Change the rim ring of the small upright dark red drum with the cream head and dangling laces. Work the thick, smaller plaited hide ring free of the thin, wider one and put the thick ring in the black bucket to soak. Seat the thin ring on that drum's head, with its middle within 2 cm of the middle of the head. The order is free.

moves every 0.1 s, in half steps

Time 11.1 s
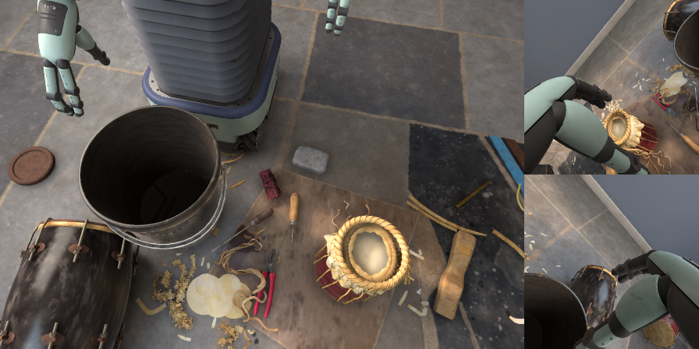C564 R441592330500600500478500402081t513490603i518589604m503590605e379546387 L535586366500600500522500598081t513510603i518411604m503411605e571535455

R498496501 L498496501
R499502503 L499502503
R499518503e498522497 L499516503e506508494
R499534503502500499500e497546492 L499530503502500499500e510516489
R498546501e496562490 L500542500e520516483
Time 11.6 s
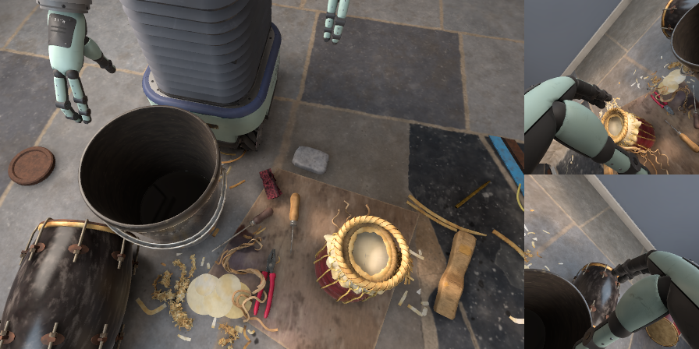C564 R441597331500600501478501402081t513490603i518589604m503590605e379551387 L535591366500600501522499598081t513510603i518411604m503411605e572537454

R500550500e497566492 L499558503504500500500e523516476
R499548503500500500500e497566492 L500566507506500498500e513526480
R499538503e496564490 L501560509508500497500e502534485
R498536501e498564489 L500560512509500499500e499538487
R498536501e499566491 L499560510509500499500e499538487
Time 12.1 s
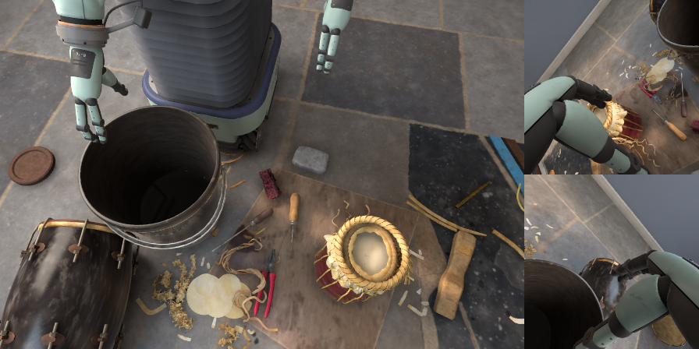C564 R441612330501600502478502402081t513490603i518589604m503590605e378569385 L536611368502600509522491597081t513510603i518411604m503411605e575544450

R499538503e499566491 L501562509510500496500e499540484
R501536502e501566490 L502562511510500496500e499538484
R500532500e501566490 L502558511509500499500e499536487
R498530501e501566490 L500558512509500499500e498536485
R498524501498500501500e504566491 L500552512508500497500e500532486
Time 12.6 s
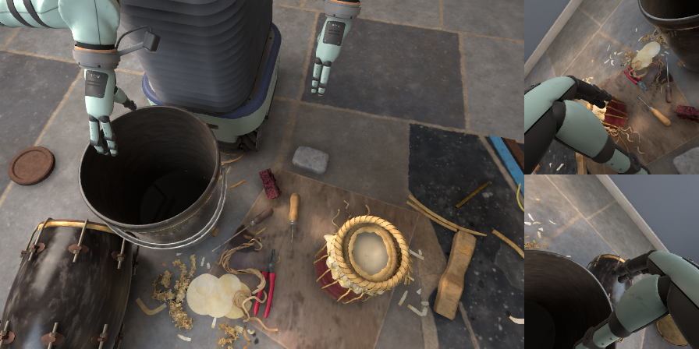C564 R441622330501600502478502402081t513490603i518589604m503590605e377588382 L536627371504598517521483596081t513510603i518411604m503411605e574554446

R500512500e507562489 L501534509506500498500e501522487
R500498500497500499500e506534491 L500512504
hold
R499494503498500501500
hold
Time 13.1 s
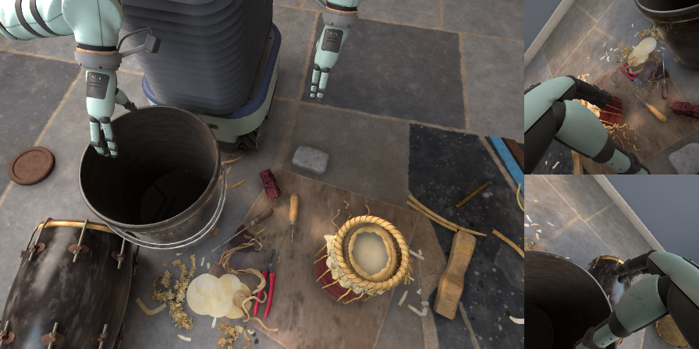C564 R441622330500600500478500402081t513490603i518589604m503590605e379596381 L537632372504598519521480596081t513510603i518411604m503411605e574556445

hold
L508504483497496499500t500498501i500502501m500503500
L517510463493490500500t500492501i500508501m500508500
L524518445490486499500t500489501i500511501m500512500
L530524431486482497500t500488500i500512500m500512500
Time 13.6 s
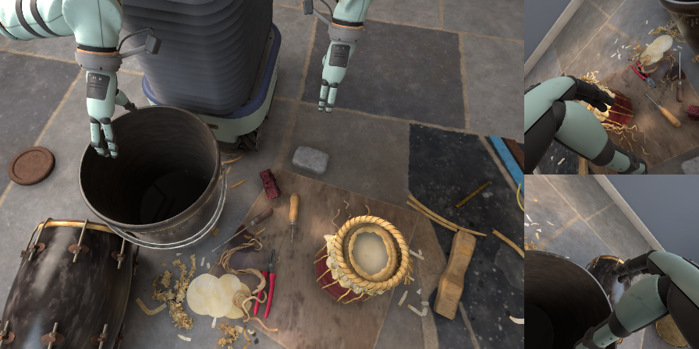C564 R441623330500600500478500402081t513490603i518589604m503590605e379596381 L541635361503599514513485598069t513502605i518421606m504420605e574562442

L535526424485480498500t500488500i500511500m500512500
L537526420483482499500t500488500i500511500m500512500
L536526418483482499500t500496500i500502500m500502500
L534526419482482497500t500491500i500505500m500502500
L535526421482484497500t500496500m500504500
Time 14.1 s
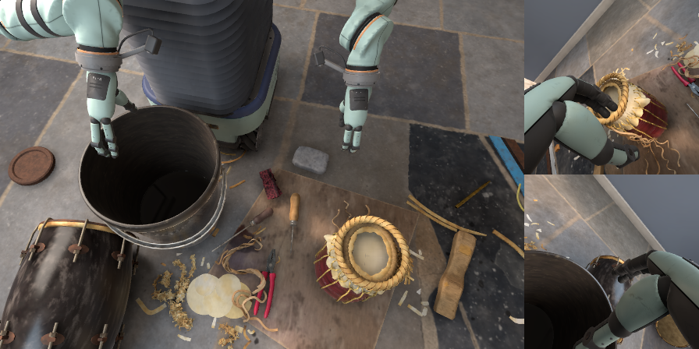C564 R441623330500600500478500402081t513490603i518589604m503590605e379596381 L550643338502600499496501600046t513489605i518431606m504430605e569579432

L536526418480484498500i500503500m500503500
L536526418480484498500t500492499i500506499m500505499
L535526421482484497500t499500500i500501500m500501500
L535524424482486497500t500501500m500501500
L531522429482488497500
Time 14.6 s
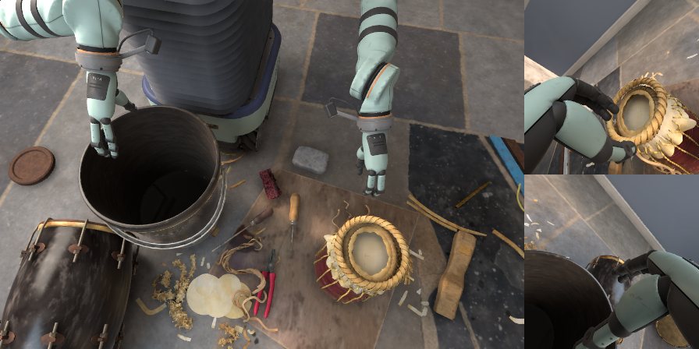C564 R441623330500600500478500402081t513490603i518589604m503590605e378596381 L560651315504598483482517597039t512486604i518435605m504434605e563592418

L524518445486492497500
L517510463489494498500
L508504483
hold
L500496500
hold
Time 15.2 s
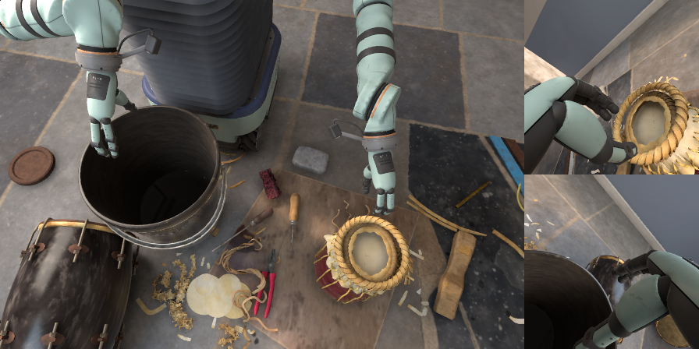C564 R441623330500600500478500402081t513490603i518589604m503590605e378596381 L563654308506597477479524595040t513486604i518434606m504434605e559597411

hold
hold
L499494503
L498492504
hold
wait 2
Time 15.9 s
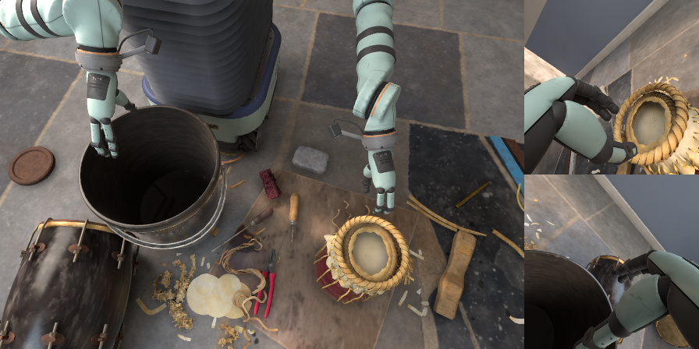C564 R441623330500600500478500402081t513490603i518589604m503590605e378596381 L563653308506597477479524595040t513486604i518434606m504434605e559597412

L501518497i500502500m500502500
L501540494t500495500i500504500
L502558492t500498500i500503500
L504572491499500498500t500497500
L502568492t500492499i500506499m500504500
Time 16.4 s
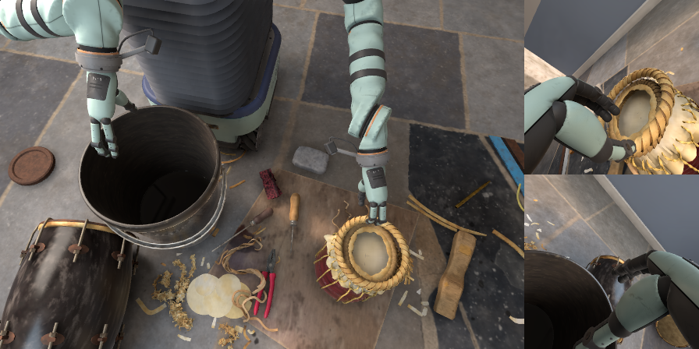C564 R441623330500600500478500402081t513490603i518589604m503590605e379596381 L563669306506597477479524595034t513484604i518437606m504436605e554600406

L501556494t500499500i500502500m500501500
L502544496t500494499i500505499m500502499
L501534497t500503500i500498500m500501500
L499516498m500501500
L500502500
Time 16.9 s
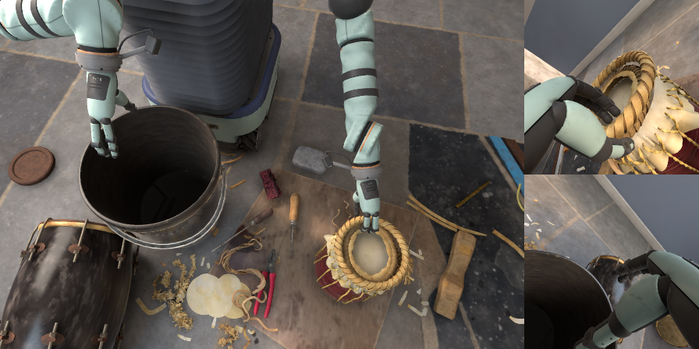C564 R441623330500600500478500402081t513490603i518589604m503590605e378597381 L564679305506597477479524595030t513482604i518439605m504439605e550603399

hold
Lt500498500i500502500m500502500
Lt500496500i500504500m500504500
Li500504500m500504500
Lt500497500i500504500m500504500
Lt500497500i500504500m500504500
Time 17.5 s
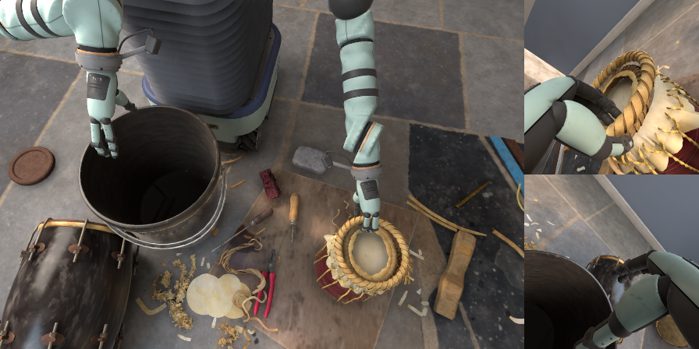C564 R441623330500600500478500402081t513490603i518589604m503590605e378597381 L564679305506597477479524595022t513478604i518444605m504443605e550603399

Li500504500m500504500
Lt500497500i500504500m500504500
Lt500497500i500504500m500504500
Lt500497500i500504500m500504500
Lt500501500i500504500m500502500
Lt500499500i500501500m499500500
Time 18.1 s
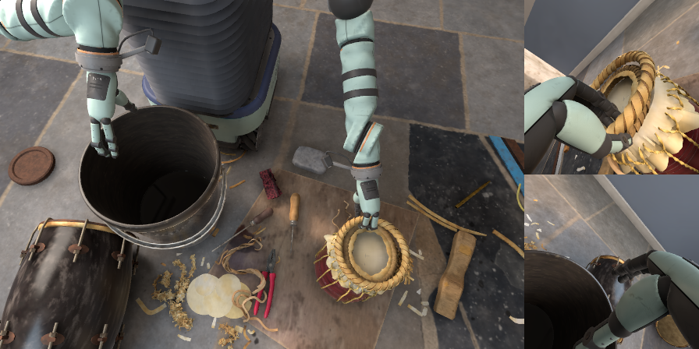C564 R441623330500600500478500402081t513490603i518589604m503590605e378596381 L564679305506597477479524595015t513477604i518450605m504448605e550603399

Lt500493498i500503499m500501499
Lt501487497i500506498m500503499
Lt501485496i499508497m500505498
Lm500505498
Lt501486496i499510497m500506498
hold
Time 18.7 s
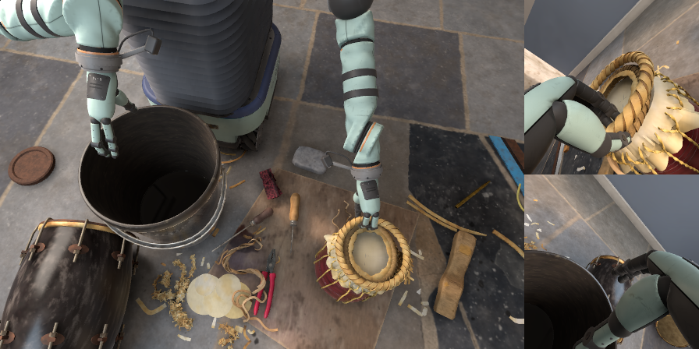C564 R441623330500600500478500402081t513490603i518589604m503590605e378597381 L564679305506597477479524595012t513474604i517450605m503449605e550603399

hold
R509492492500492500500t500505501i500495501m500494500 L500472500i500510496
R519488481502482499500t500511501i500489501m500489500 L497446499500502500500
R528484470502474499500t500511501i500488501m500488500 L484432501500508500500
R534480464502468499500t500512500i500488500m500488500 L466426498500514500500
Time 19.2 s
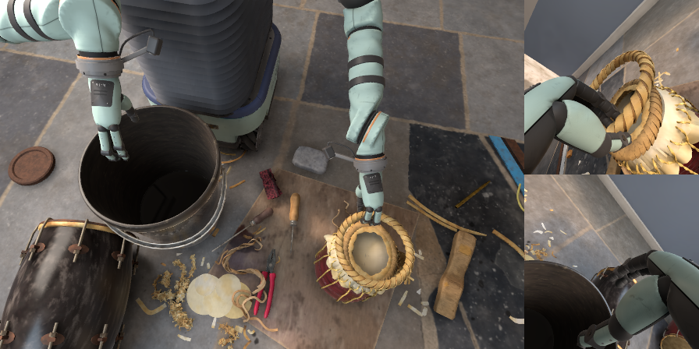C564 R446621325500600501493501400065t513500605i518577606m503579605e379593376 L561668304506597477483524596012t513474604i517450605m503449605e554601403

R538478462501464497500t500511500i500489500m500488500 L445424495500524500500
R539478461501464497500t500511500i500490500m500489500 L425428493500532500500
R538478462501464497500t500505500i500498500m500498500e504456457 L415430492499536503500
R537478465498462497500t500501500i500499500m500499500e503458460 L415430492499538503500
R535478466498462497500t500499500i500499500m500499500e506464468 L416430494500538500500
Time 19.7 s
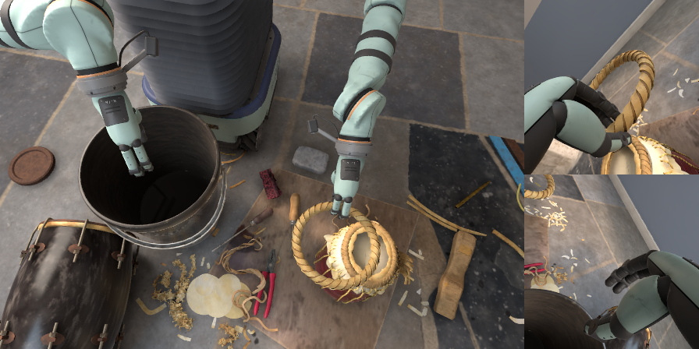C564 R456616314501600501528501404047t513510605i518569606m503569605e380581364 L540649303498597477513523596012t513474604i517450605m503449605e566592403

R532480465498464497500t500506499i500495499m500496499e509468473 L416430494501538502500
R532480468498464497500t500501500i500498500m500498500 L415428492499538503500
R530480469498462497500t500503500i500498500m500499500 L415430492499538503500
R528480470497464495500t500508500i500495500m500497500 L416430491501536502500
R528482473496464493500t500501500i500499500m500499500 L424434492501534502500
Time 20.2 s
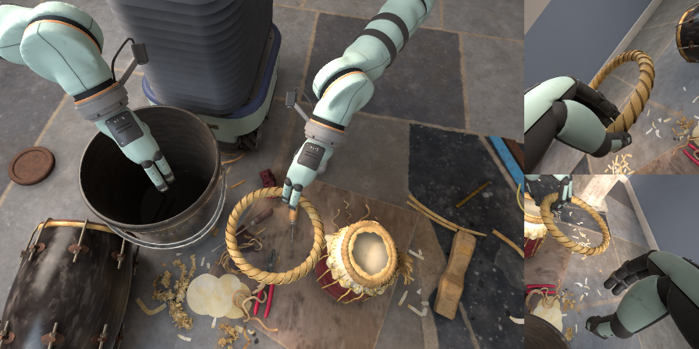C564 R465612304503600500559498420036t513516604i518563605m504565605e383573357 L517631301490597479545523587012t513474604i517450605m503449605e575581390

R526482474495464496500i500501500 L439448494500528500500
R524482475495464496500 L457460496498520501500
R524482475494464494500 L477476498
R524484475494464494500 L493490500
R524484478495464496500 L500496500501502502500
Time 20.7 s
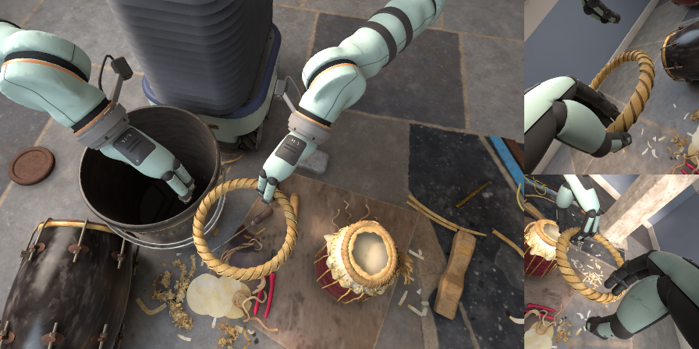C564 R472608296507600498583493445039t513513604i518565605m504566605e388567352 L509624300487597481554523581012t513474604i517450605m503449605e577576381

R524482478495464496500
R523484476494466494500
R522486479495468496500
R516488485496474498500
R511490491496482498500
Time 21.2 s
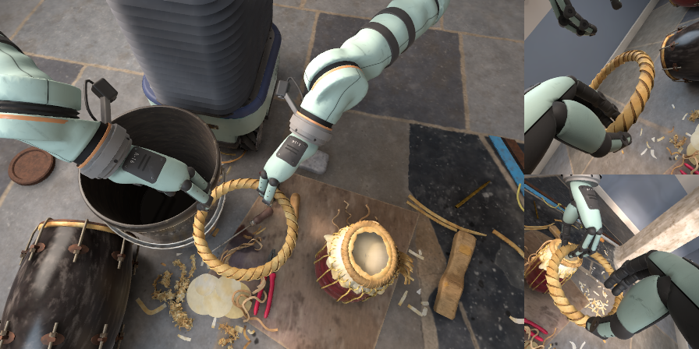C564 R478605290512599497595488471039t513513604i518565605m504566605e399563349 L509625300487597481555523580012t513474604i517450605m503449605e578575380

R505492497496490498500
hold
R499496503500500500500
hold
hold
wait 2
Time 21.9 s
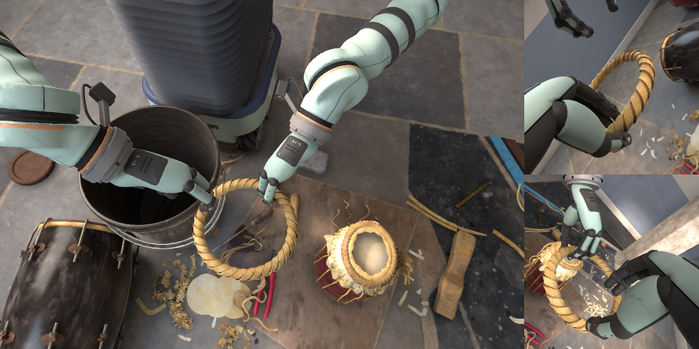C564 R479605290512599497596487474039t513513604i518565605m504566605e402563349 L509625300487597481555523580012t513474604i517450605m503449605e578575381

R498494504
R496492505
hold
R498496504
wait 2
R502520503t500504500i500496500m500496500
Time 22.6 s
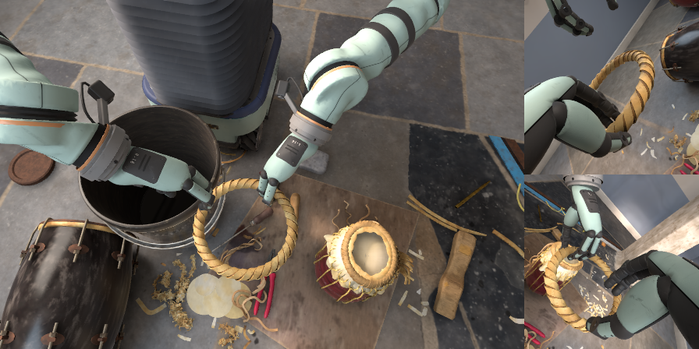C564 R478604290512599497596487474039t513513604i518565605m504566605e401563349 L509625300487597481555523580012t513474604i517450605m503449605e578575381

R504544502501500502500t500503500i500498500m500499500
R507558503t501508499i500495499m500498499
R507564503499500503500t500501500i500499500m500499500
R504556502t500505500i500496500m500498500
R501540502t499498501i500500501m500499501
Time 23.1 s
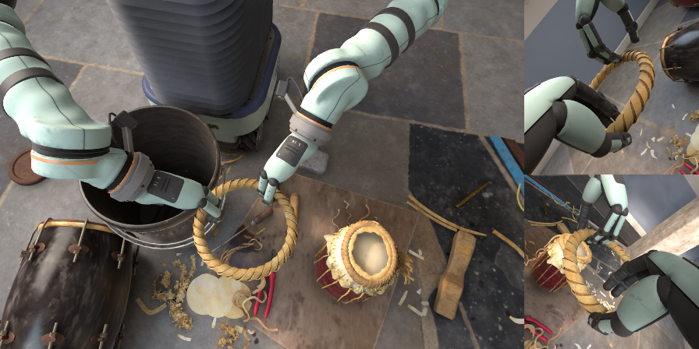C564 R480621290511599497596489474031t513518604i518561605m504563605e409567352 L509625300487597481555523580012t513474604i517450605m503449605e578575380

R499520503
Rt500498500
R498496504i500501500
Rt500504500i500495500m500497500 Lt500486496i500508497
Rt500506500i500493500m500494500
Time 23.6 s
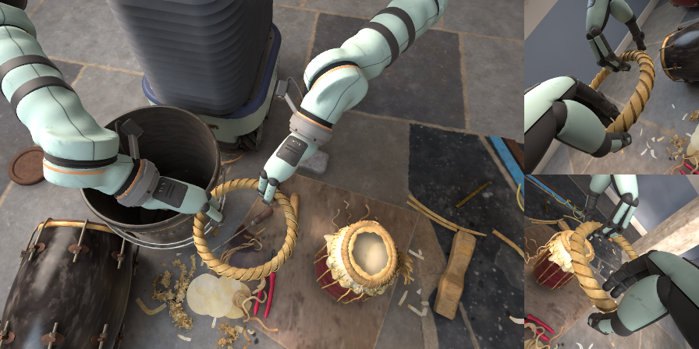C564 R480624290510599497596489474031t513518605i518561606m504562606e411568353 L509625300487597481555523580012t513474604i518450605m503449605e578575381

hold
Rt500505500i500493500m500494500
Rt500504500i500493500m500494500
Rt500504500i500493500m500494500
Rt500501500i500492500m500494500
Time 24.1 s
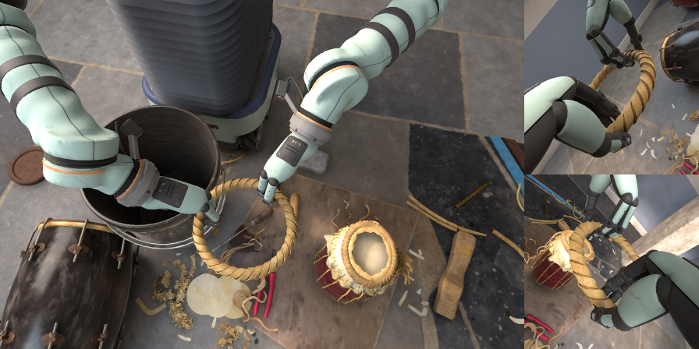C564 R480624290510599497596489474014t513524605i518550607m504552606e411568353 L509625300487597481555523580012t512474604i518450605m503449605e578575381

Ri500498499m500494500
Rt500505499i500494498m500499499
Rt501512497i499492497m500498499
Rt501517495i499489496m500497498
Rt501518494i499487495m500496498
Rt501518494i499486495m500495497
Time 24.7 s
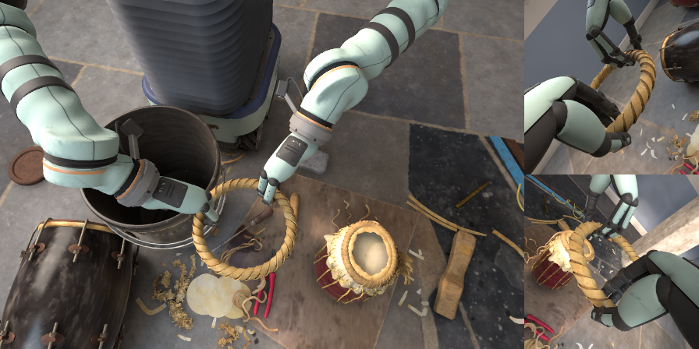C564 R480624290510599497596489474012t513525605i518549606m503550606e411568353 L509625300487597481555523580012t512474604i518450605m503449605e578575381

hold
hold
Lt500493498i499505499m500503499
Lt500501500i500501500m500501500
Li500499500m500499500
Lt500501500i500498500m500498500
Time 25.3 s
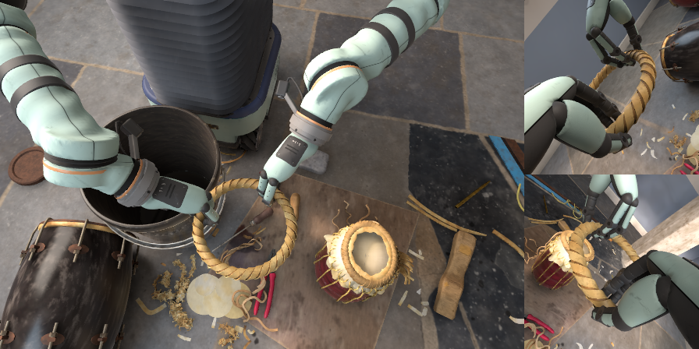C564 R480624290510599497596489474011t512525605i517549607m503550605e411568353 L509625300487597481555523580015t513476605i518449606m503448606e578575381

Lt500501500i500498500m500497500
Lt500503500i500497500m500497500
Lt500506500i500493500m500493500
hold
Lt500502500m500496500
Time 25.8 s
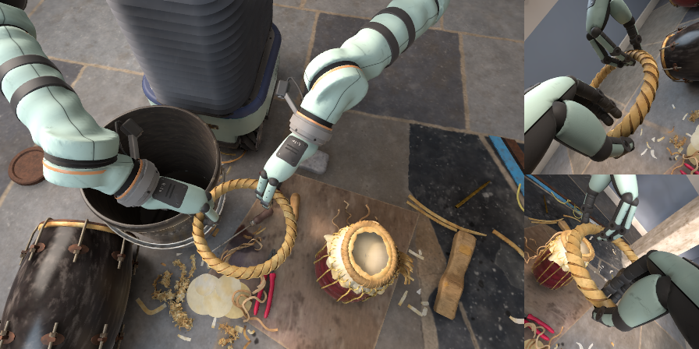C564 R480624290510599497596489474011t512525605i517548607m503550605e411568353 L509624300487597481555523580028t512481605i518442606m503441606e578575381

hold
hold
hold
L499484503t500504500i500495500m500496500
L500462504t500510500i500490500m500490500
L517462508500494500500
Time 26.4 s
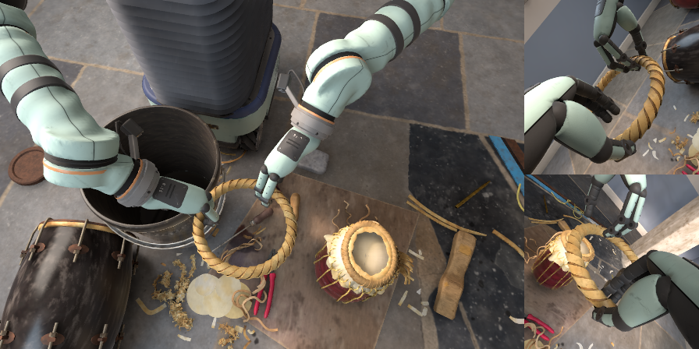C564 R480624290510599497596489474011t512525605i517548607m503550605e411568353 L510620301487597481554523581039t512486605i518435606m503434606e579573380

L544488510500482500500
L564520507500472500500
L573548506502466499500
L575562507501464497500
Rt503517494m500495498 L577566506499464498500
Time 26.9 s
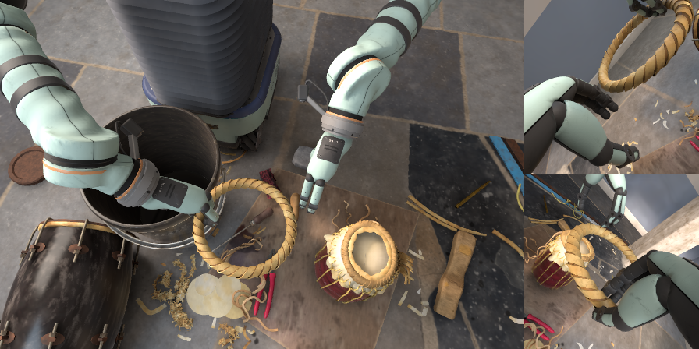C564 R480624290510599497596489474011t512526605i517548607m503551605e411568353 L529630302493597479530522593047t512491605i518431606m503430606e578578393

L577566506499464498500
L575568507501464497500
L575568507502464499500
L577566506500464500500
L575564507499464498500
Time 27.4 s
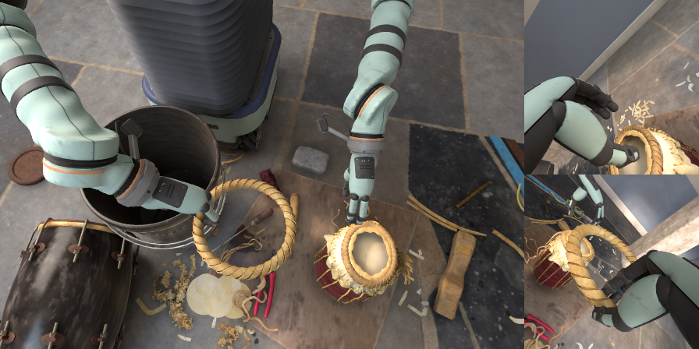C564 R480624290510599497596489474011t512526604i517549607m503551605e411568353 L551650303500598478497522598047t512491605i518431606m503430606e568590404

L573562506501464497500
L562554504501470497500
L544540503499478498500
L525524503499486498500
L508506502
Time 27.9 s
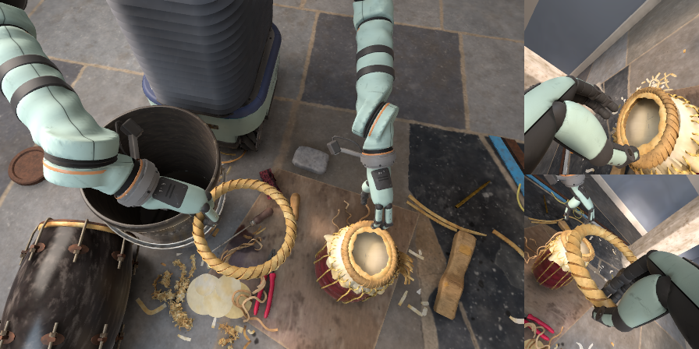C564 R480624290510599497596489474011t512526604i517549607m503551605e411568353 L563661303505598479477522595047t512491605i518431606m503430606e559598404

hold
hold
L501510502493500497500t500499500m501501500
L504526502483500496500
L506542506474498493500
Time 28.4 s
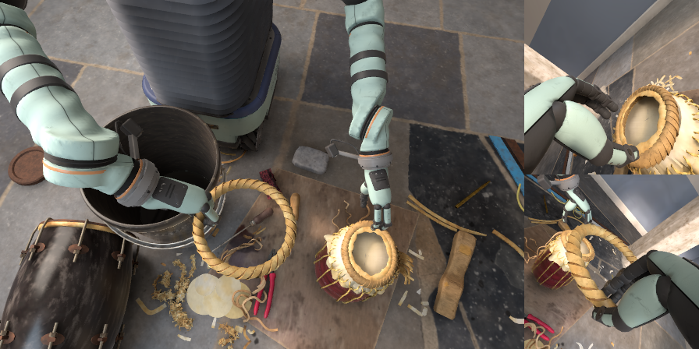C564 R480624290510599497596489474011t512526604i517549607m503551605e411568353 L565666303507595470477530592046t512490605i518431606m504431606e555600405

L504552507469500491500
L504558507471500492500
L502558503479500492500
L499550498488500496500
L498538494
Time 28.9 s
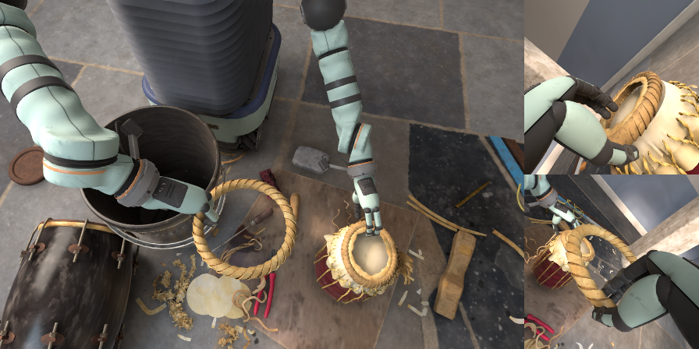C564 R480624290510599497596489474011t512526604i517549607m503551605e411568353 L566682303512587452479549585046t512490605i518431606m504431606e537608398

L500518496
L502502499
hold
Lt500497500i500503500m500504500
Lt500495500i500505500m500506500
hold
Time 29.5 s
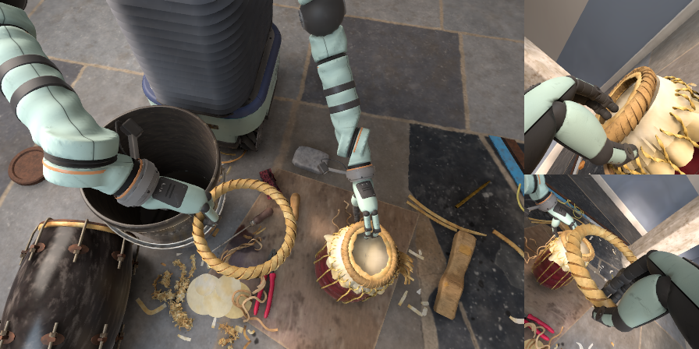C564 R480624290510599497596489474011t512526604i517549607m503551605e411568353 L566683302512587452479549585042t512488605i518433606m504434606e536609394

L498494501t500496500i500505500m500506499
L498494501499500498500t500496500i500506500m500506500
Lt500496500i500506500m500506500
Lt500496500i500506500m500505500
Lt500501500i500506500m500501500
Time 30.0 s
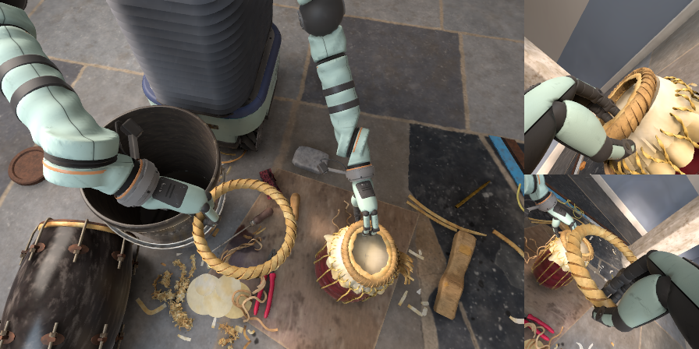C564 R480624290510599497596489474011t512526604i517549607m503551605e411568353 L566683302512587452479549584030t513483605i518441606m504441606e535609394

Lt500501500i500507500
Lt500495499i500503499m500503499
Rt503517495i499485494 Lt501487498i500505498m500505498
Lt502481496i499508497m500506498
hold
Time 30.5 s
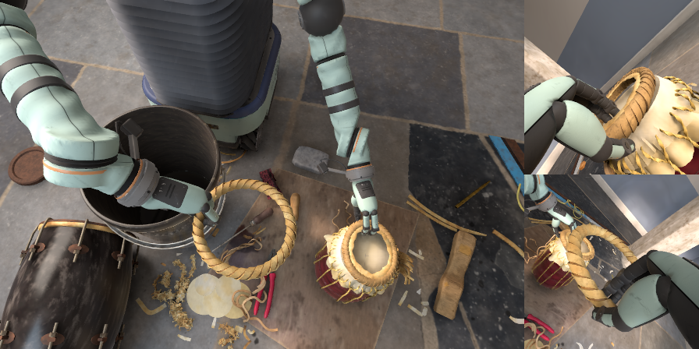C564 R480624290510599497596489474011t512525604i517548607m503551605e411568353 L566683302512587452479549585026t512482605i518444605m504443605e535609394

Li499510497m500506498
hold
hold
Lt501484496
hold
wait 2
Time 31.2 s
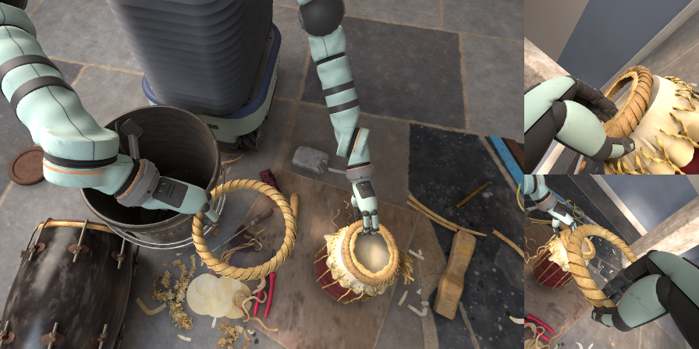C564 R480624290510599497596489474011t512525605i517548606m503550605e411568353 L566683302512587452479549584025t513481605i517444605m504444605e535609394

L498470501
L492446503500502500500
L473434510502508499500
L454430517503512498500
L436432522505518497500
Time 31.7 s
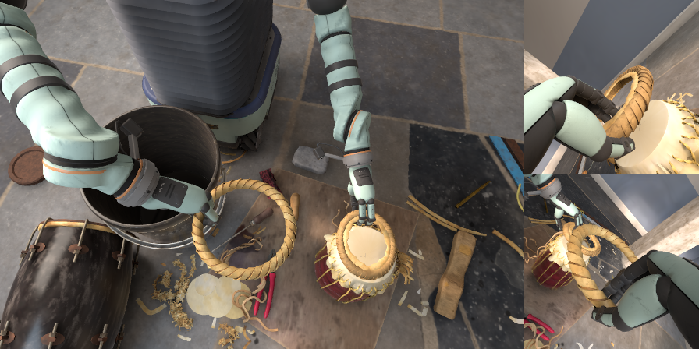C564 R480624290510599497596489474011t512525605i517548606m503550605e411568353 L560671304511588454484547587025t513481605i517444605m504444605e539607407

L423436525506522498500
L418438528506524498500
L418438528508524497500
L418436528508524497500
L418436528506524498500e545472514
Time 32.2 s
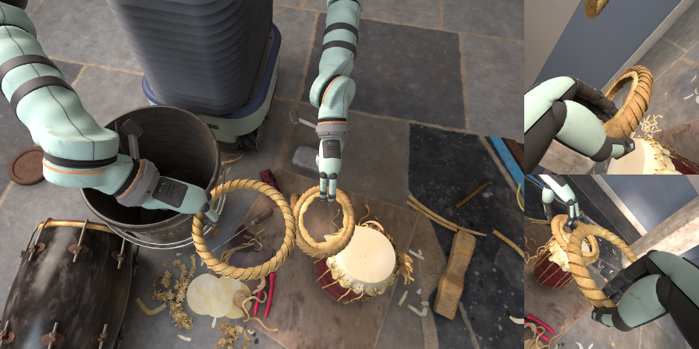C564 R480624290510599497596489474011t512525605i517548606m503550605e411568353 L536652313504591459506540591025t513481605i517444605m504444605e550600420

L417440529506524498500e543474504
L415444530508526497500
L412450530508528497500
Rm501496499 L409458529508528497500
L405464529511530498500
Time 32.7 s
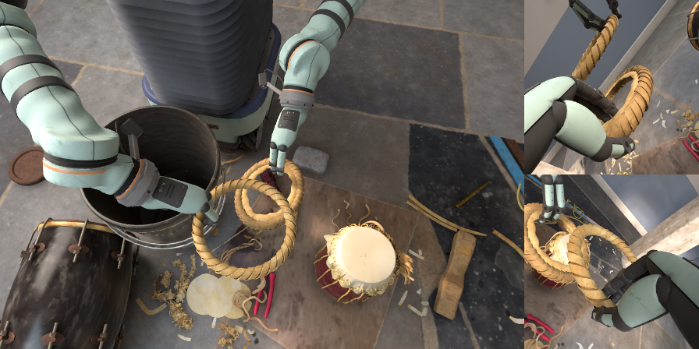C564 R480624290510599497596489474011t512525605i517548606m503550605e411568353 L514640321498594466527534590025t513481605i517444605m504444605e558594421

L403470530512532497500
L404480532511534495500t500484496m500505499
L402486531510534496500
L401488530511534498500
L399488531512534497500
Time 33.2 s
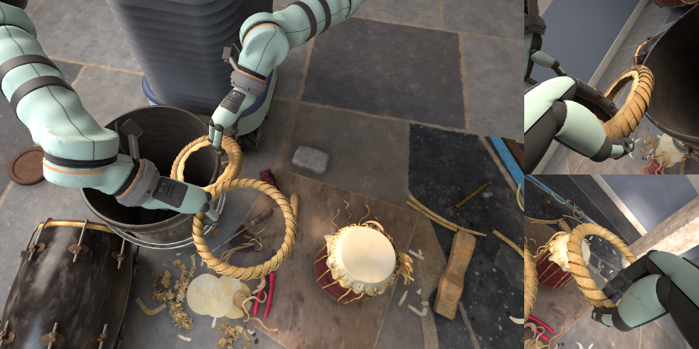C564 R480624290510599497596489474011t512525605i517548606m504550606e411568353 L487636331493597478554523581025t512481604i517444605m504443605e558598409

L400490533512534497500
L401492530512536497500
L402492529510534496500
L408492527510532496500e453522433
L427492523508526497500e459516443
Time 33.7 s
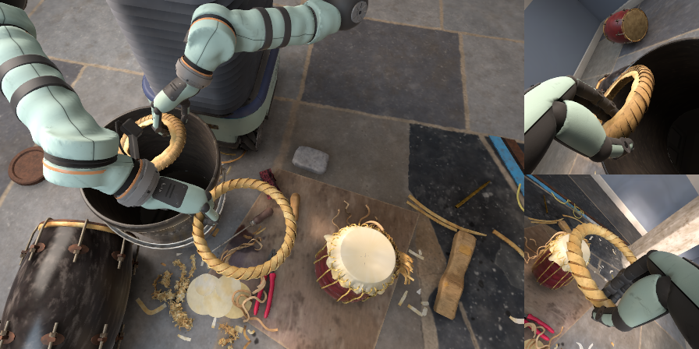C564 R480624290510599497596489474011t512525605i517548606m504550606e411568353 L460634341492599491578512562025t512481604i517444605m504443606e546605394

L449492516506518498500e468510461
L474494507
L491496501
hold
hold
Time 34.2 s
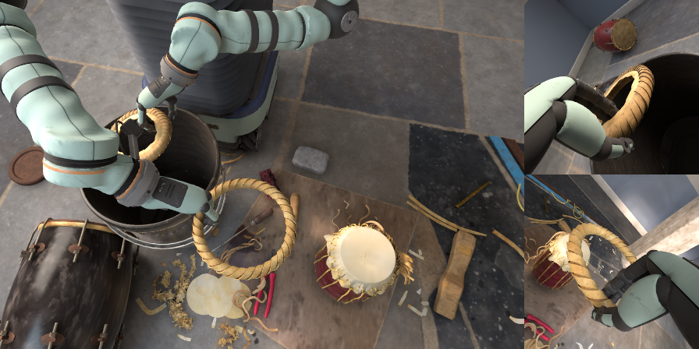C564 R480624290510599497596489474011t512525605i517548606m504550606e411568353 L454634343492600494582510556025t512481604i517444605m504443606e542606389

hold
hold
L500498500
L500500500
hold
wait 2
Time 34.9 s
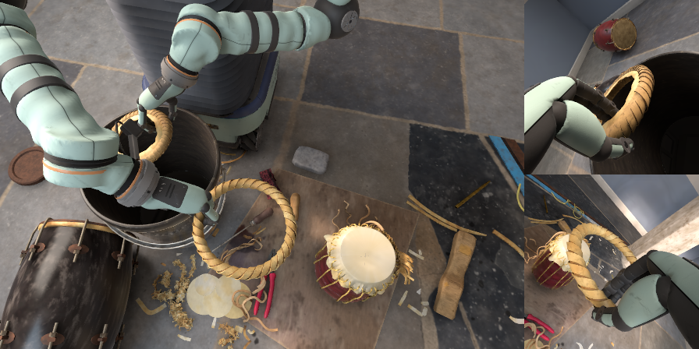C564 R480624290510599497596489474011t512525605i517548606m504550606e411568353 L454634343492600494582510556025t512481604i517444605m504443606e542606389

L496512500506500494500
L491530496510500486500
L485546495515502479500
L482558495519502474500
L483566492520500471500
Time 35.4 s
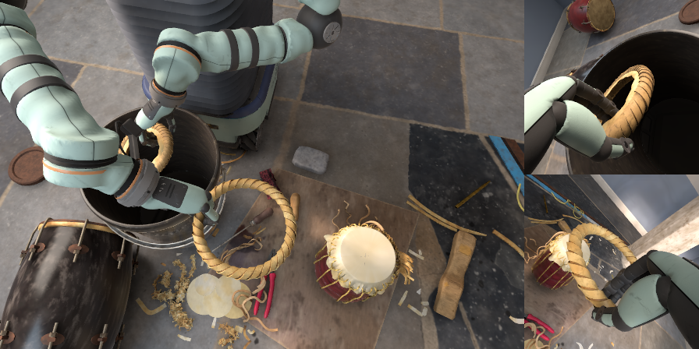C564 R480624290510599497596489474011t512525605i517548606m504550606e411568353 L451647342510599507582487555025t512481604i517444605m504443606e533608384

L483574492521500470500
L486586492518500472500
L490598495516500476500
L493604497513500480500
L497604499509500485500
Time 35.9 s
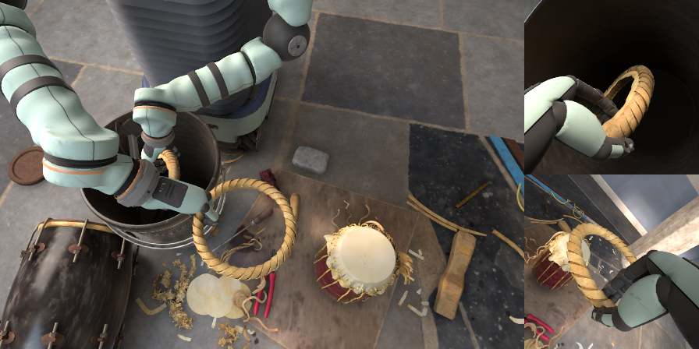C564 R480624290510599497596489474011t512525605i517548606m504550606e411568353 L449674341534591523576459551025t512481604i517444605m504443606e517608376

L497604499509500487500
L497602499507500489500
L500586500506500491500
L501568502503500493500
L501552502501500497500
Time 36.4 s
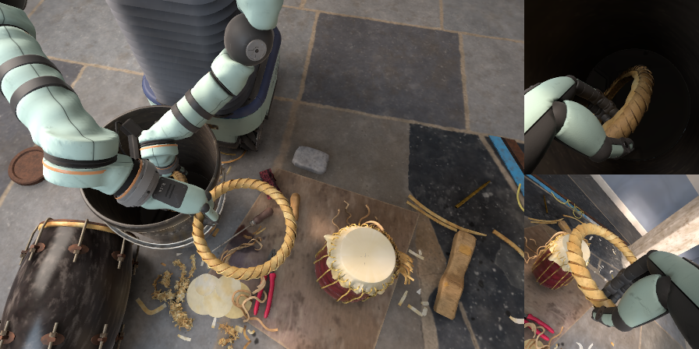C564 R480624290510599497596489474011t512525605i517548606m504550606e411568353 L448699341542586528572449548025t512481604i517444605m504443606e499604369

L503538501
L503518501
L503502501t502488497i500507498m500504498
Lt501496499i500502499m500502499
Lt500501500i500499500m500499500
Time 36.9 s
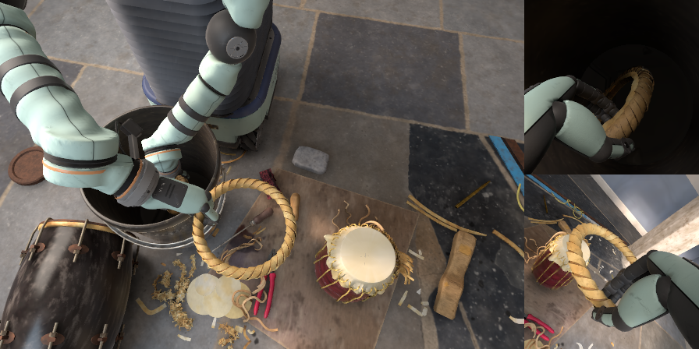C564 R480624290510599497596489474011t512525605i517548606m504550606e411568353 L449703341542586528572450548026t512482604i517444605m504443605e491601367

Li500499500m500498500
Lt499501500i500498500m500498500
Lt500502500i500498500m500497500
Lt500505500i500494500m500494500
Lt501504500i500494500
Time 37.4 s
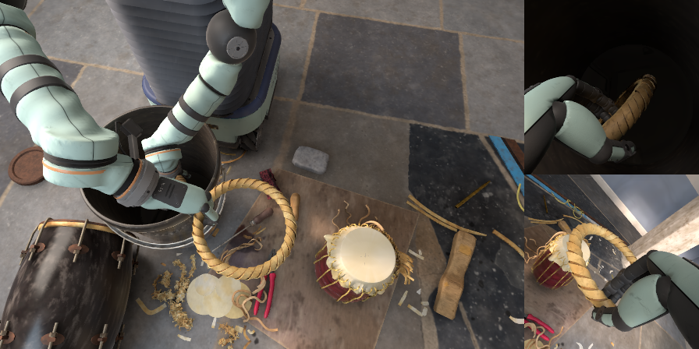C564 R480624290510599497596489474011t512525605i517548606m504550606e411568353 L449703341542586528572450548035t512486605i517438605m504438605e491602367

Lt501501500i500495500m500497500
Li500497500
Lt500498500i500499500
Li500501500
Li500502500
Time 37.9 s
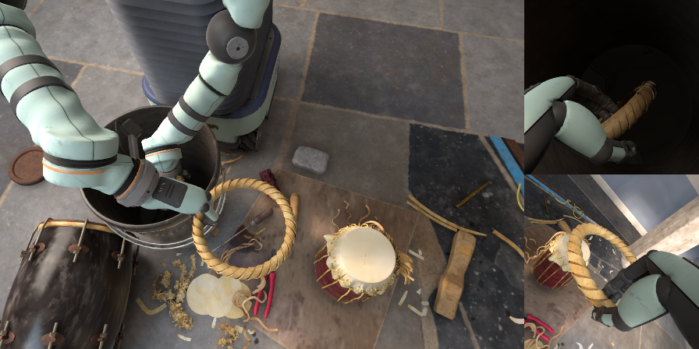C564 R480624290510599497596489474011t512525605i517548606m504550606e411568353 L449703341542586528572450548037t513485605i517435605m504436605e491602367

hold
hold
hold
hold
L502492503
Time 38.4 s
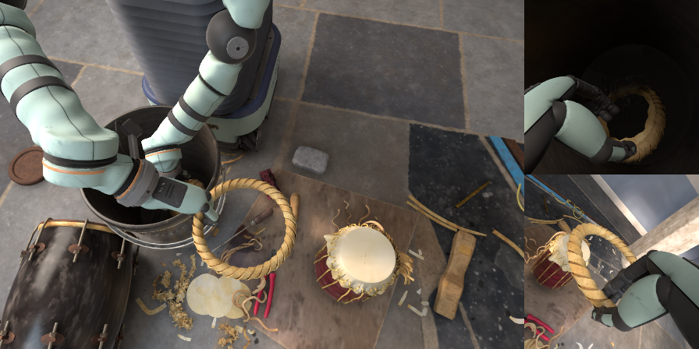C564 R480624290510599497596489474011t512525605i517548606m504550606e411568353 L449703341542586528572450548036t513485605i517436605m504436605e491602367

L502490503
hold
hold
hold
hold
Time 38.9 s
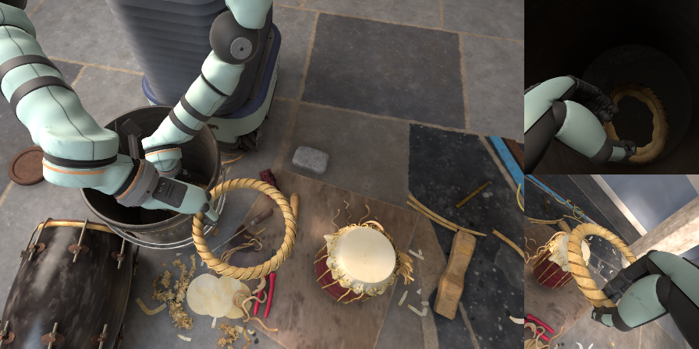C564 R480624290510599497596489474011t512525605i517548606m504550606e411568353 L449703341542586528572450548036t513485605i517436605m504436605e493602368

L501492502t500501500
L501472502498500501500t500502500i500498500m500498500
L501446502498500504500
L502420503495500508500e580522518
L502400503494500509500
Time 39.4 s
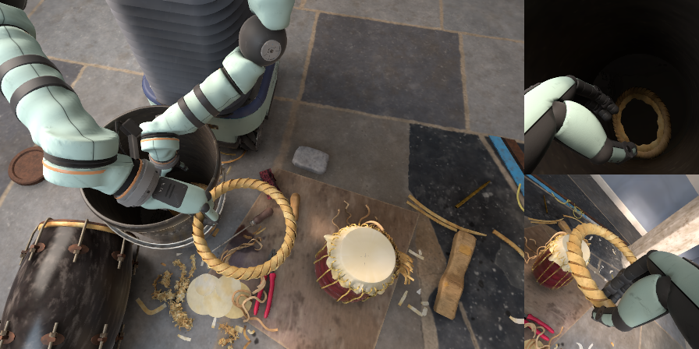C564 R480624290510599497596489474011t512525605i517548606m504550606e411568353 L449689341538589525574454549040t512486604i517435605m504434606e506606371

L504392502494500509500
L503390501494500509500
L501388502494500509500
Rt503516495m499495498 L504388502494500509500
L509392499494498509500
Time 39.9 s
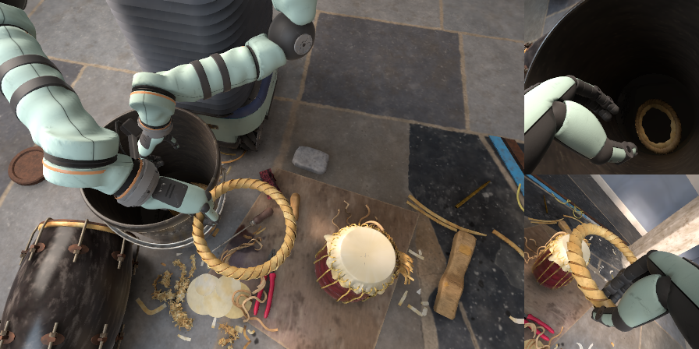C564 R480624290510599497596489474011t512525605i517548606m504550606e411568353 L449663341530593520578464552040t512487604i517434605m504434606e520609377

L517394497492496510500
L540404489489490512500e544498510
L565420480486484511500
L581434475484478512500
L588442470482476513500
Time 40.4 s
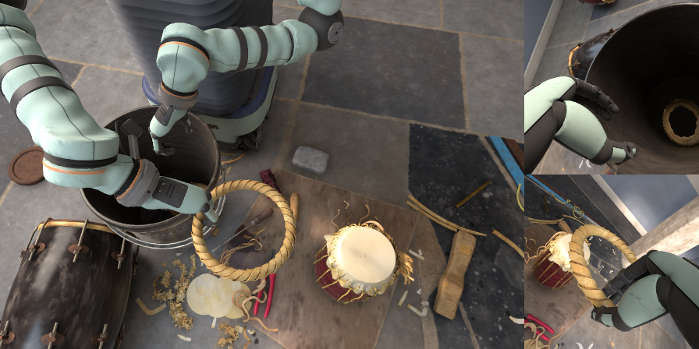C564 R480624290510599497596489474011t513525605i517548606m502550606e411568353 L464638335515598510573482566040t512487604i517434605m504434606e534608382

L591446471481476515500
L592448470481476515500
L592448470482476513500
L592448470482476513500
L591448471481476515500
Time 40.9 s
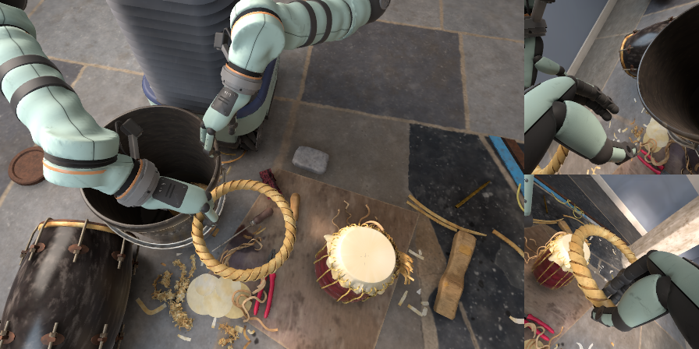C564 R480624290510599497596489474011t513525605i517548606m502550606e411568353 L487625326501600497559502581040t512487604i517434605m504434606e555600392

L590448469481476515500
L588446468481476515500
L582444462482478513500
L557442448485482510500
L526442436490488506500
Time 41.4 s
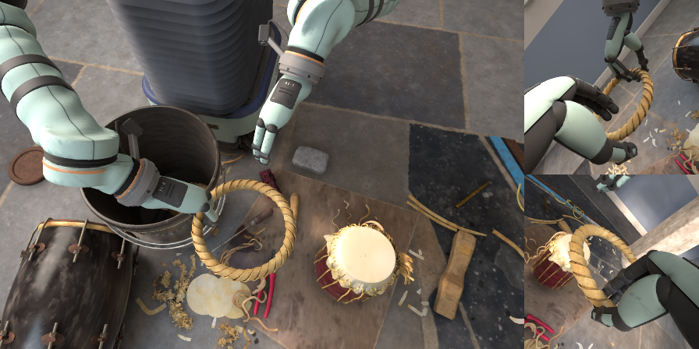C564 R480624290510599497596489474011t513525605i517548606m502550606e411568353 L508609313489597479539523589040t512487604i517434605m504434606e567591399

L502452444495492503500
Rt501516495i500486494m501496498 L492466458
L492482479
L497492495
hold
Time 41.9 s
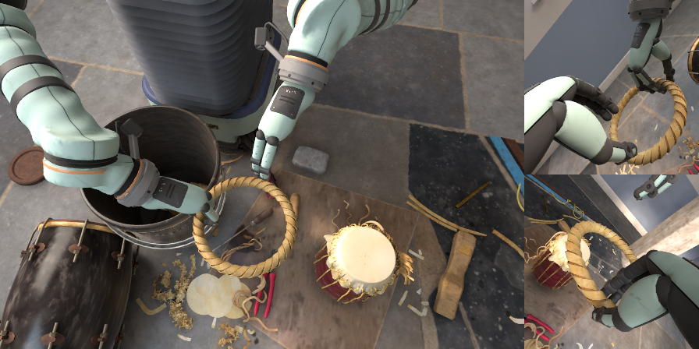C564 R480624290510599497596489474011t512525605i518548606m503550606e411568353 L507604305489597478536525590040t512487604i517434605m504434606e566591388

hold
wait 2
L497498502
hold
L498498501
hold
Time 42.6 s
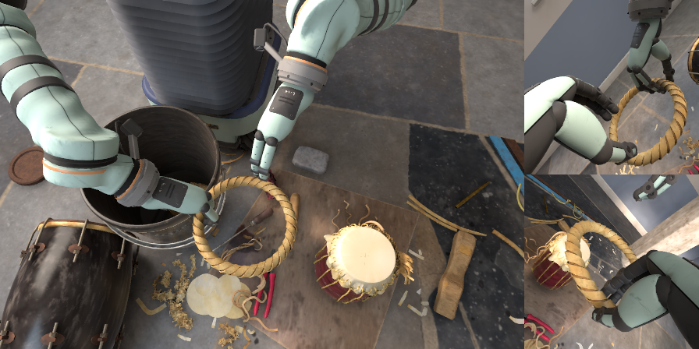C564 R480624290510599497596489474011t512525605i518548606m503550606e411568353 L507604305489597478536525590040t512487604i517434605m504434606e566591388

hold
L497514502t500497500i500503500m500503500
Rt503517495i499487495m500495498 L497532502498500501500i500502500m500502500
L496548500499500503500t501492499i500505499m500503499e479520523
L496556500499500503500t500499500i500501500m500501500e477520524
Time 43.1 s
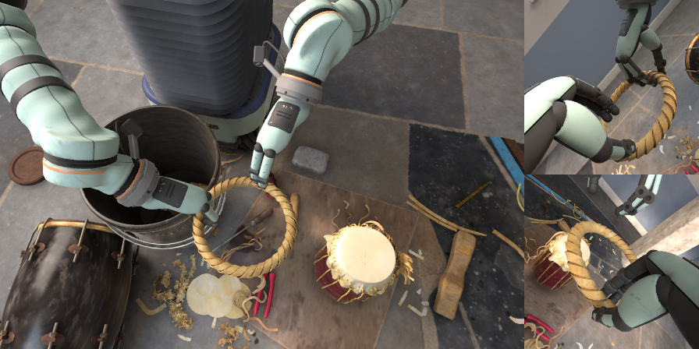C564 R480624290510599497596489474012t512525605i518548606m503550606e411568353 L506613304488597478536525590032t513482604i517438605m504437605e564594392

L496554500t500494499i500504499m500503499e480516517
L496546498t500502500i500500501m500502500e483514511
L496538498501500502500m500501500e487512506
L497528499
L498514501
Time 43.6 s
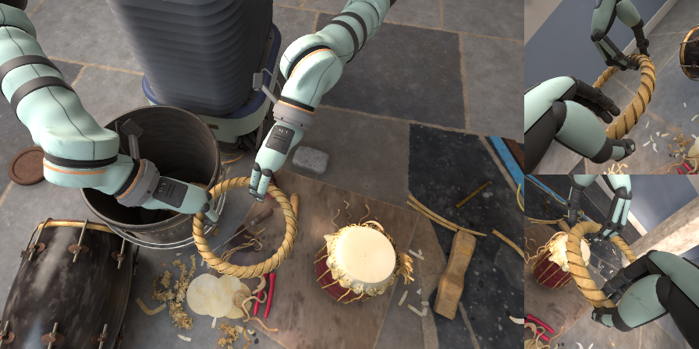C564 R480624290510599497596489474012t512525605i518548606m503550606e411568353 L505625304486597478536526590032t513483604i517438606m504438605e560597396

hold
hold
Lt500498500i500505499m500502500
Lt500496500i500507499m500505500
hold
Lt500496500i500505500m500505500
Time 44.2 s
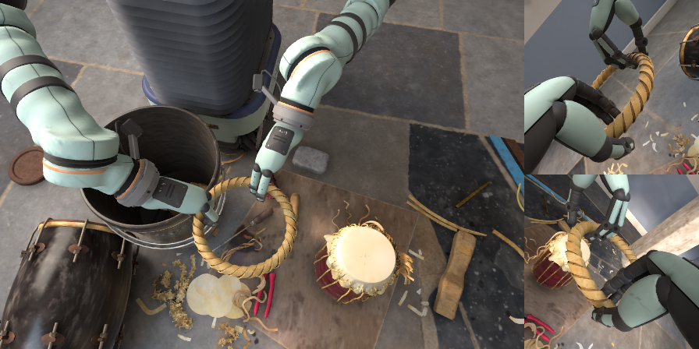C564 R480624290510599497596489474012t512525605i518548606m503550606e411568353 L505625304486597478536526590026t513481604i517443605m504441605e560597396

Li500504500m500505500
Rt504517495 Lt500497500i500504500m500505500
Lt500497500i500504500m500505500
Lt500497500i500504500m500505500
Lt500497500i500499500m500505500
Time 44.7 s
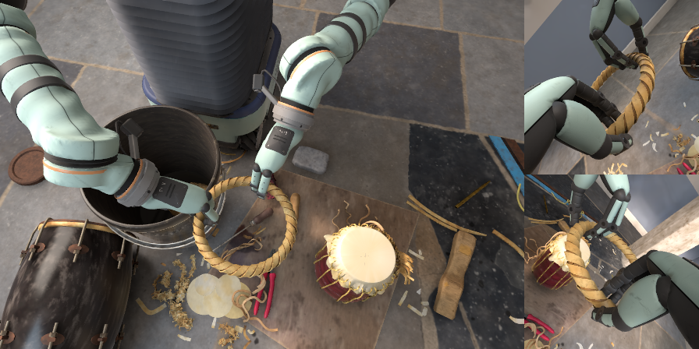C564 R480624290510599497596489474012t512525605i518548606m503550606e411568353 L505625304486597478536526590015t513477604i517449606m504449606e560597396

Lt500499500i500502500m500501500
Lt500493498i500505498m500502498
Lt501488496i500509497m500504497
Lt501486496i500509497
Li500509497m500506498
hold
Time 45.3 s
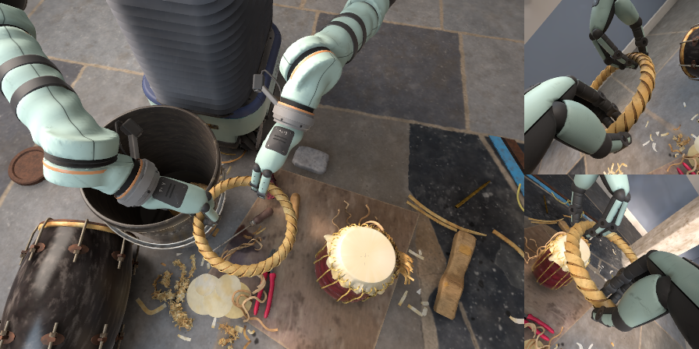C564 R480624290510599497596489474012t512525605i518548606m503550606e411568353 L505625304486597478536526590013t513475604i518450605m504449605e560597396

hold
Li499509497
Rt503513496i499490496m500496498
Rt501504499i500497499m500499499
Rt500499500i500501500m500501500
Rt500499500i500501500m500501500
Rt500498500i500502500m500502500
Rt500498500i500502500m500502500
Rt500495500i500507499m500506500
Rt501494500i500510499m500507500
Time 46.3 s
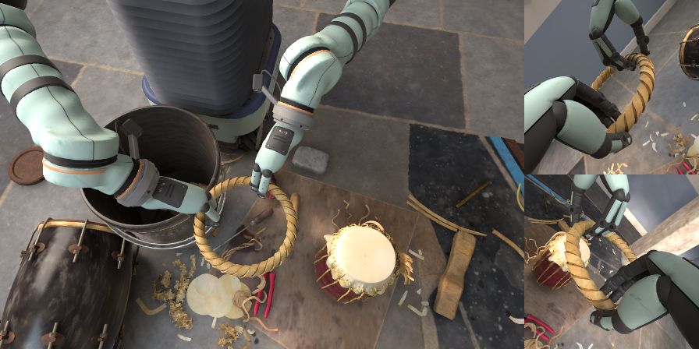C564 R480624290510599497596489474022t512520605i518554606m503556606e411568353 L505625304486597478536525590013t513475604i518450605m504450605e560597396

Rt501497499i500508499
Rt501499500
Rt500501500
hold
R498492504t500498500i500502500m500502499
R498476504t500492500i500508500m500508500
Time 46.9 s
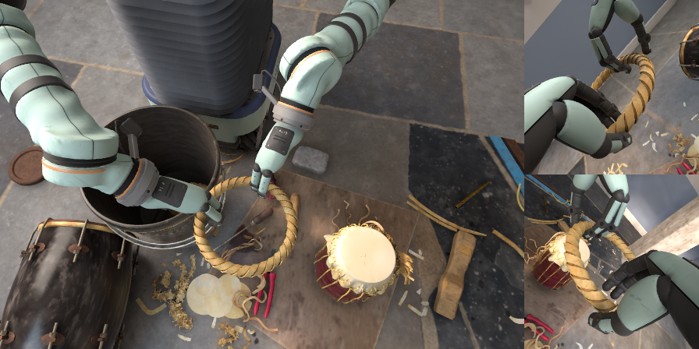C564 R480623290510599497596489474030t513518605i518561605m503561605e411568353 L505625304486597478536525590013t513475604i518450605m504450605e560597396

R496458505
R487440506
R475430509e450478484 L501498502
R459432514e439480486 L514510500499494498500
R451442517 L530524502499486498500
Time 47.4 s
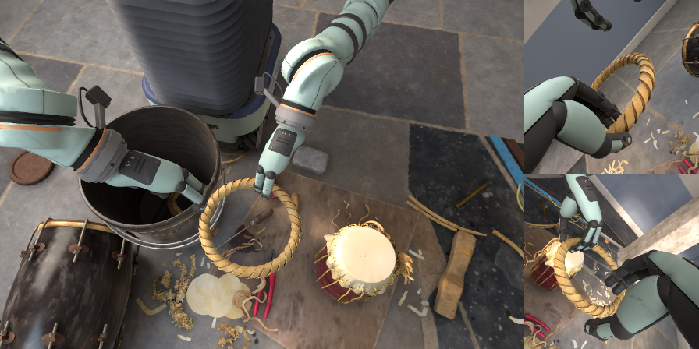C564 R474607292510599496596489474044t513511605i518568605m503568606e398564350 L508627304488597477533526591013t513475604i518450605m504450605e559597397

R459458514 L547540503499478498500
R470472509 L560552502499472498500
R482484505501500502500 L568558502501468497500
R492492503 L570560503501466497500
L569560501501466497500
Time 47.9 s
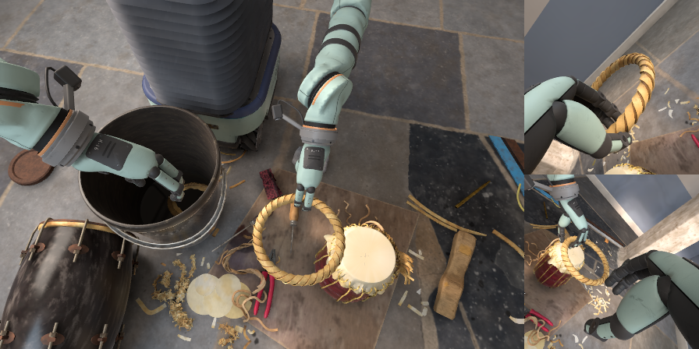C564 R468602293510599497596490474044t513511605i518568605m503568606e390563350 L526643304495597476507525597012t513475604i518450605m504450605e552601407

L569562501501466497500
L570562503501466497500
L572560502501468497500
L571560500499468498500
L569560501500466496500
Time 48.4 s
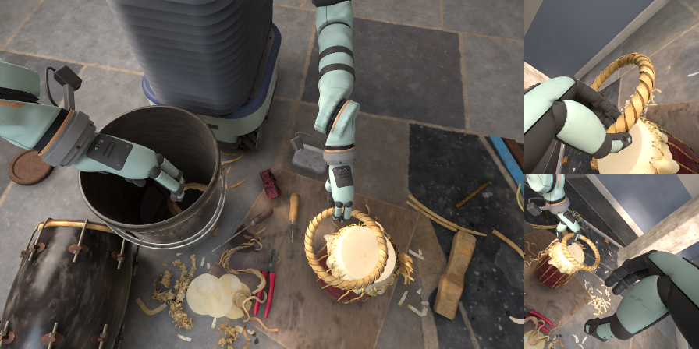C564 R468602293510599497596490474044t513511605i518568605m503568606e390563350 L546662303504597476477524594012t513475604i518450605m504450605e542606408

L567556500500466496500
L562552501501470497500
L548540501501478497500
L532526501501484497500
L517510501499490498500
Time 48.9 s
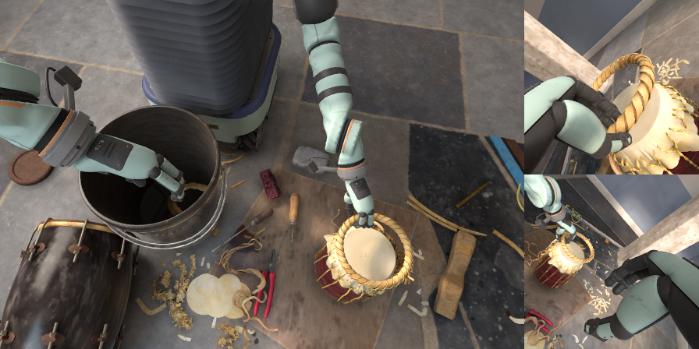C564 R468602293510599497596490474044t513511605i518568605m503568606e390563350 L559673303510597478458524588012t513475604i518450605m504450605e533609401

hold
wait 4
L500494500
hold
hold
hold
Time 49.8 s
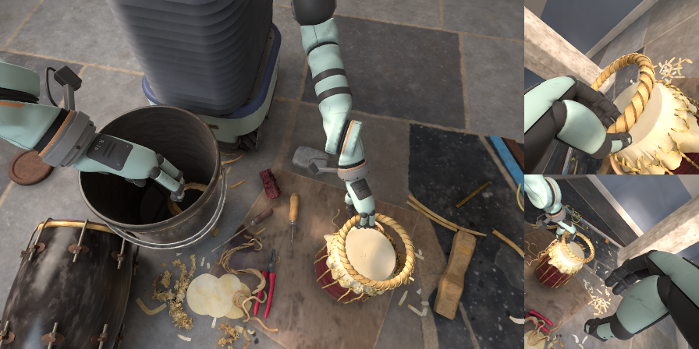C564 R468602293510599497596490474044t513511605i518568605m503568606e390563350 L559674303511597478457524587012t513475604i518450605m504450605e532609401

L500512500500500500500
L499530498
L496532498
L497528499501500502500
L500524500
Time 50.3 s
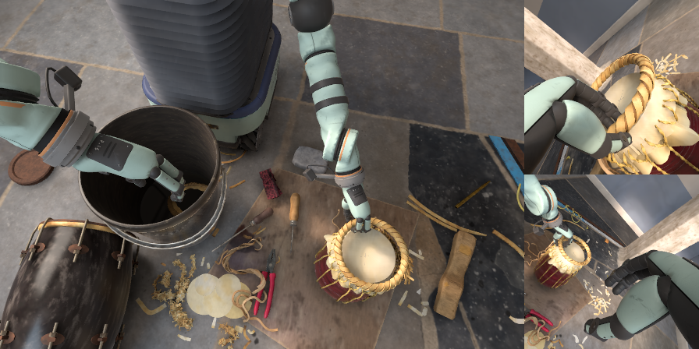C564 R468603293510599497596490474044t513511605i518568605m503568606e390563350 L559681303510597479457524587012t513475604i518450605m504450605e530610396

L500518500
L498508501
hold
hold
Lt501490497i499506498m500503499
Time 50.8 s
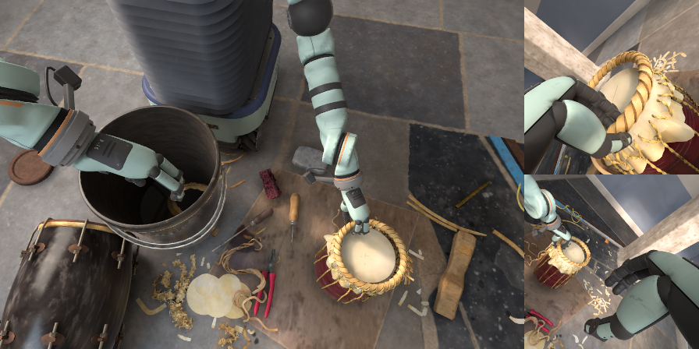C564 R468602293510599497596490474044t513511605i518568605m503568606e390563350 L559684302510597479457524587012t513475604i518450605m504450605e530610394

Lt500496499i500502499m500501499
Lt500501500i500499500m500499500
Lt500501500m500499500
Lt500502500i500498500m500498500
Lt500502500i500498500m500498500
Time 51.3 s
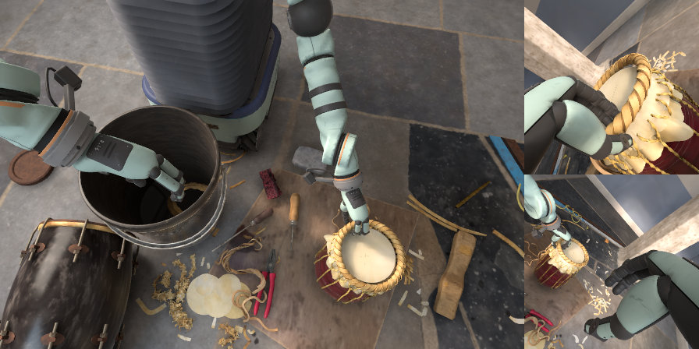C564 R468603293510599497596490474044t513511605i518568605m503568606e390563350 L559684302510597479457523587017t513477604i518448605m504448605e530610394

Lt500506500i500493500m500493500
Li500493500m500493500
Lt500503500
hold
L501492502t500501500i500497500m500497500
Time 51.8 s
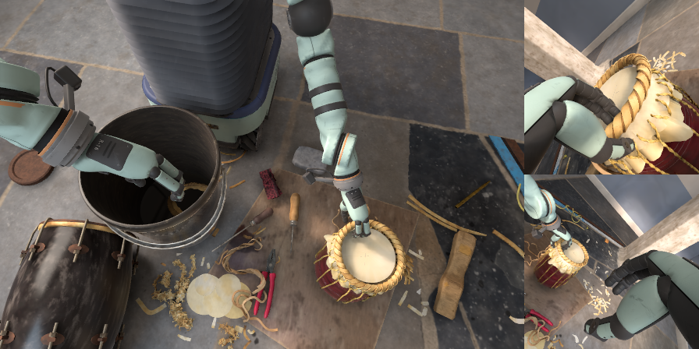C564 R468602293510599497596490474044t513511605i518568605m503568606e390563350 L559684302510597479457523587029t513482604i518441605m504441605e530610394

L501474502t500507500i500492500m500492500
L499450503t500502500i500497500m500497500
L493426511t500507500i500493500m500493500
L486412523t500510500i500491500m500491500e512496556
L484410534e525490562
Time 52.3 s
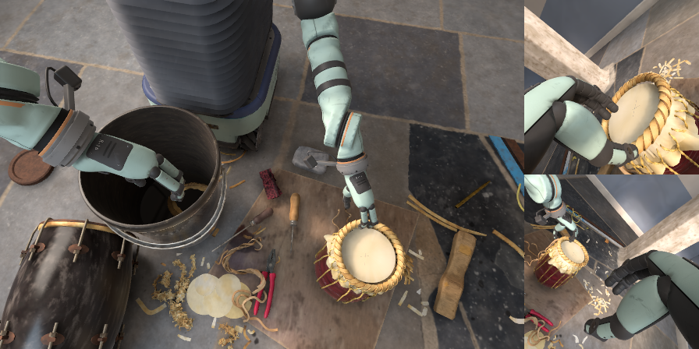C564 R468603293510599497596490474044t513511605i518568605m503568606e390563350 L557667306510597479457523587048t513491604i518430605m504430605e532609404

L481416541t500506500e535482559
L482434535e525484543
L487454525e509492525
L493476511
L498490504
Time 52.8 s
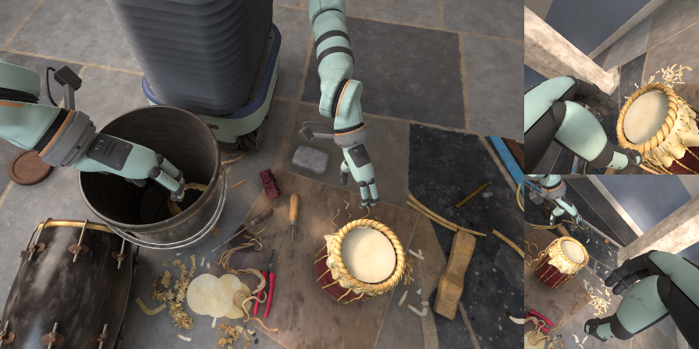C564 R468603293510599497596490474044t513511605i518568605m503568606e390563350 L554655313510597479457523587056t513495604i518427605m503427605e537606416

hold
hold
hold
hold
hold
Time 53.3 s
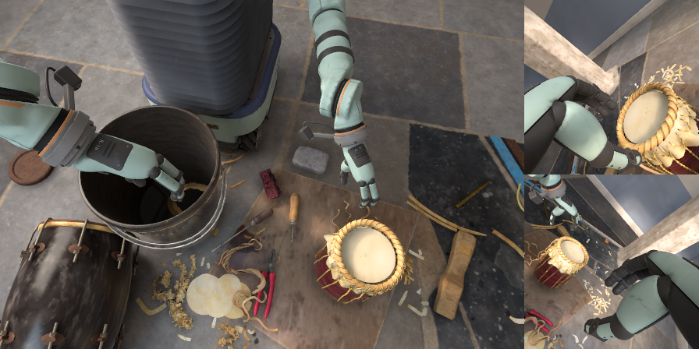C564 R468602293510599497596490474044t513511605i518568605m503568606e390563350 L554655313510597479457523587056t513495604i518427605m503427605e537606416

hold
hold
hold
hold
hold
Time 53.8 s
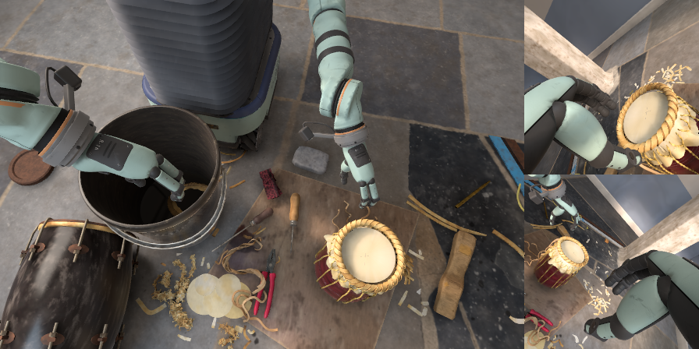C564 R468602293510599497596490474044t513511605i518568605m503568606e390563350 L554655313510597479457523587056t513495604i518427605m503427605e537606416

done
